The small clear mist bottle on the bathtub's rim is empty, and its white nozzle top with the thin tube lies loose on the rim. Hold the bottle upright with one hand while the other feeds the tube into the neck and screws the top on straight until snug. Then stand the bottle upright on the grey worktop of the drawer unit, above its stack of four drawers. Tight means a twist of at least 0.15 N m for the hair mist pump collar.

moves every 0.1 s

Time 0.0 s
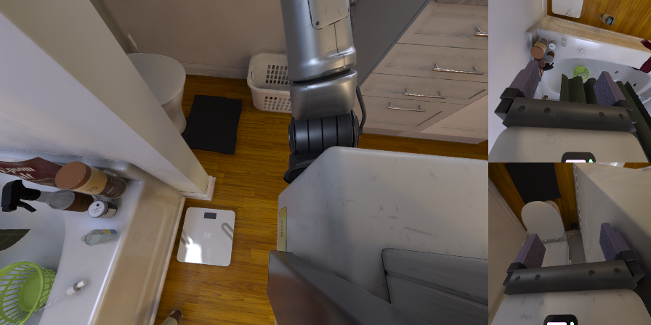C567 R436501346500600500490500400094e508494343 L422511235500600500491500400094e472490176 E416568

hold
E508498
E527493
E556485
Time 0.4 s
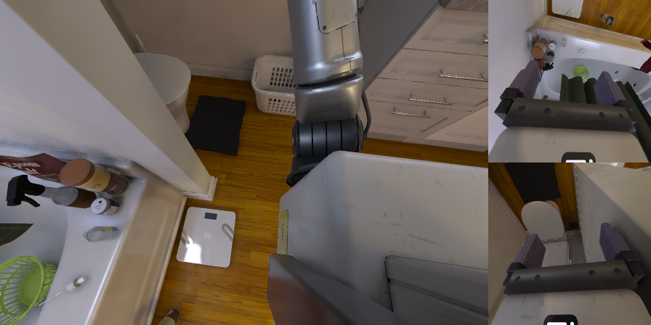C567 R442501349500600500485500401094e513494342 L422511239500600500485500401094e469491177 E419567

E589476
E619467
E642461
E656457
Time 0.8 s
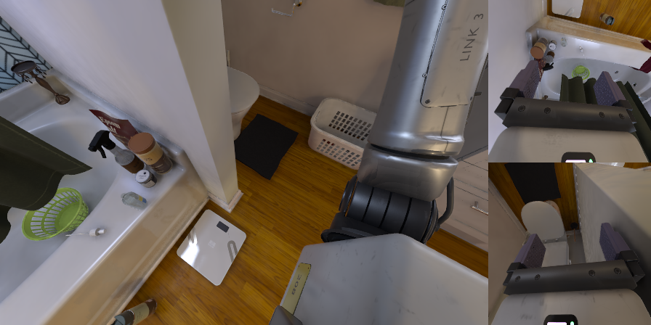C559 R503503362500600500440500420094e563497322 L433513274500600500440500420094e445493198 E447559

E662456
E658457
E644460
E622466
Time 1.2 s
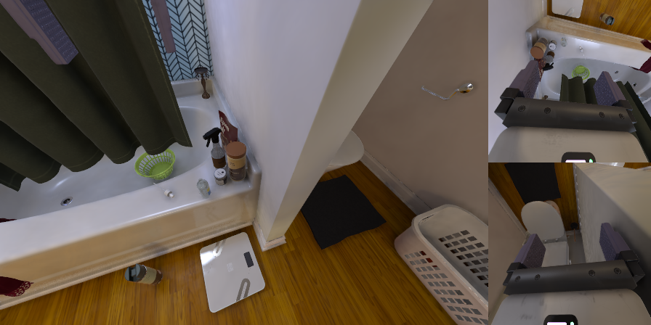C549 R581506332500600500404500473094e604500265 L472516305500600500404500473094e435496238 E485549

E592475
E558484
hold
hold
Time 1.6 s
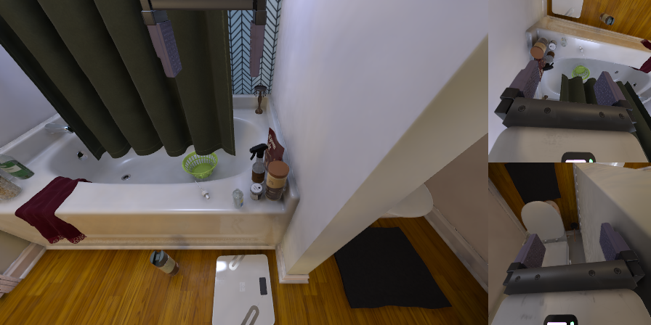C544 R604508308500600500400500498094e610501237 L492518310500600500400500498094e439497254 E500545

hold
hold
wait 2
R502504497499501502474 L499502501500501500460
R504510494499501504500 L498504501499502501460
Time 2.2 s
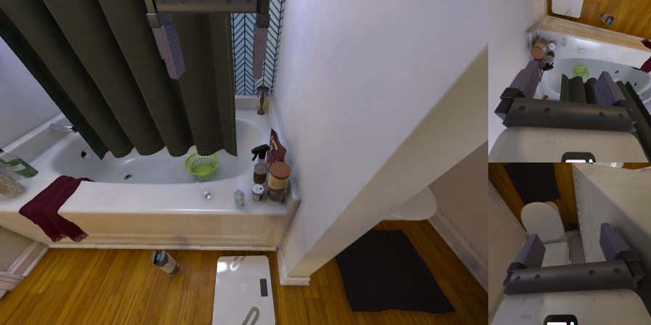C544 R605509307498600499400498500093e610502236 L493518310500600500400500500094e439497254 E500545

R508518489498503508500e526515491 L497508502499504501460
R511524483496504512500e536524488 L497512503498507502460
R513530478495505514500e543531486 L495516505498509502465
R511532476494506515500e544537483 L493519505497511503500
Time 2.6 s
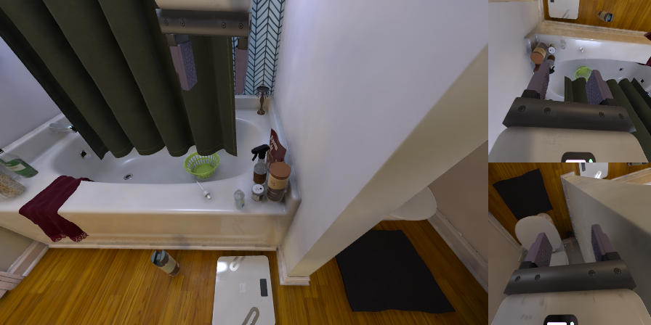C544 R609520300482598494402482506068e624510231 L491524312497600497401497510058e437499256 E500545

R506533473494507516500e543542483 L492521506497512503500
R500532471493507516500e539546484 L491523507496512503500
R492530468492507515500e535548485 L491522507497512503500
R485529467491507514500e531550488 L491522507497513504500
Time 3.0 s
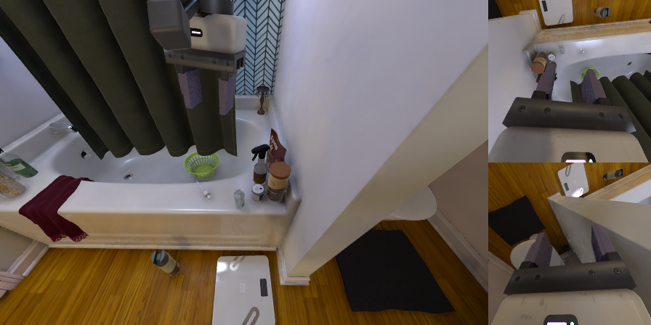C544 R608533287460591488409463519068e641529224 L487533314492599493404494528046e435503260 E500545

R477527466490507513500e526549489 L492522507497513504500
R472525465490507512500e520543489 L491523508497513504500
R466523465490506510500e515536488 L491522508497513504500
R461522467490506509500e511530489 L491522508497513503500
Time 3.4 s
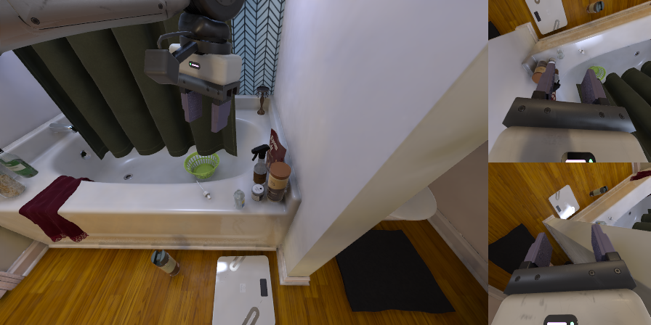C544 R596543272445581480418453533068e650547219 L484542318484598491412490547046e433507265 E500545

R458522470490506508500 L492523507497513503500
R457521473490505507500 L491523508497512504500
R456521478491505507500 L492522508497512504500
R455523483491506508500 L492522509497513504500
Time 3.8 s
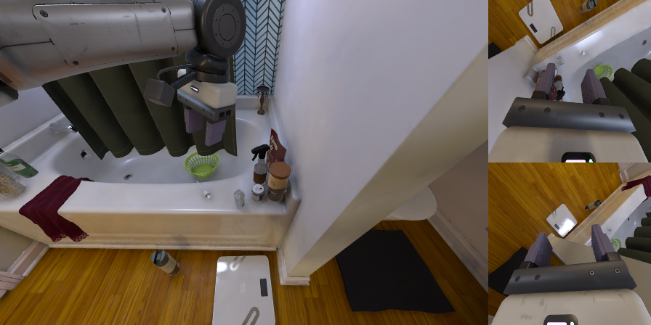C544 R578552261436572475426451546068e652556216 L480552321478597490423489562046e431511269 E500545

R457525489490507509500 L491521509497513504500e499508507
R458527493490509510500 L491522509497513504500
R460529499491510511500 L492523509498513503500
R463530504491511512500 L492524509498513503500
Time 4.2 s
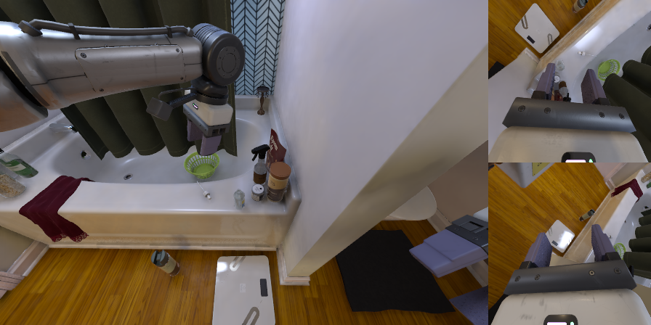C544 R561564259423559475441449562068e653560216 L476562325471595491437488576046e431516272 E500545

R465530508491511512500 L491522509498513504500
R466531511491512512500e498500509 L492522509497513504500
R466534514492513512500e497501514 L492523510498513504500
R466535515493513511500e496502520 L492524511498513504500
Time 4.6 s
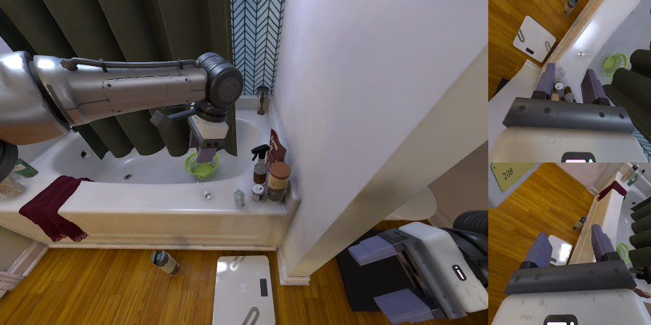C544 R547577263411541483461449577068e653561220 L473571329464593494453488587046e430521276 E500545

R467538517493513510500 L492524511498513504500
R469540519494515509500 L492524510498513503500e500510506
R472540521495516508500 L492523510499513503500e500509506
R475539521495516507500 L493524510499513504500e500510506
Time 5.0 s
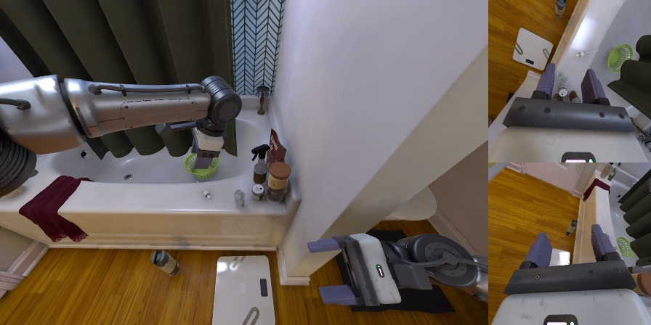C544 R534593270404528498485453587068e650563231 L469581333459591499471488595046e429525278 E500545

R477538522496516506500 L493525511499513504500e500512507
R478536523497517505500 L493525512499513503500e500512507
R478532524497518504500 L492525512498513503500
R478528524497518503500 L492525511499513504500
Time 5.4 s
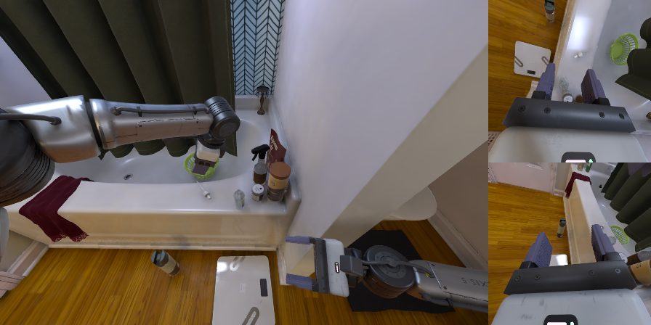C544 R525606279405522520510458590068e645574243 L466591338454589505490490599046e429530281 E500545

R478525525497518503500 L493525511499513504500
R478524526498518503500 L494525511499513504500
R479523526498518503500e478544522 L494526512500513504500
R479522526499518504500e474544521 L493526512500513504500
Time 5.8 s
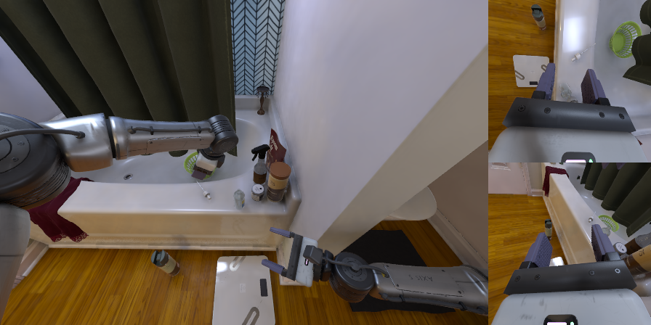C544 R516615289412519543534462586068e637590253 L464602343451586513510490599046e429536284 E500545

R479522527499519504500e472543520 L493526512500513504500e494521508
R480522527499519504500e470542518 L494527512500513504500
R482522527498519505500 L494527512500513504500
R484521527498518506500 L494527513500513504500
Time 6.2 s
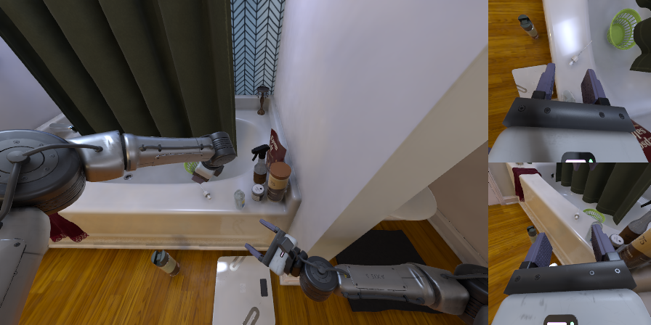C544 R509624300425514564558468575068e626607260 L461614348449583522529492595046e428544287 E500545

R486521526499518506500 L495528512500513504500e496522506
R487521526499518505500 L495528512500513504500e495525506
R488521526499517506500 L494528512501513504500
R489521525499517506500 L495528512501513504500e496522504
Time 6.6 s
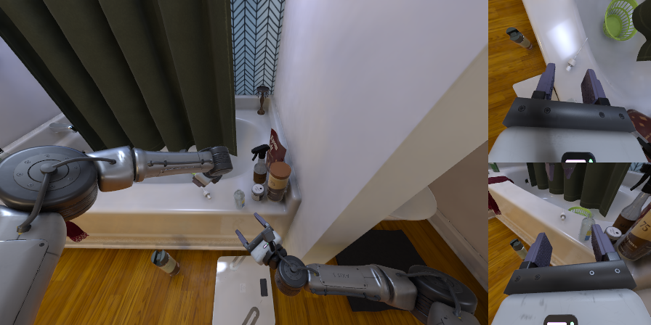C544 R504632311442509581577475559068e613622263 L458625353449580532546494588046e426553289 E500545

R491521525499517507500 L495528512501513504500e495524504
R492521525499517507500 L496530512501514505500e496524503
R492522525499516507500 L496530512502514505500e499522503
R493521524498516507500 L496530512502513505500e497526502
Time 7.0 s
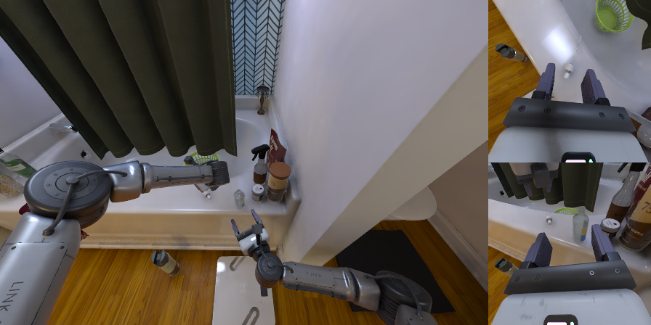C544 R500641322462506592591484539068e599634262 L457638358451576543563497578046e425563291 E500545

R494522524498517508500 L496528511502512504500e495526501
R494521524499517508500 L496527510502512504500
R495520522499515508500 L497522509502510504500e499519501
R496517519499513507500e482507498 L498518507501508503500e497520499
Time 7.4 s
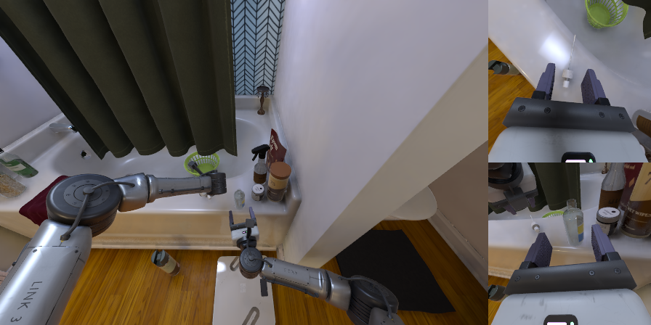C544 R498649331483505598598496517068e585642261 L455648362454572552574500567046e424573291 E500545

R498512515499509505500e478507499 L499513505501505502500e496515499
R498508510499506502500e484506498 L499508503501503501500
R499505504499503501500e492503499
hold
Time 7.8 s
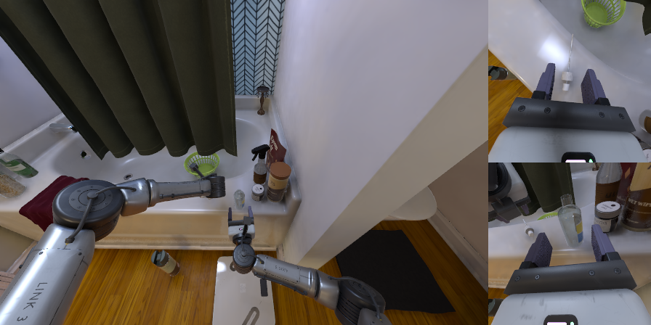C544 R497652335490505599600500510068e578644260 L455651363455571554577500564046e423577291 E500545

L501500500
hold
hold
hold
R499502504 L499505501501500501500
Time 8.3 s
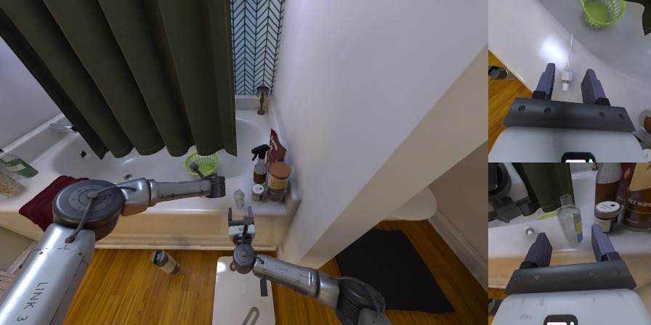C544 R497652335490505599600500510068e578644261 L455651363455571554577500564046e423577291 E500545

R499505509 L499510502502500502500
R499509517 L499518504503500502500
R499513523500500500497 L498522507504500503497
R498512528 L497525506504501503500e509524500
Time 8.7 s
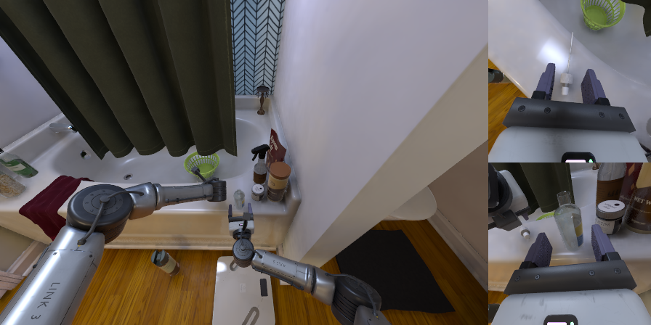C544 R497656341490505599600500510068e575643262 L454658365453567557577500564046e426582291 E500545

R497509528 L498523505503501503500e506527498
R497504526500500500497 L498519502
R498503521 L499515501501500501497
R499501515500500500497 L500510500
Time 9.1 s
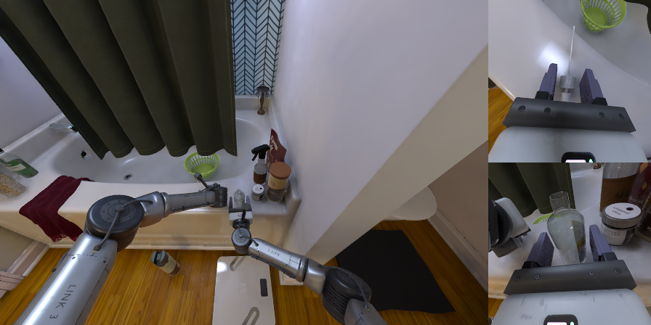C544 R496658352490505599600500510062e570641266 L454666366451564559577500563040e429591290 E500545

R500501509 L501507500500500500497
R500500504500500500497
L500501500500500499497
R500500500500500500497
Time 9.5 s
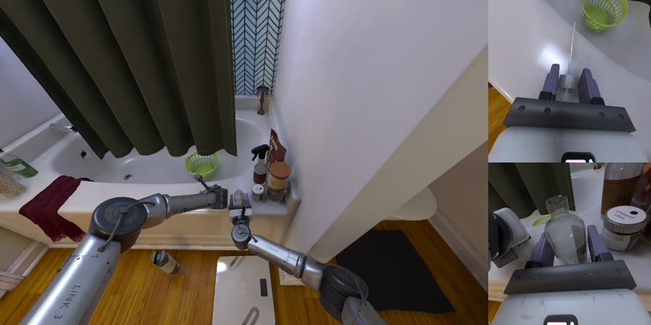C544 R496658355490505599600500510056e568640267 L454668366451564559577500563034e429592290 E500545

L500500500500500500497
R500500500500500500497 L500500500
L500500500500500500497
R500500499500500500497
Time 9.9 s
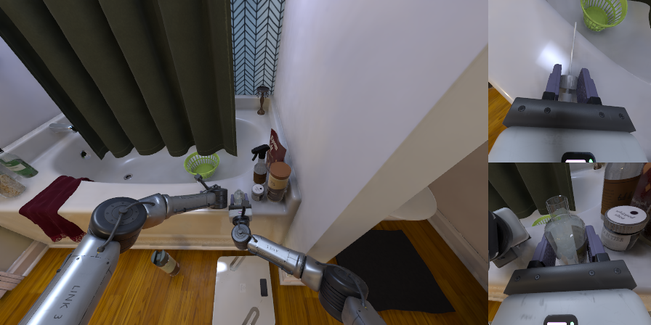C544 R496658355490505599600500510050e568640267 L454668366451564559577500563028e429592290 E500545

L500500500500500500497
R500500500500500500497
L500500500500500500497
hold
R500500500
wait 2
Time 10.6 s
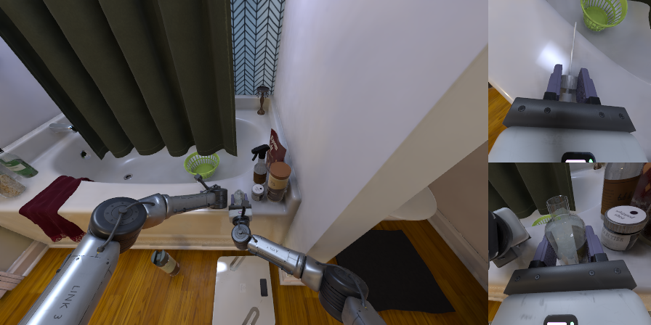C544 R496658355490505599600500510047e568640267 L454668366451564559577500563026e429592290 E500545

R500497498 L500496500
R500494496 L501491499
R501490492 L503483495499499497500
R502486488 L506477491497497494500
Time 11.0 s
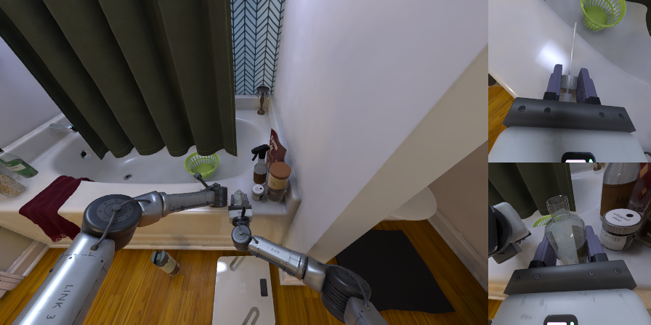C544 R496655352490505599600500510047e570640267 L455663365453566558577498564026e427590290 E500545

R502484481 L509469486495495491500
R501484475 L513467482493495488500
R502486470 L515465479492494486500
R501487468500499500500 L515466478491493485500e483476497
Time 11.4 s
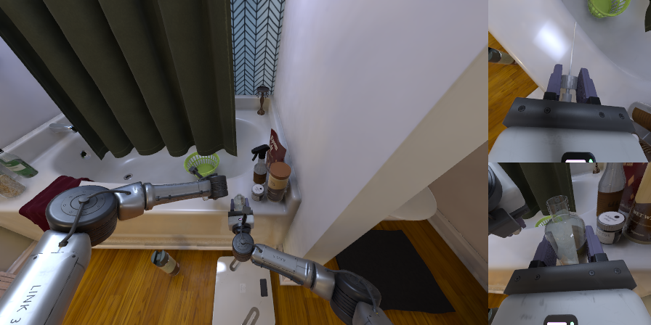C544 R497649341490505599600500510047e576642264 L460649357461579548571492570026e420580290 E500545

R499488467500498500500 L515468479491493484500
R497487468500498500500e511502494 L515468480491493484500
R495486469500497500500 L515468479491492484500
R494486470500496500500 L515468479491492484500
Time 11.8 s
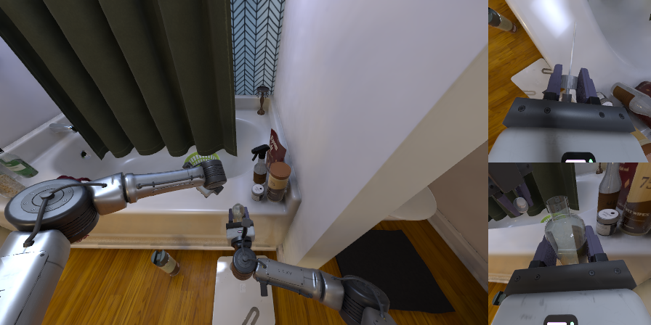C544 R495643328486505599599500514047e580643261 L466635348477591534560486579026e413573288 E500545

R494488473500496500500 L515469480491493483500
R495490476501497500500 L515468480491493483500
R496492483501498500500 L515467480491493484500
R498495489 L515467480491493484500
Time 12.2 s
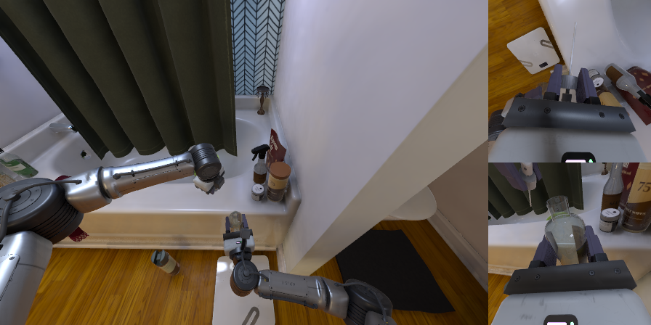C544 R494640319482505598598500518047e582644259 L473622340497598521548483586026e407569286 E500545

R499498495500499500500 L516468480491493484500e490491495
L515468480491493484500
L516467480491493484500
L515466480491493484500
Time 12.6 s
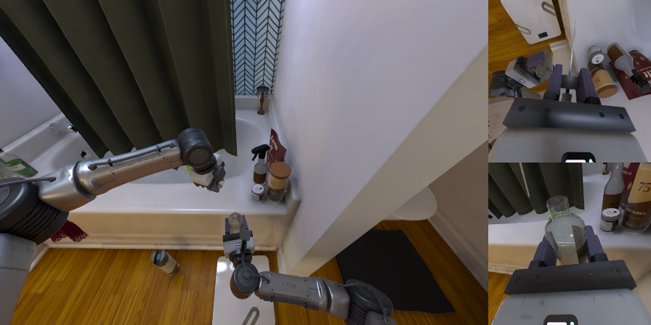C544 R494639318481505598598500519047e582644259 L480608332518598510535485593026e403566283 E500545

L515466480492493484500
L516467481492493484500
L516471482491493484500
L515477481491493484500e492502496
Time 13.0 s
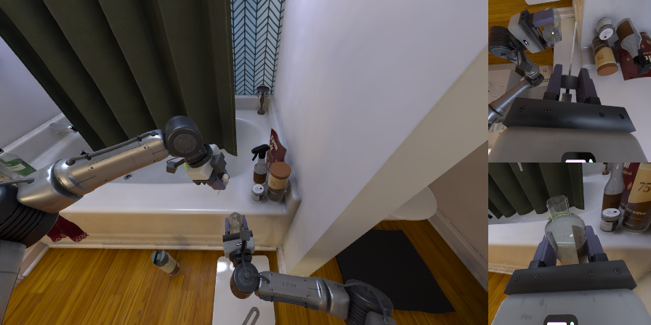C544 R494639318482505598598500519047e582644259 L486595323540592501522489597026e399566281 E500545

L514488482491493485500e490506495
L513499484492494485500e488513494
L512508486493494486500
L510512488493495488500
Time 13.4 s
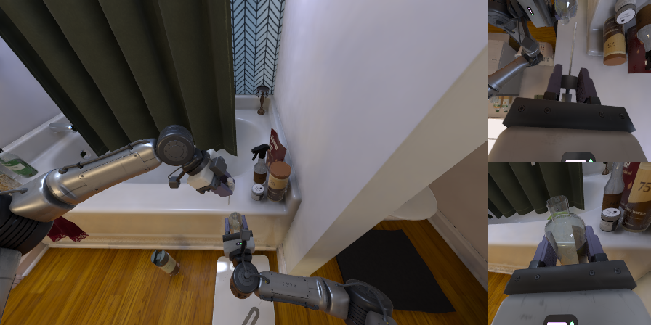C544 R494639318482505598598500519047e582644259 L492594317558581497511496599026e395570279 E500545

L507511491495496491500
L504507495497498494500
L502503498499499497500
hold
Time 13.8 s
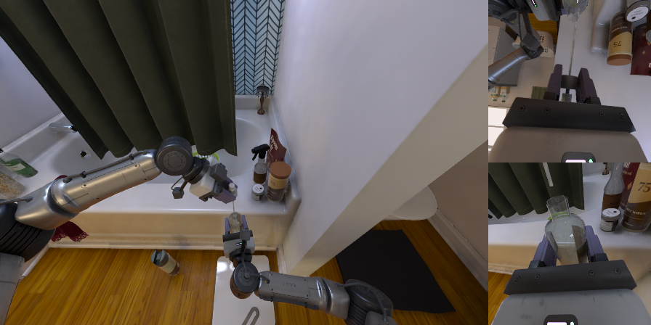C544 R494639318482505598598500519047e582644259 L493597315564577495508500600026e393575278 E500545

hold
hold
L500502499
L500505498
L501510497
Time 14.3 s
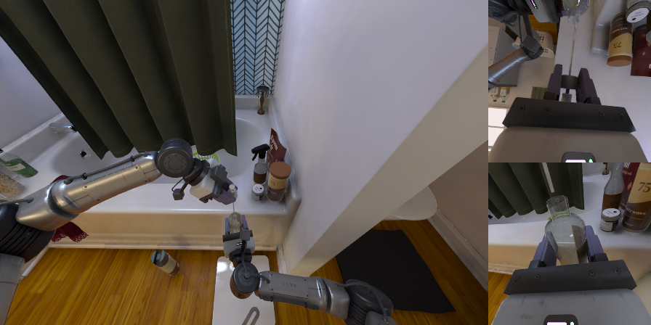C544 R494639318482505598598500519047e582644259 L493598315564577495508500600026e393575278 E500545

L501515498
L501522499
L500528500
L500532500
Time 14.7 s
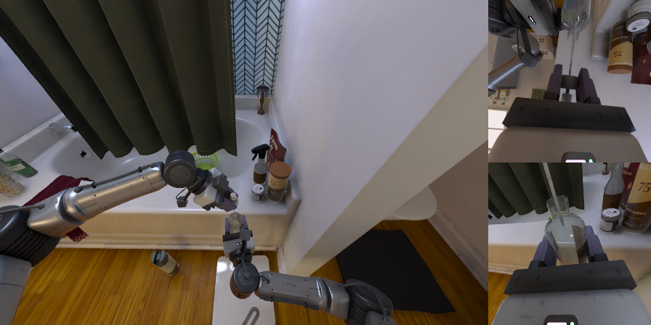C544 R494639318482505598598500519047e582644259 L493608314564577495508500600026e392580278 E500545

L500534500e500515498
L500531500e500513498
L500525500e499509498
L500518500e500508499
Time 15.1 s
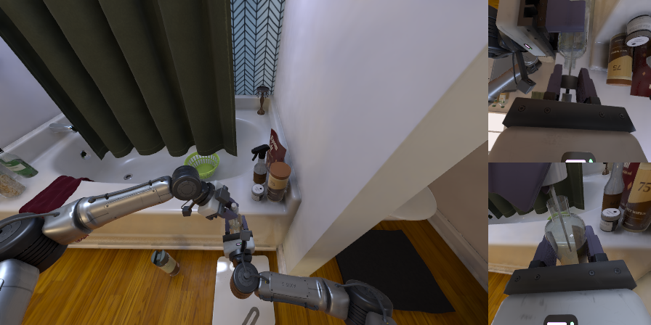C544 R494639318482505598598500519047e582644259 L494621314564577495508500600026e392586277 E500545

L500509500
hold
L500501500
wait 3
L501500499
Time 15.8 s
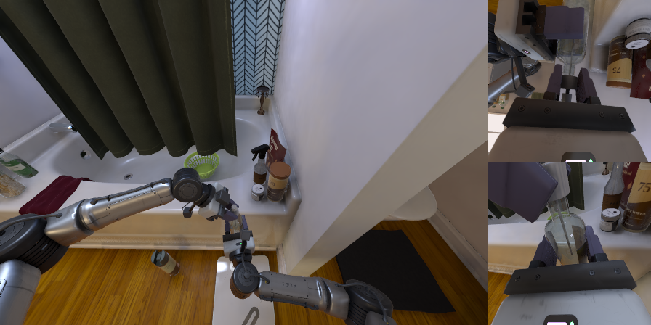C544 R494639318482505598598500519047e582644259 L494622314564577495508500600026e392587277 E500545

L501502499
L501504499
L500507499
L500508500
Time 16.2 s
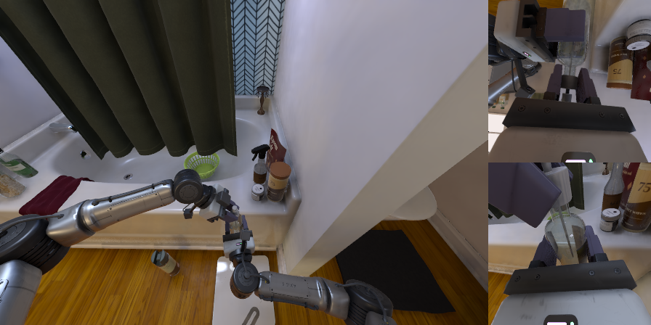C544 R494639318482505598598500519047e582644259 L494624314564577495508500600026e393588277 E500545

L500507500
L500505500
L500503500
hold
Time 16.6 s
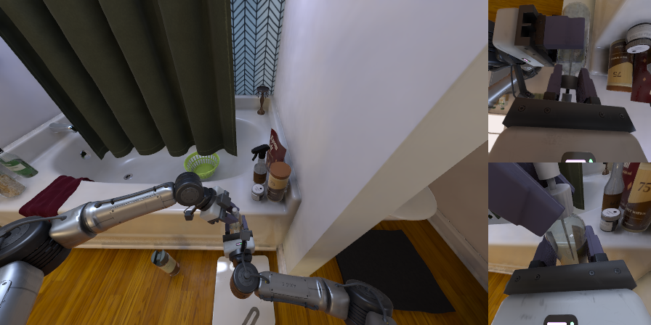C544 R494639318482505598598500518047e582644259 L494626314564577495508500600026e393589276 E500545

hold
L500501500500500500514
hold
hold
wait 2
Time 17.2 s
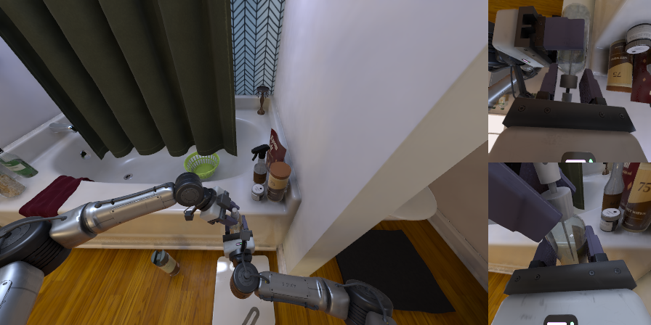C544 R494639318482505598598500519047e582644259 L494626314564577495508500600040e393590276 E500545

hold
L500499500500500502500
L500499500501500506500
L501499500501500511500
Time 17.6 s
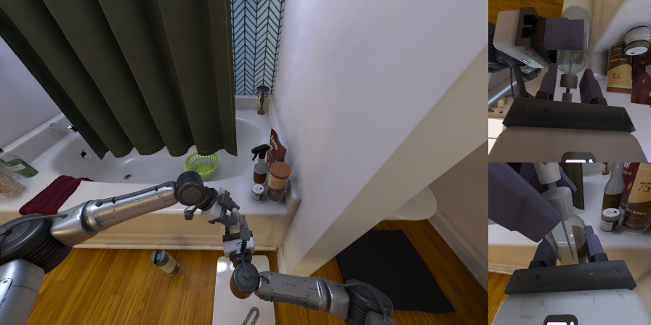C544 R494639318482505598598500519047e582644259 L494626314560580496508499600040e394588277 E500545

L501499501501500515500
L501499501501500518500
L500498501502500519500
L500498500502500519500e522475513
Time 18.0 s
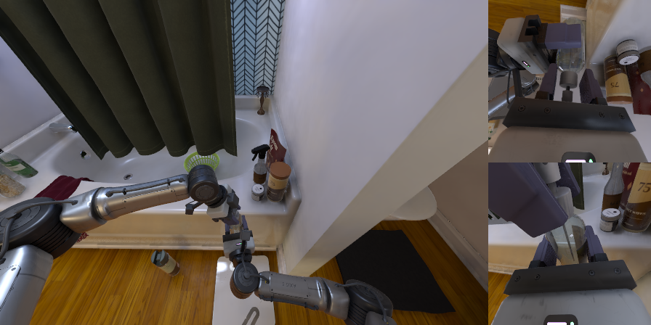C544 R494639318482505598598500518047e582644259 L494626314537593497508500600040e401580282 E500545

L500498500502500519500
L500498500502500519500
L501498500502500519500
L501497500501500517500
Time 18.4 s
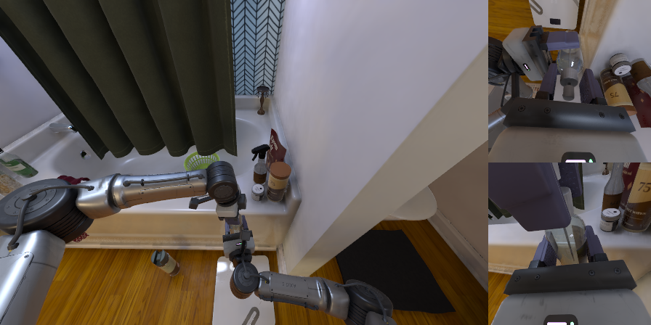C544 R494639318482505598598500518047e582644259 L494625314511599500508499600040e411572287 E500545

L500498500501500514500
L500499500500494509500
L499500500500483504500
L499500500500469501500
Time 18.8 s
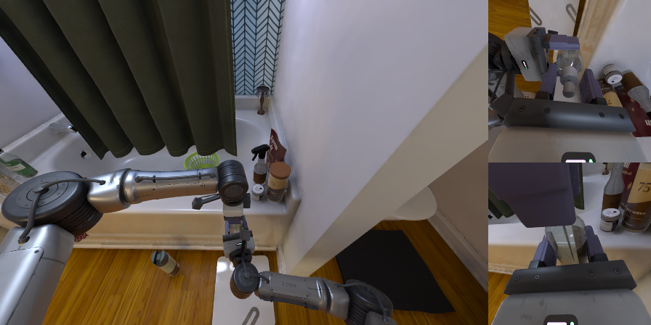C544 R494639318482505598598500518047e582644259 L494625314500600500492500600040e417568289 E500545

L500500500500457500500e501495500
L501500500500449500500
L500500500500447500500
L500501500500447500500
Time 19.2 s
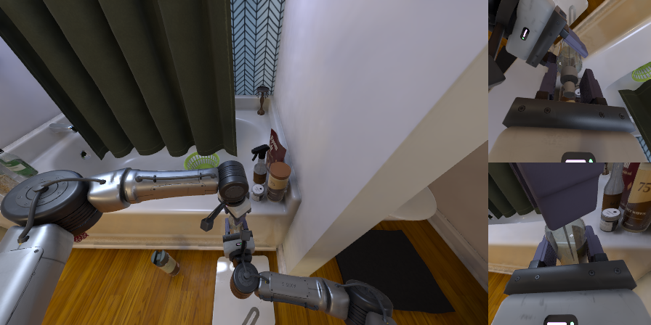C544 R494639318482505598598500519047e582644259 L494625314500600500428500569040e417567289 E500545

L500501500500447500500e501497500
L500501500500446500500
L500500500500446500500
L500500500500447500500
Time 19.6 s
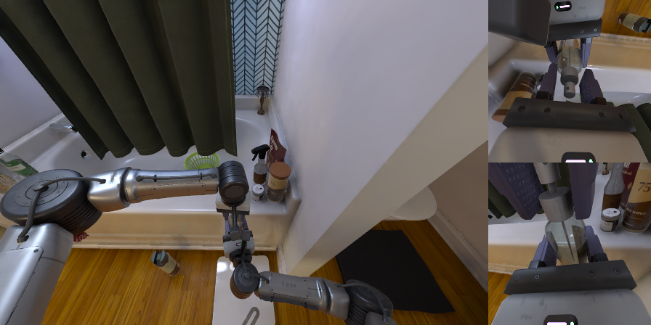C544 R494639318482505598598500519047e582644259 L494625314500600500400500499040e417567289 E500545

L500500500500447500500e501497500
L500500500500447500497
L500500500501447500500
L500501500500451500500e501497500
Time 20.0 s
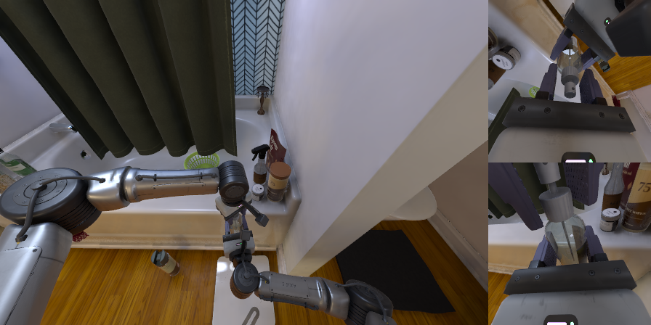C544 R494639318482505598598500519047e582644259 L494625314499600500428500430040e418566289 E500545

L500501500500461500500
L500500500500474500500
L500499500500488500497
hold
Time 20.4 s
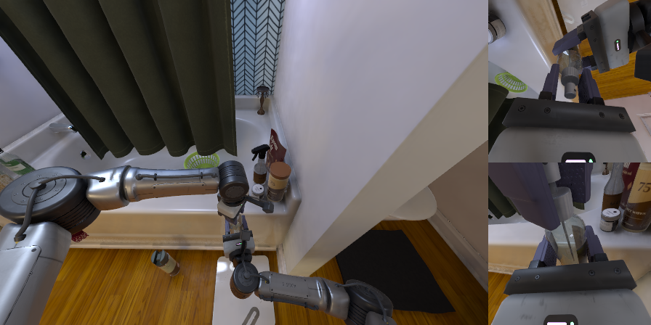C544 R494639318482505598598500519047e582644259 L494625314499600500453499411034e418565289 E500545

L500500500500500500497
hold
L500500500500501500497
hold
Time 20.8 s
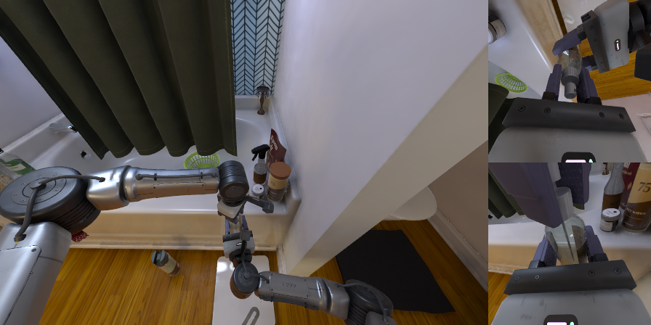C544 R494639318482505598598500519047e582644259 L494625314499600500453499412028e418565289 E500545

L500500500500500500497
hold
hold
L500500500500507500500
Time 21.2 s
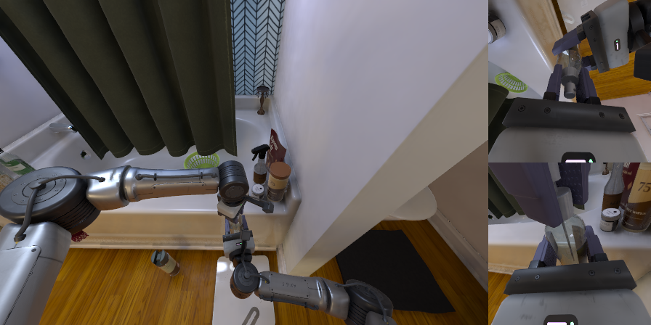C544 R494639318481505598598500519047e582644259 L494625314499600500452499412026e418565289 E500545

L500500500500518500500
L500500500500532500500
L500500500500545500500e500500500
L500500500500552500500
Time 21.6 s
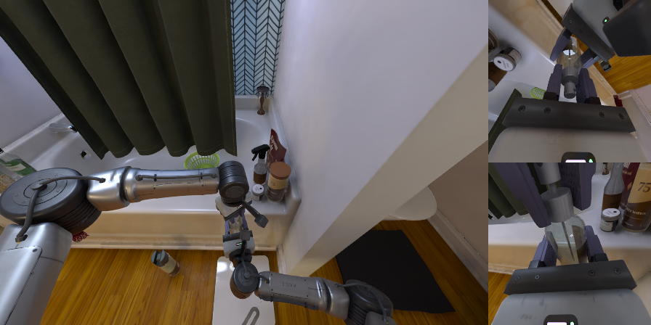C544 R494639318482505598598500518047e582645259 L494625314499600500415500447026e418566289 E500545

L500500500500555500500
L500501500500555500500e500501500
L500500500500555500500
L500500501500556500500
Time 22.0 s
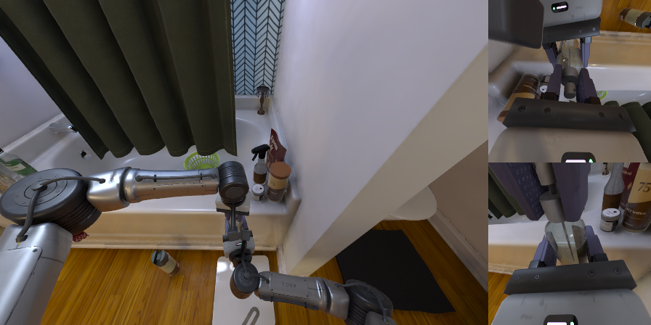C544 R493639318482505598598500518047e582644259 L494625314500600500403500523026e417566289 E500545

L500500501500555500500
L499500501500555500500e500500500
L499500500500555500500
L499500500500555500500
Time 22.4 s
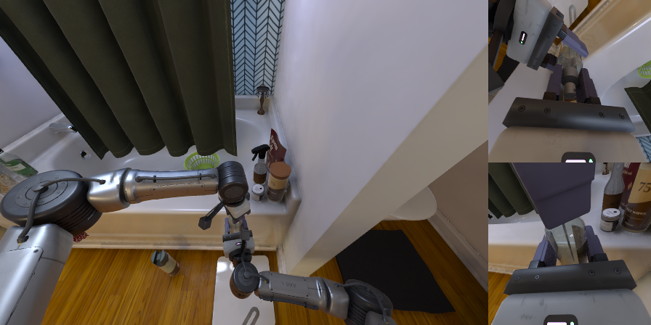C544 R493639318482505598598500519047e582644259 L494625314500600500449500586026e417567289 E500545

L500500500500555500500
L500500500500555500500e500500500
L500500500500555500500
L500500501500556500500
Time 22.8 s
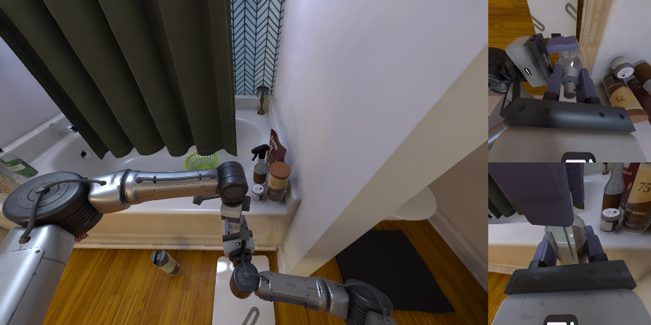C544 R493639318482505598598500518047e582644259 L494626314501600500525500597026e417568289 E500545

L499500500500556500500
L499500500501555500500e500499500
L499500500501555500500
L500500501500555501500
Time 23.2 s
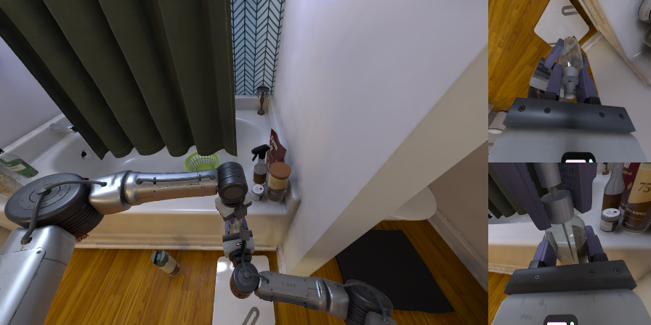C544 R493639318482505598598499518047e582644259 L494626314501600500587500549026e417570289 E500545

L500500501500555501500
L500500501500555500500e500500500
L499500500500555500500
L499500500501550500500
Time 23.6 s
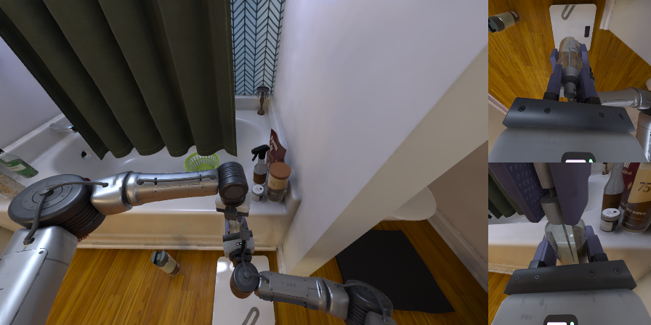C544 R494640318482505598598500518047e582644259 L494626314500600499596500474026e417571289 E500545

L500500500501541500500
L500500500500527500500e501496500
L500500501500513500500
hold
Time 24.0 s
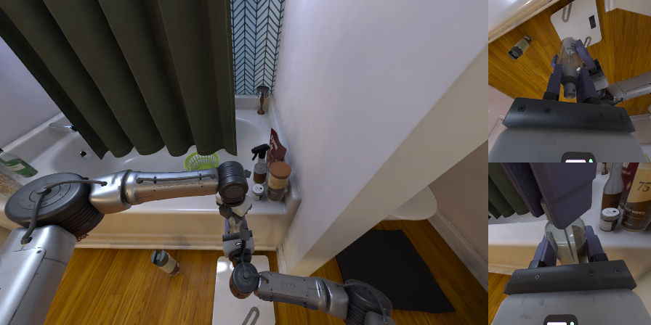C544 R494639318482505598598499518047e582644259 L494626314500600499583499445026e417569289 E500545

hold
R500500500500499501500
L500500500500508500500
L500500500500521500500
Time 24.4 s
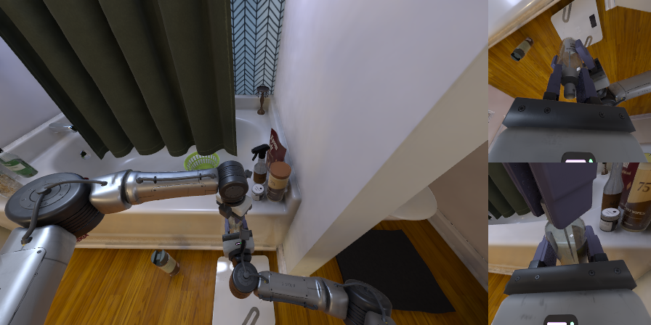C544 R493639318482505598598500518047e582644259 L494625314500600499579500439027e417569289 E500545

L500499499500524500500
hold
L499500500500505500500
L499500500
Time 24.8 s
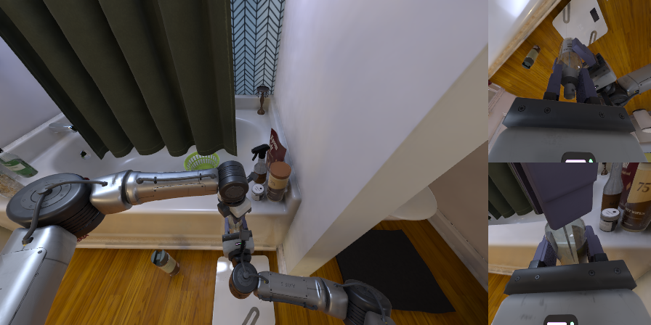C544 R493639318483505598598500517047e582645259 L494625314500600500568500427026e417570289 E500545

L499500500500502500500
R501500500
hold
L499500500500508500500
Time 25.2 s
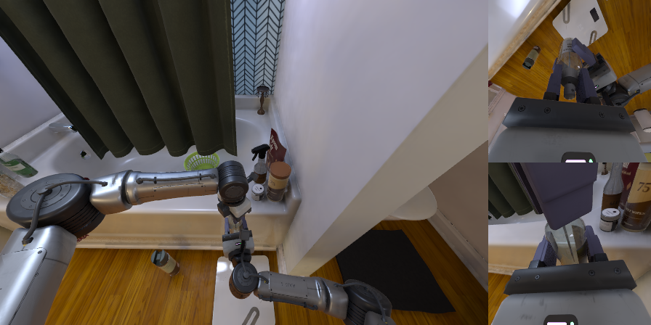C544 R493639318482505598598500518047e582644259 L494625314500600500567500426026e417570289 E500545

L499500500500521500500
L499500499500524501500
L499500500500515501500
hold
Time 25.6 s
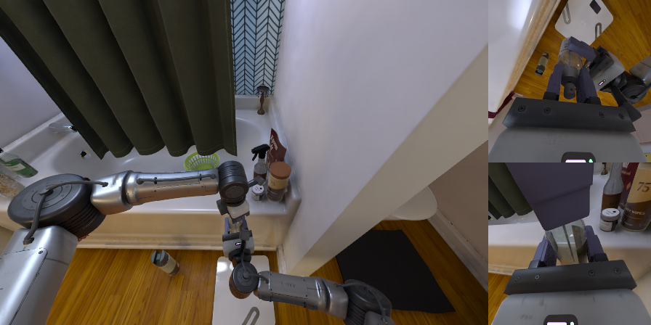C544 R493639318483505598598500517047e582645259 L494625314500600500548500412027e417570289 E500545

L499500500
hold
L499500500500501500517
hold
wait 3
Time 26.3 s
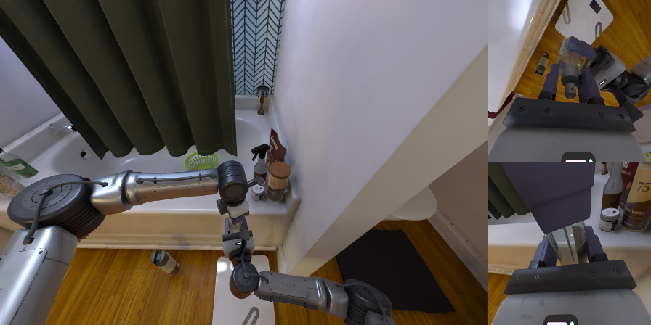C544 R494639318482505598598500518047e582644259 L494625314500600500547500412039e417570289 E500545

hold
hold
hold
L500497500
L500493500
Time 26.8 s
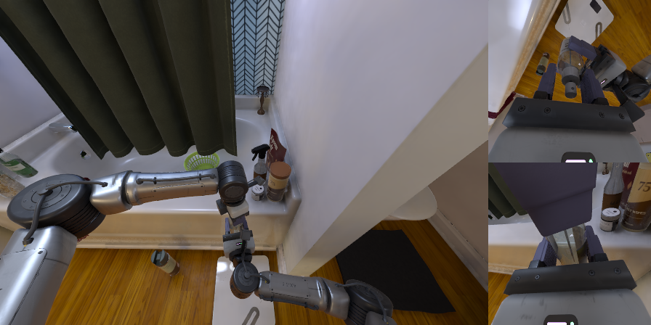C544 R494639318482505598598500518047e582644259 L494625314500600500547500412043e417570289 E500545

L499486499
L498478499
L492474497500498500500e491483496
L482476493500496500500
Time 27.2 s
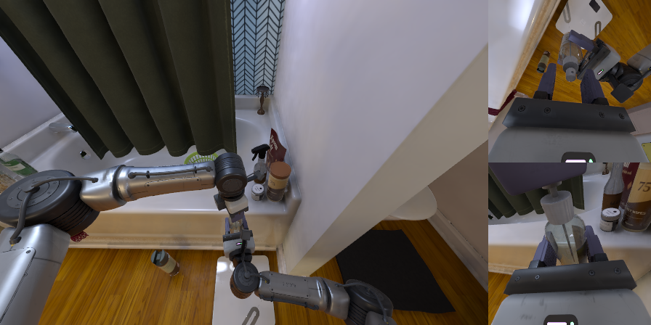C544 R494639318482505598598500518047e582644259 L493617313500600500548500412043e415566288 E500545

L470480488500493500500
L460485483500491500500
L454487481500490500500
L452488480500490500500e454492474
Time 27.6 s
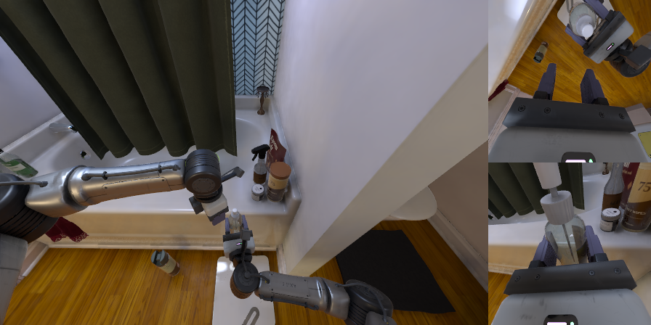C544 R494639318482505598598500518047e582644259 L478610307500600500558500418043e400562281 E500545

L453488480499490500500e457492472
L454488481499490501500e458495470
L453489481499490501500e459497467
L453488481500490500500
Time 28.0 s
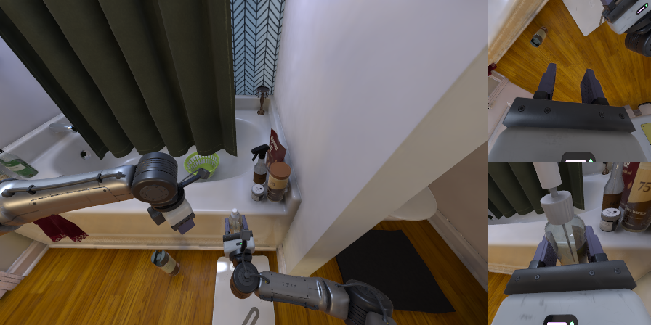C544 R494639318482505598598500518047e582644259 L458605298500600500569500428043e382560268 E500545

L454489481500490500500
L456489482500491500500
L464491485499492501500
L475494489499494501500
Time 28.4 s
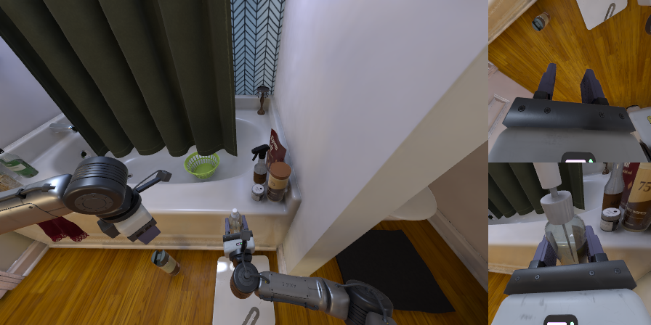C544 R494639318482505598598500518047e582644259 L440601291500600500578500438043e368561253 E500545

L487497494
L495498499500499500500
hold
L500500500
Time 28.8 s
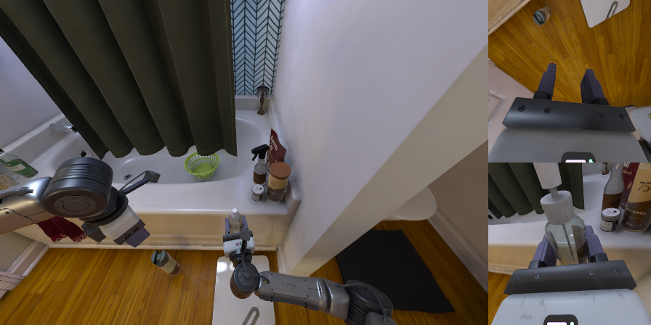C544 R494639318482505598598500518047e582645259 L437600289500600500580500440043e366561249 E500545

hold
B499500498
B497500493
B494500484
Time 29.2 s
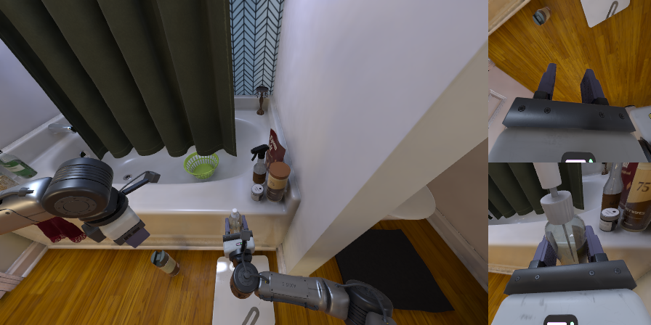C544 R494639318482505598598500518047e582645258 L437600289500600500580500440043e366561249 E500545

B490500475
B486500466
B483500459
B480499451
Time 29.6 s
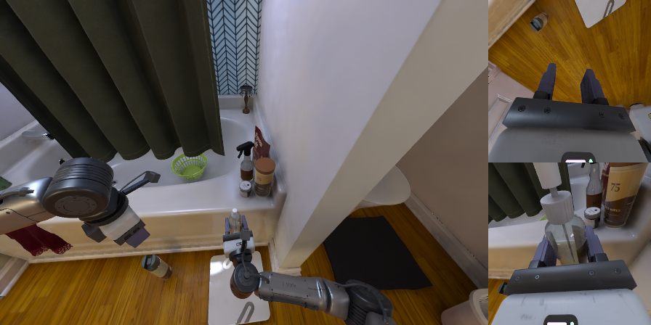C544 R494639318482505598598500518047e582645258 L437600289500600500580500440043e366561249 E500545

B476498444
B473496437
B470495432
B467493427
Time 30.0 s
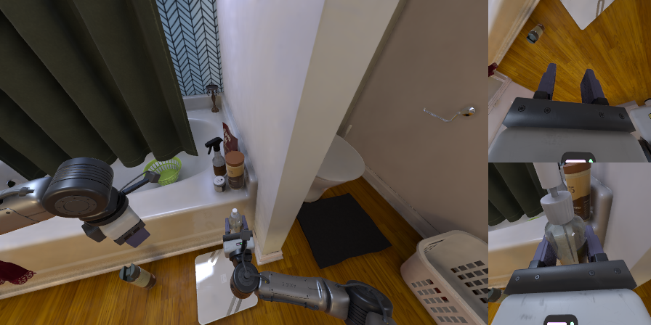C544 R494639318482505598598500518047e582645258 L437600289500600500580500440043e366561249 E500545

B465491423
B464488419
B464485417
B464483415
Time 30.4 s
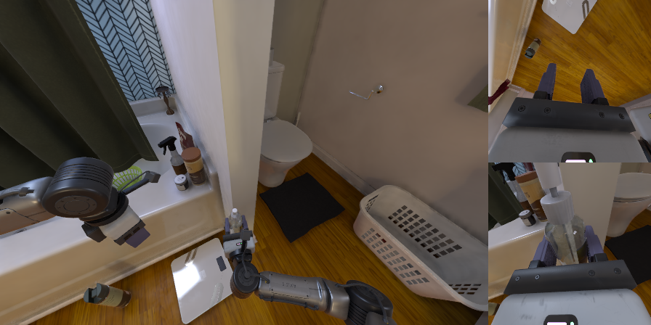C544 R493639318481505598598500519047e583645259 L437600289500600499580500440043e366561250 E500545

B464481414
B465478414
B467476415
B470475417
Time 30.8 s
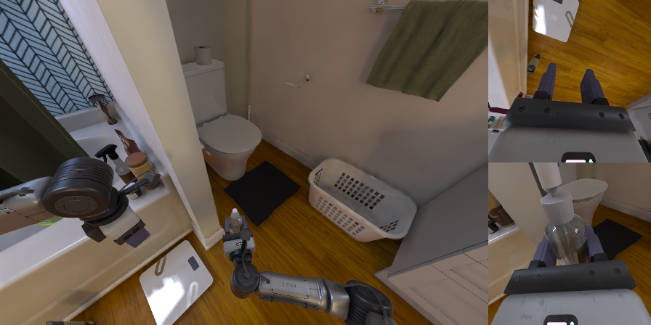C544 R494639318481505598598500519047e582644259 L437600289500600499580500440043e366561250 E500545

L500500501 B473474420
B476475424
B478475429
B482476434
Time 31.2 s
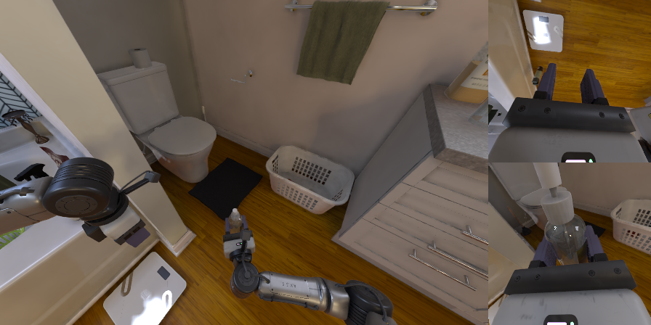C544 R494639318481505598598500519047e582645258 L437600289500600500580500440043e366561250 E500545

B485478440
B488481446
B491483453
B493486461
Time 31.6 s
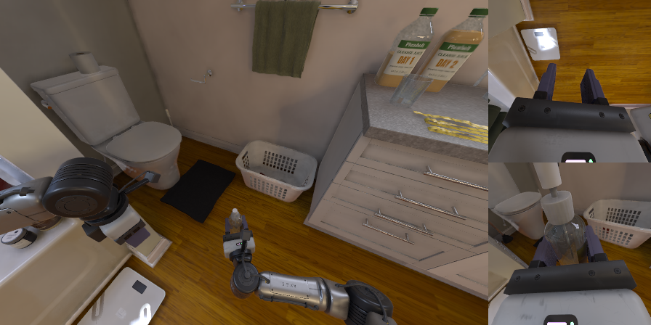C544 R494639318481505598598500519047e582644259 L437600289500600499580500440043e366561250 E500545

B495489469
B497492478
B498495487
hold
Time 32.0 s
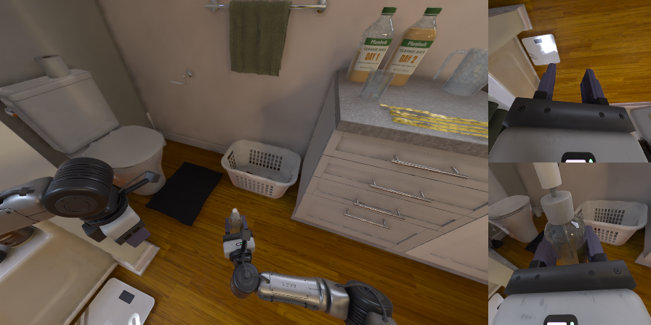C544 R494639318481505598598500519047e582644259 L437600289500600500580500440043e366561250 E500545

hold
B500500500
R501497501500501500500
R505493502
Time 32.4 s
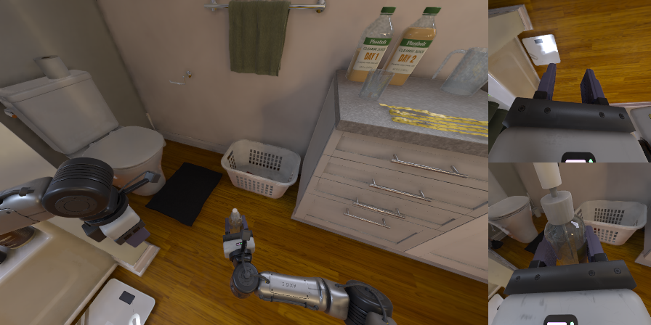C544 R494639318482505598598500518047e582644259 L437600289500600500580500440043e366561250 E500545

R508487504500502500500
R511481506500504500500
R514474508500505500500
R517468510500506500500
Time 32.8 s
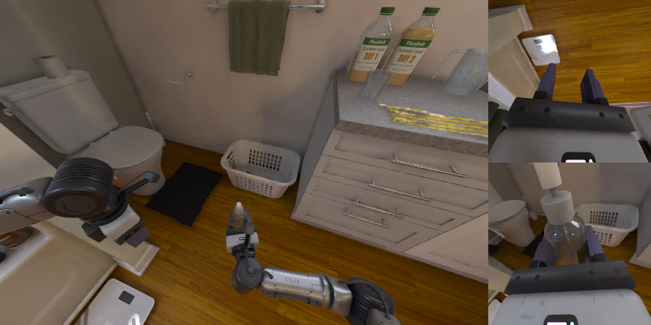C544 R498631320487505599599500513047e584642261 L437600289500600500580500440043e366561250 E500545

R521461513500508500500
R524456514500509500500
R525453515500509500500
R526452514500509500500
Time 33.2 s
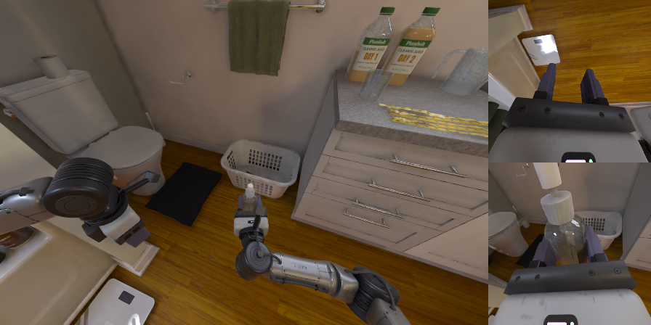C544 R507614326498505600600500502047e585636266 L437600289500600500580500440043e366561250 E500545

R526451514500509500500
R526452514500510500500
R526452515501510500500
R526452515501509500500
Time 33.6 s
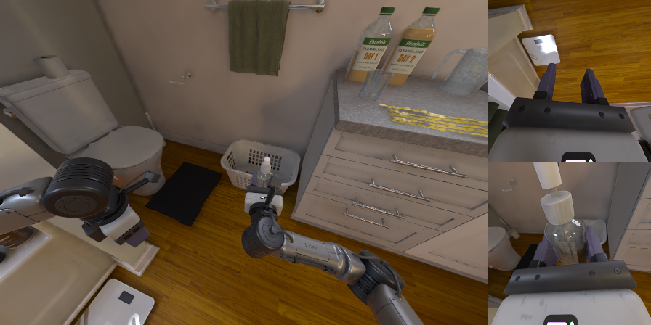C544 R518594332512505599599500488047e585627274 L437600289500600500580500440043e366561250 E500545

R526452514500509500500
R526451514500510500500
R526451514500510500500
R526452514500509500500
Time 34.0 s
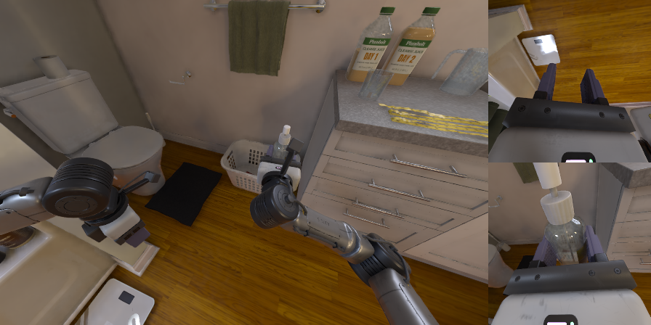C544 R529573338525505597597500475047e585615281 L437600289500600500580500440043e366561250 E500545

R526454514500509500500
R527456515500509500500
R529461516500508500500
R532467517501507500500
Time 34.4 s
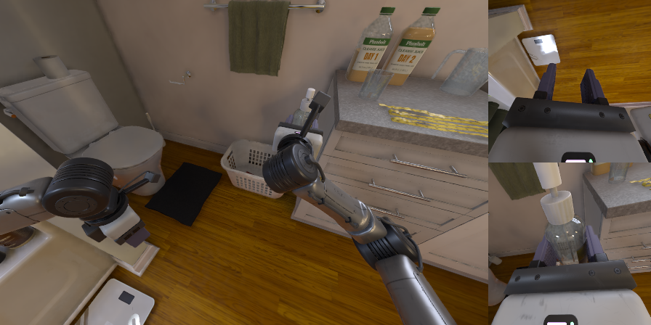C544 R540555345537506593593500463047e586603286 L437600289500600500580500440043e366561250 E500545

R534474518501506500500
R535481520500505500500
R538488522500503500500
R540494523500502500500
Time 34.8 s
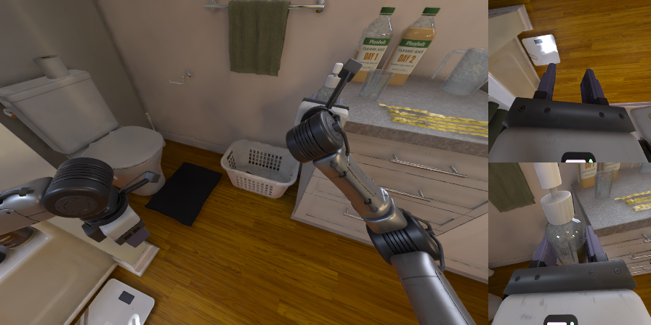C544 R555547353544505590590500456047e592596286 L437600289500600500580500440043e366561250 E500545

R543498523500502500500
R543500524500502500500
R543501525
R543501525501501500500
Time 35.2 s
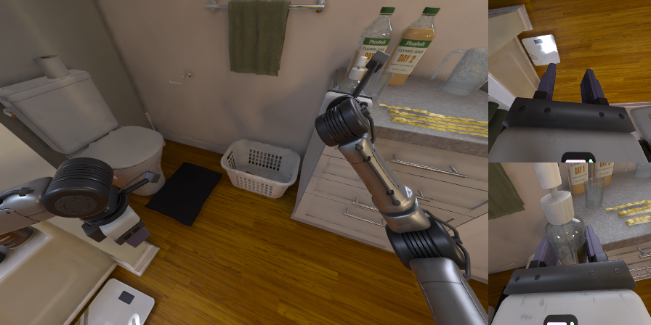C544 R573546364546506589589500454047e601595283 L437600289500600500580500440043e366561250 E500545

R542501524501502500500
R541501523
R536501521500501500500
R532501518
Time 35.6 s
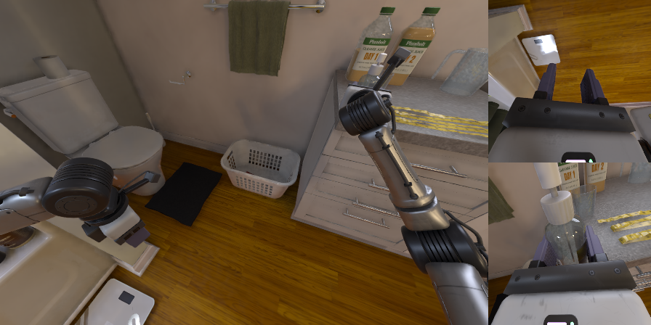C544 R590547374548505588588501452047e607593281 L437600289500600500580500440043e366561250 E500545

R525500515500501499500
R520500511
R513501508
R509500505
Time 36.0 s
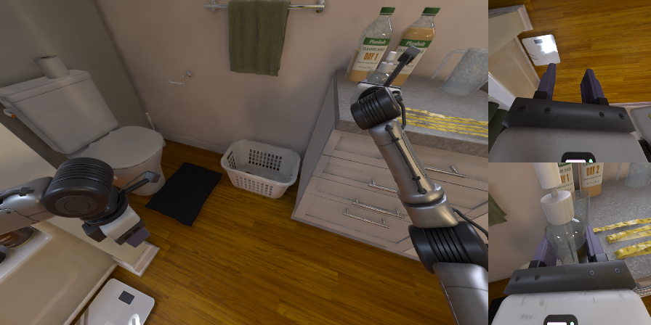C544 R599547379549505587587500451047e608592280 L437600289500600500580500440043e366561250 E500545

hold
R501500500
hold
hold
R501502503
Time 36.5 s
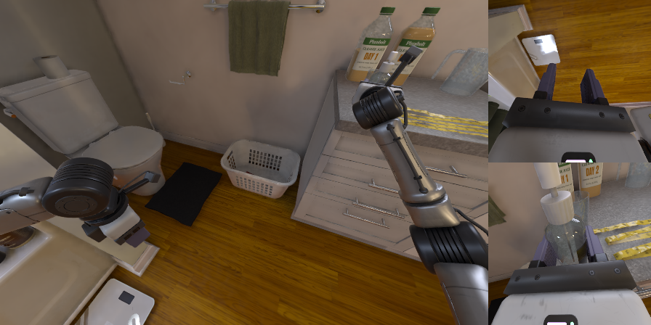C544 R600547379549505587587500451047e609591280 L437600289500600500580500440043e366561250 E500545

R504504507
R506507511
R508508513
R508509514
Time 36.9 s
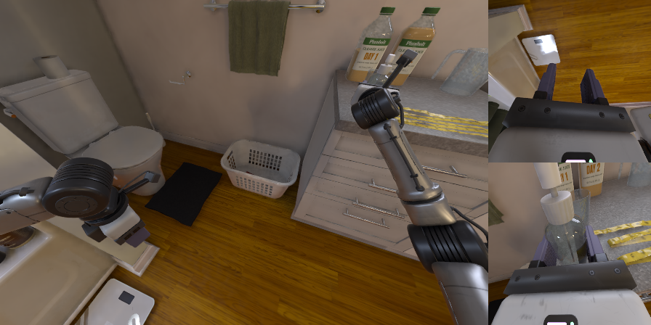C544 R602549384549505587587500451047e608591280 L437600289500600500580500440043e366561250 E500545

R508509514500500501500
R507509511
R505508508
R502508504
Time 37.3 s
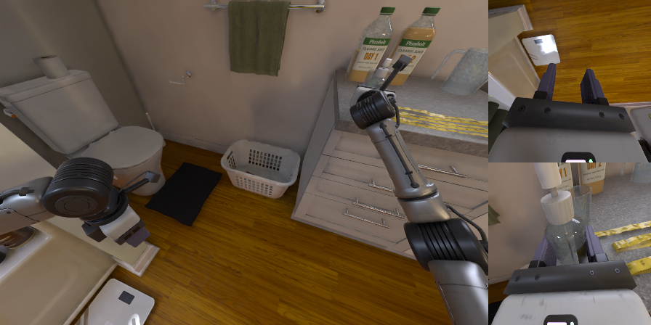C544 R605553388549505587587501451047e606591281 L437600289500600500580500440043e366561250 E500545

R500507501
R500506500
R500504500
hold
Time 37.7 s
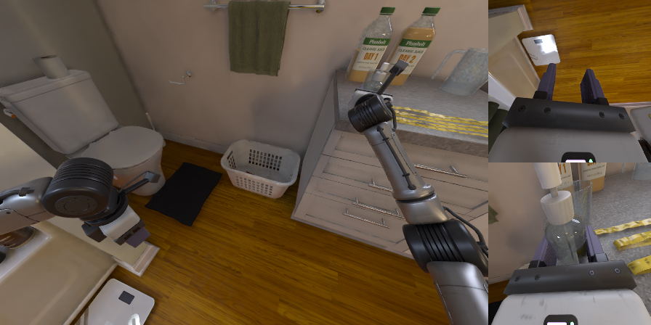C544 R605555389549505587587501451047e606593281 L437600289500600500580500440043e366561250 E500545

hold
R500501500499500500525
hold
hold
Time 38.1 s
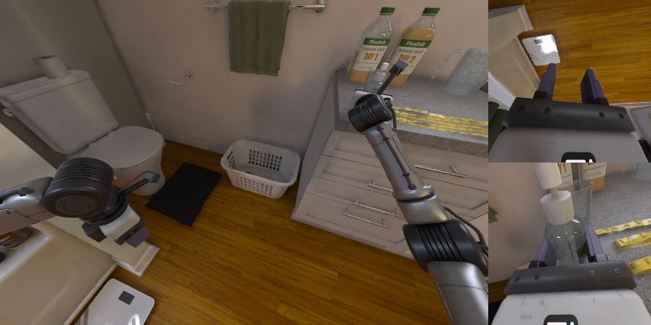C544 R605556389549506587587500451047e606592281 L437600289500600500580500440043e366561249 E500545

hold
hold
hold
hold
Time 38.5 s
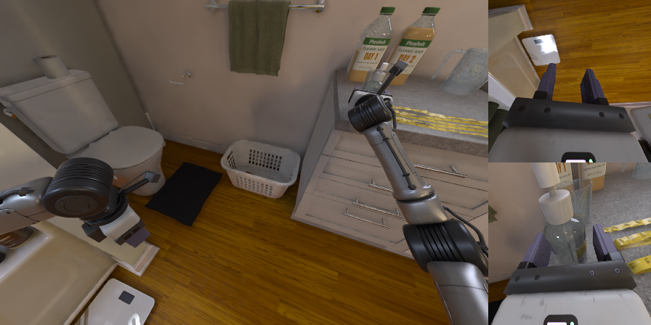C544 R605556389549506587587500451072e606593281 L437600289500600500580500440043e366561250 E500545

hold
R499499498
R497499495
R494499489
R490498483
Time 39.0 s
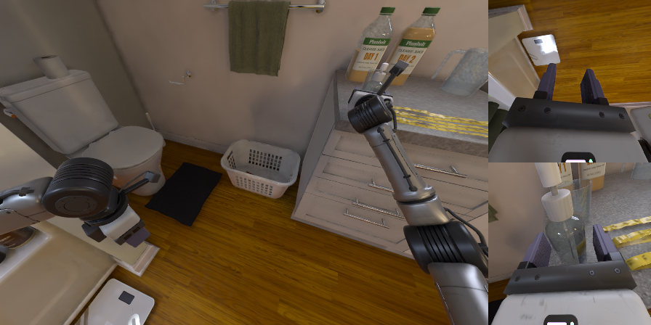C544 R604555386549506587587500451072e607593280 L437600289500600500580500440043e366561250 E500545

R487497478
R486495474
R484494471
R482492469e504508495
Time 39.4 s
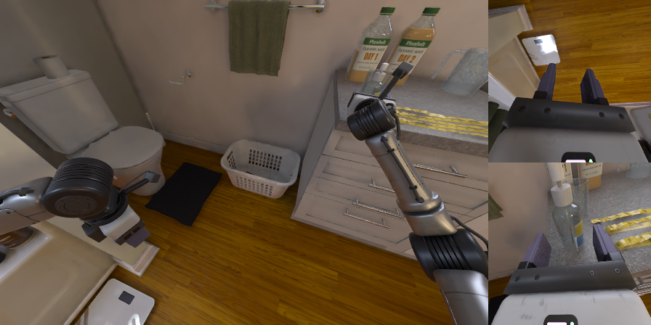C544 R598554376549506587587500451072e611596277 L437600289500600500580500440043e366561250 E500545

R482491468
R482491469
R485491474
R489494482
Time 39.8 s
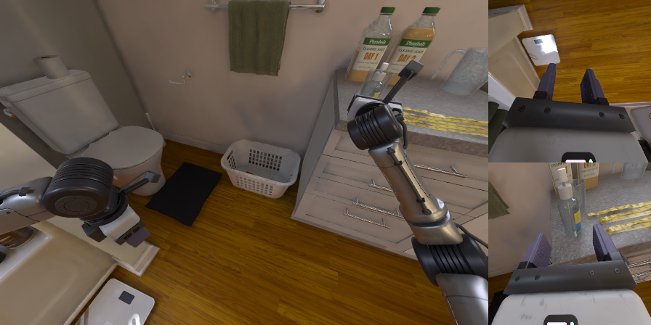C544 R591550363549506587587500451072e612598276 L437600289500600500580500440043e366561250 E500545

R494496490
R497498496
hold
R500500500
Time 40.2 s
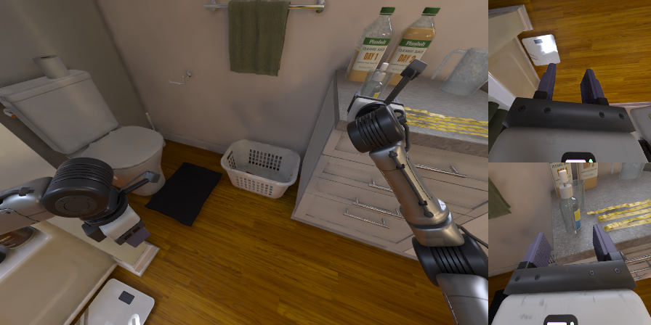C544 R589549360549506587587500451072e612598276 L437600289500600500580500440043e366561250 E500545

hold
hold
hold
hold
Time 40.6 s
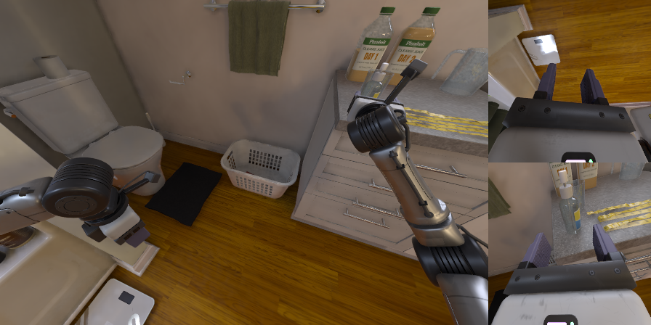C544 R589549360549506587587500451072e612598276 L437600289500600500580500440043e366561250 E500545

hold
hold
hold
hold
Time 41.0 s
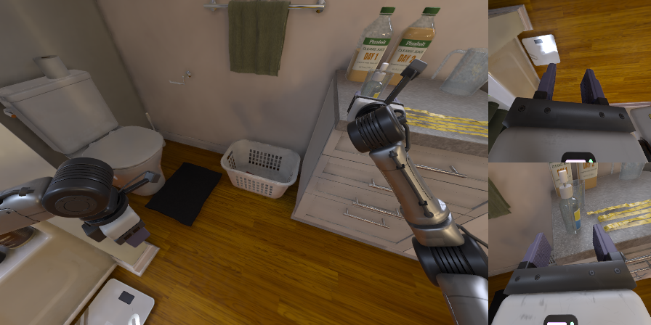C544 R589549360549506587587500451072e612598276 L437600289500600500580500440043e366561250 E500545

done
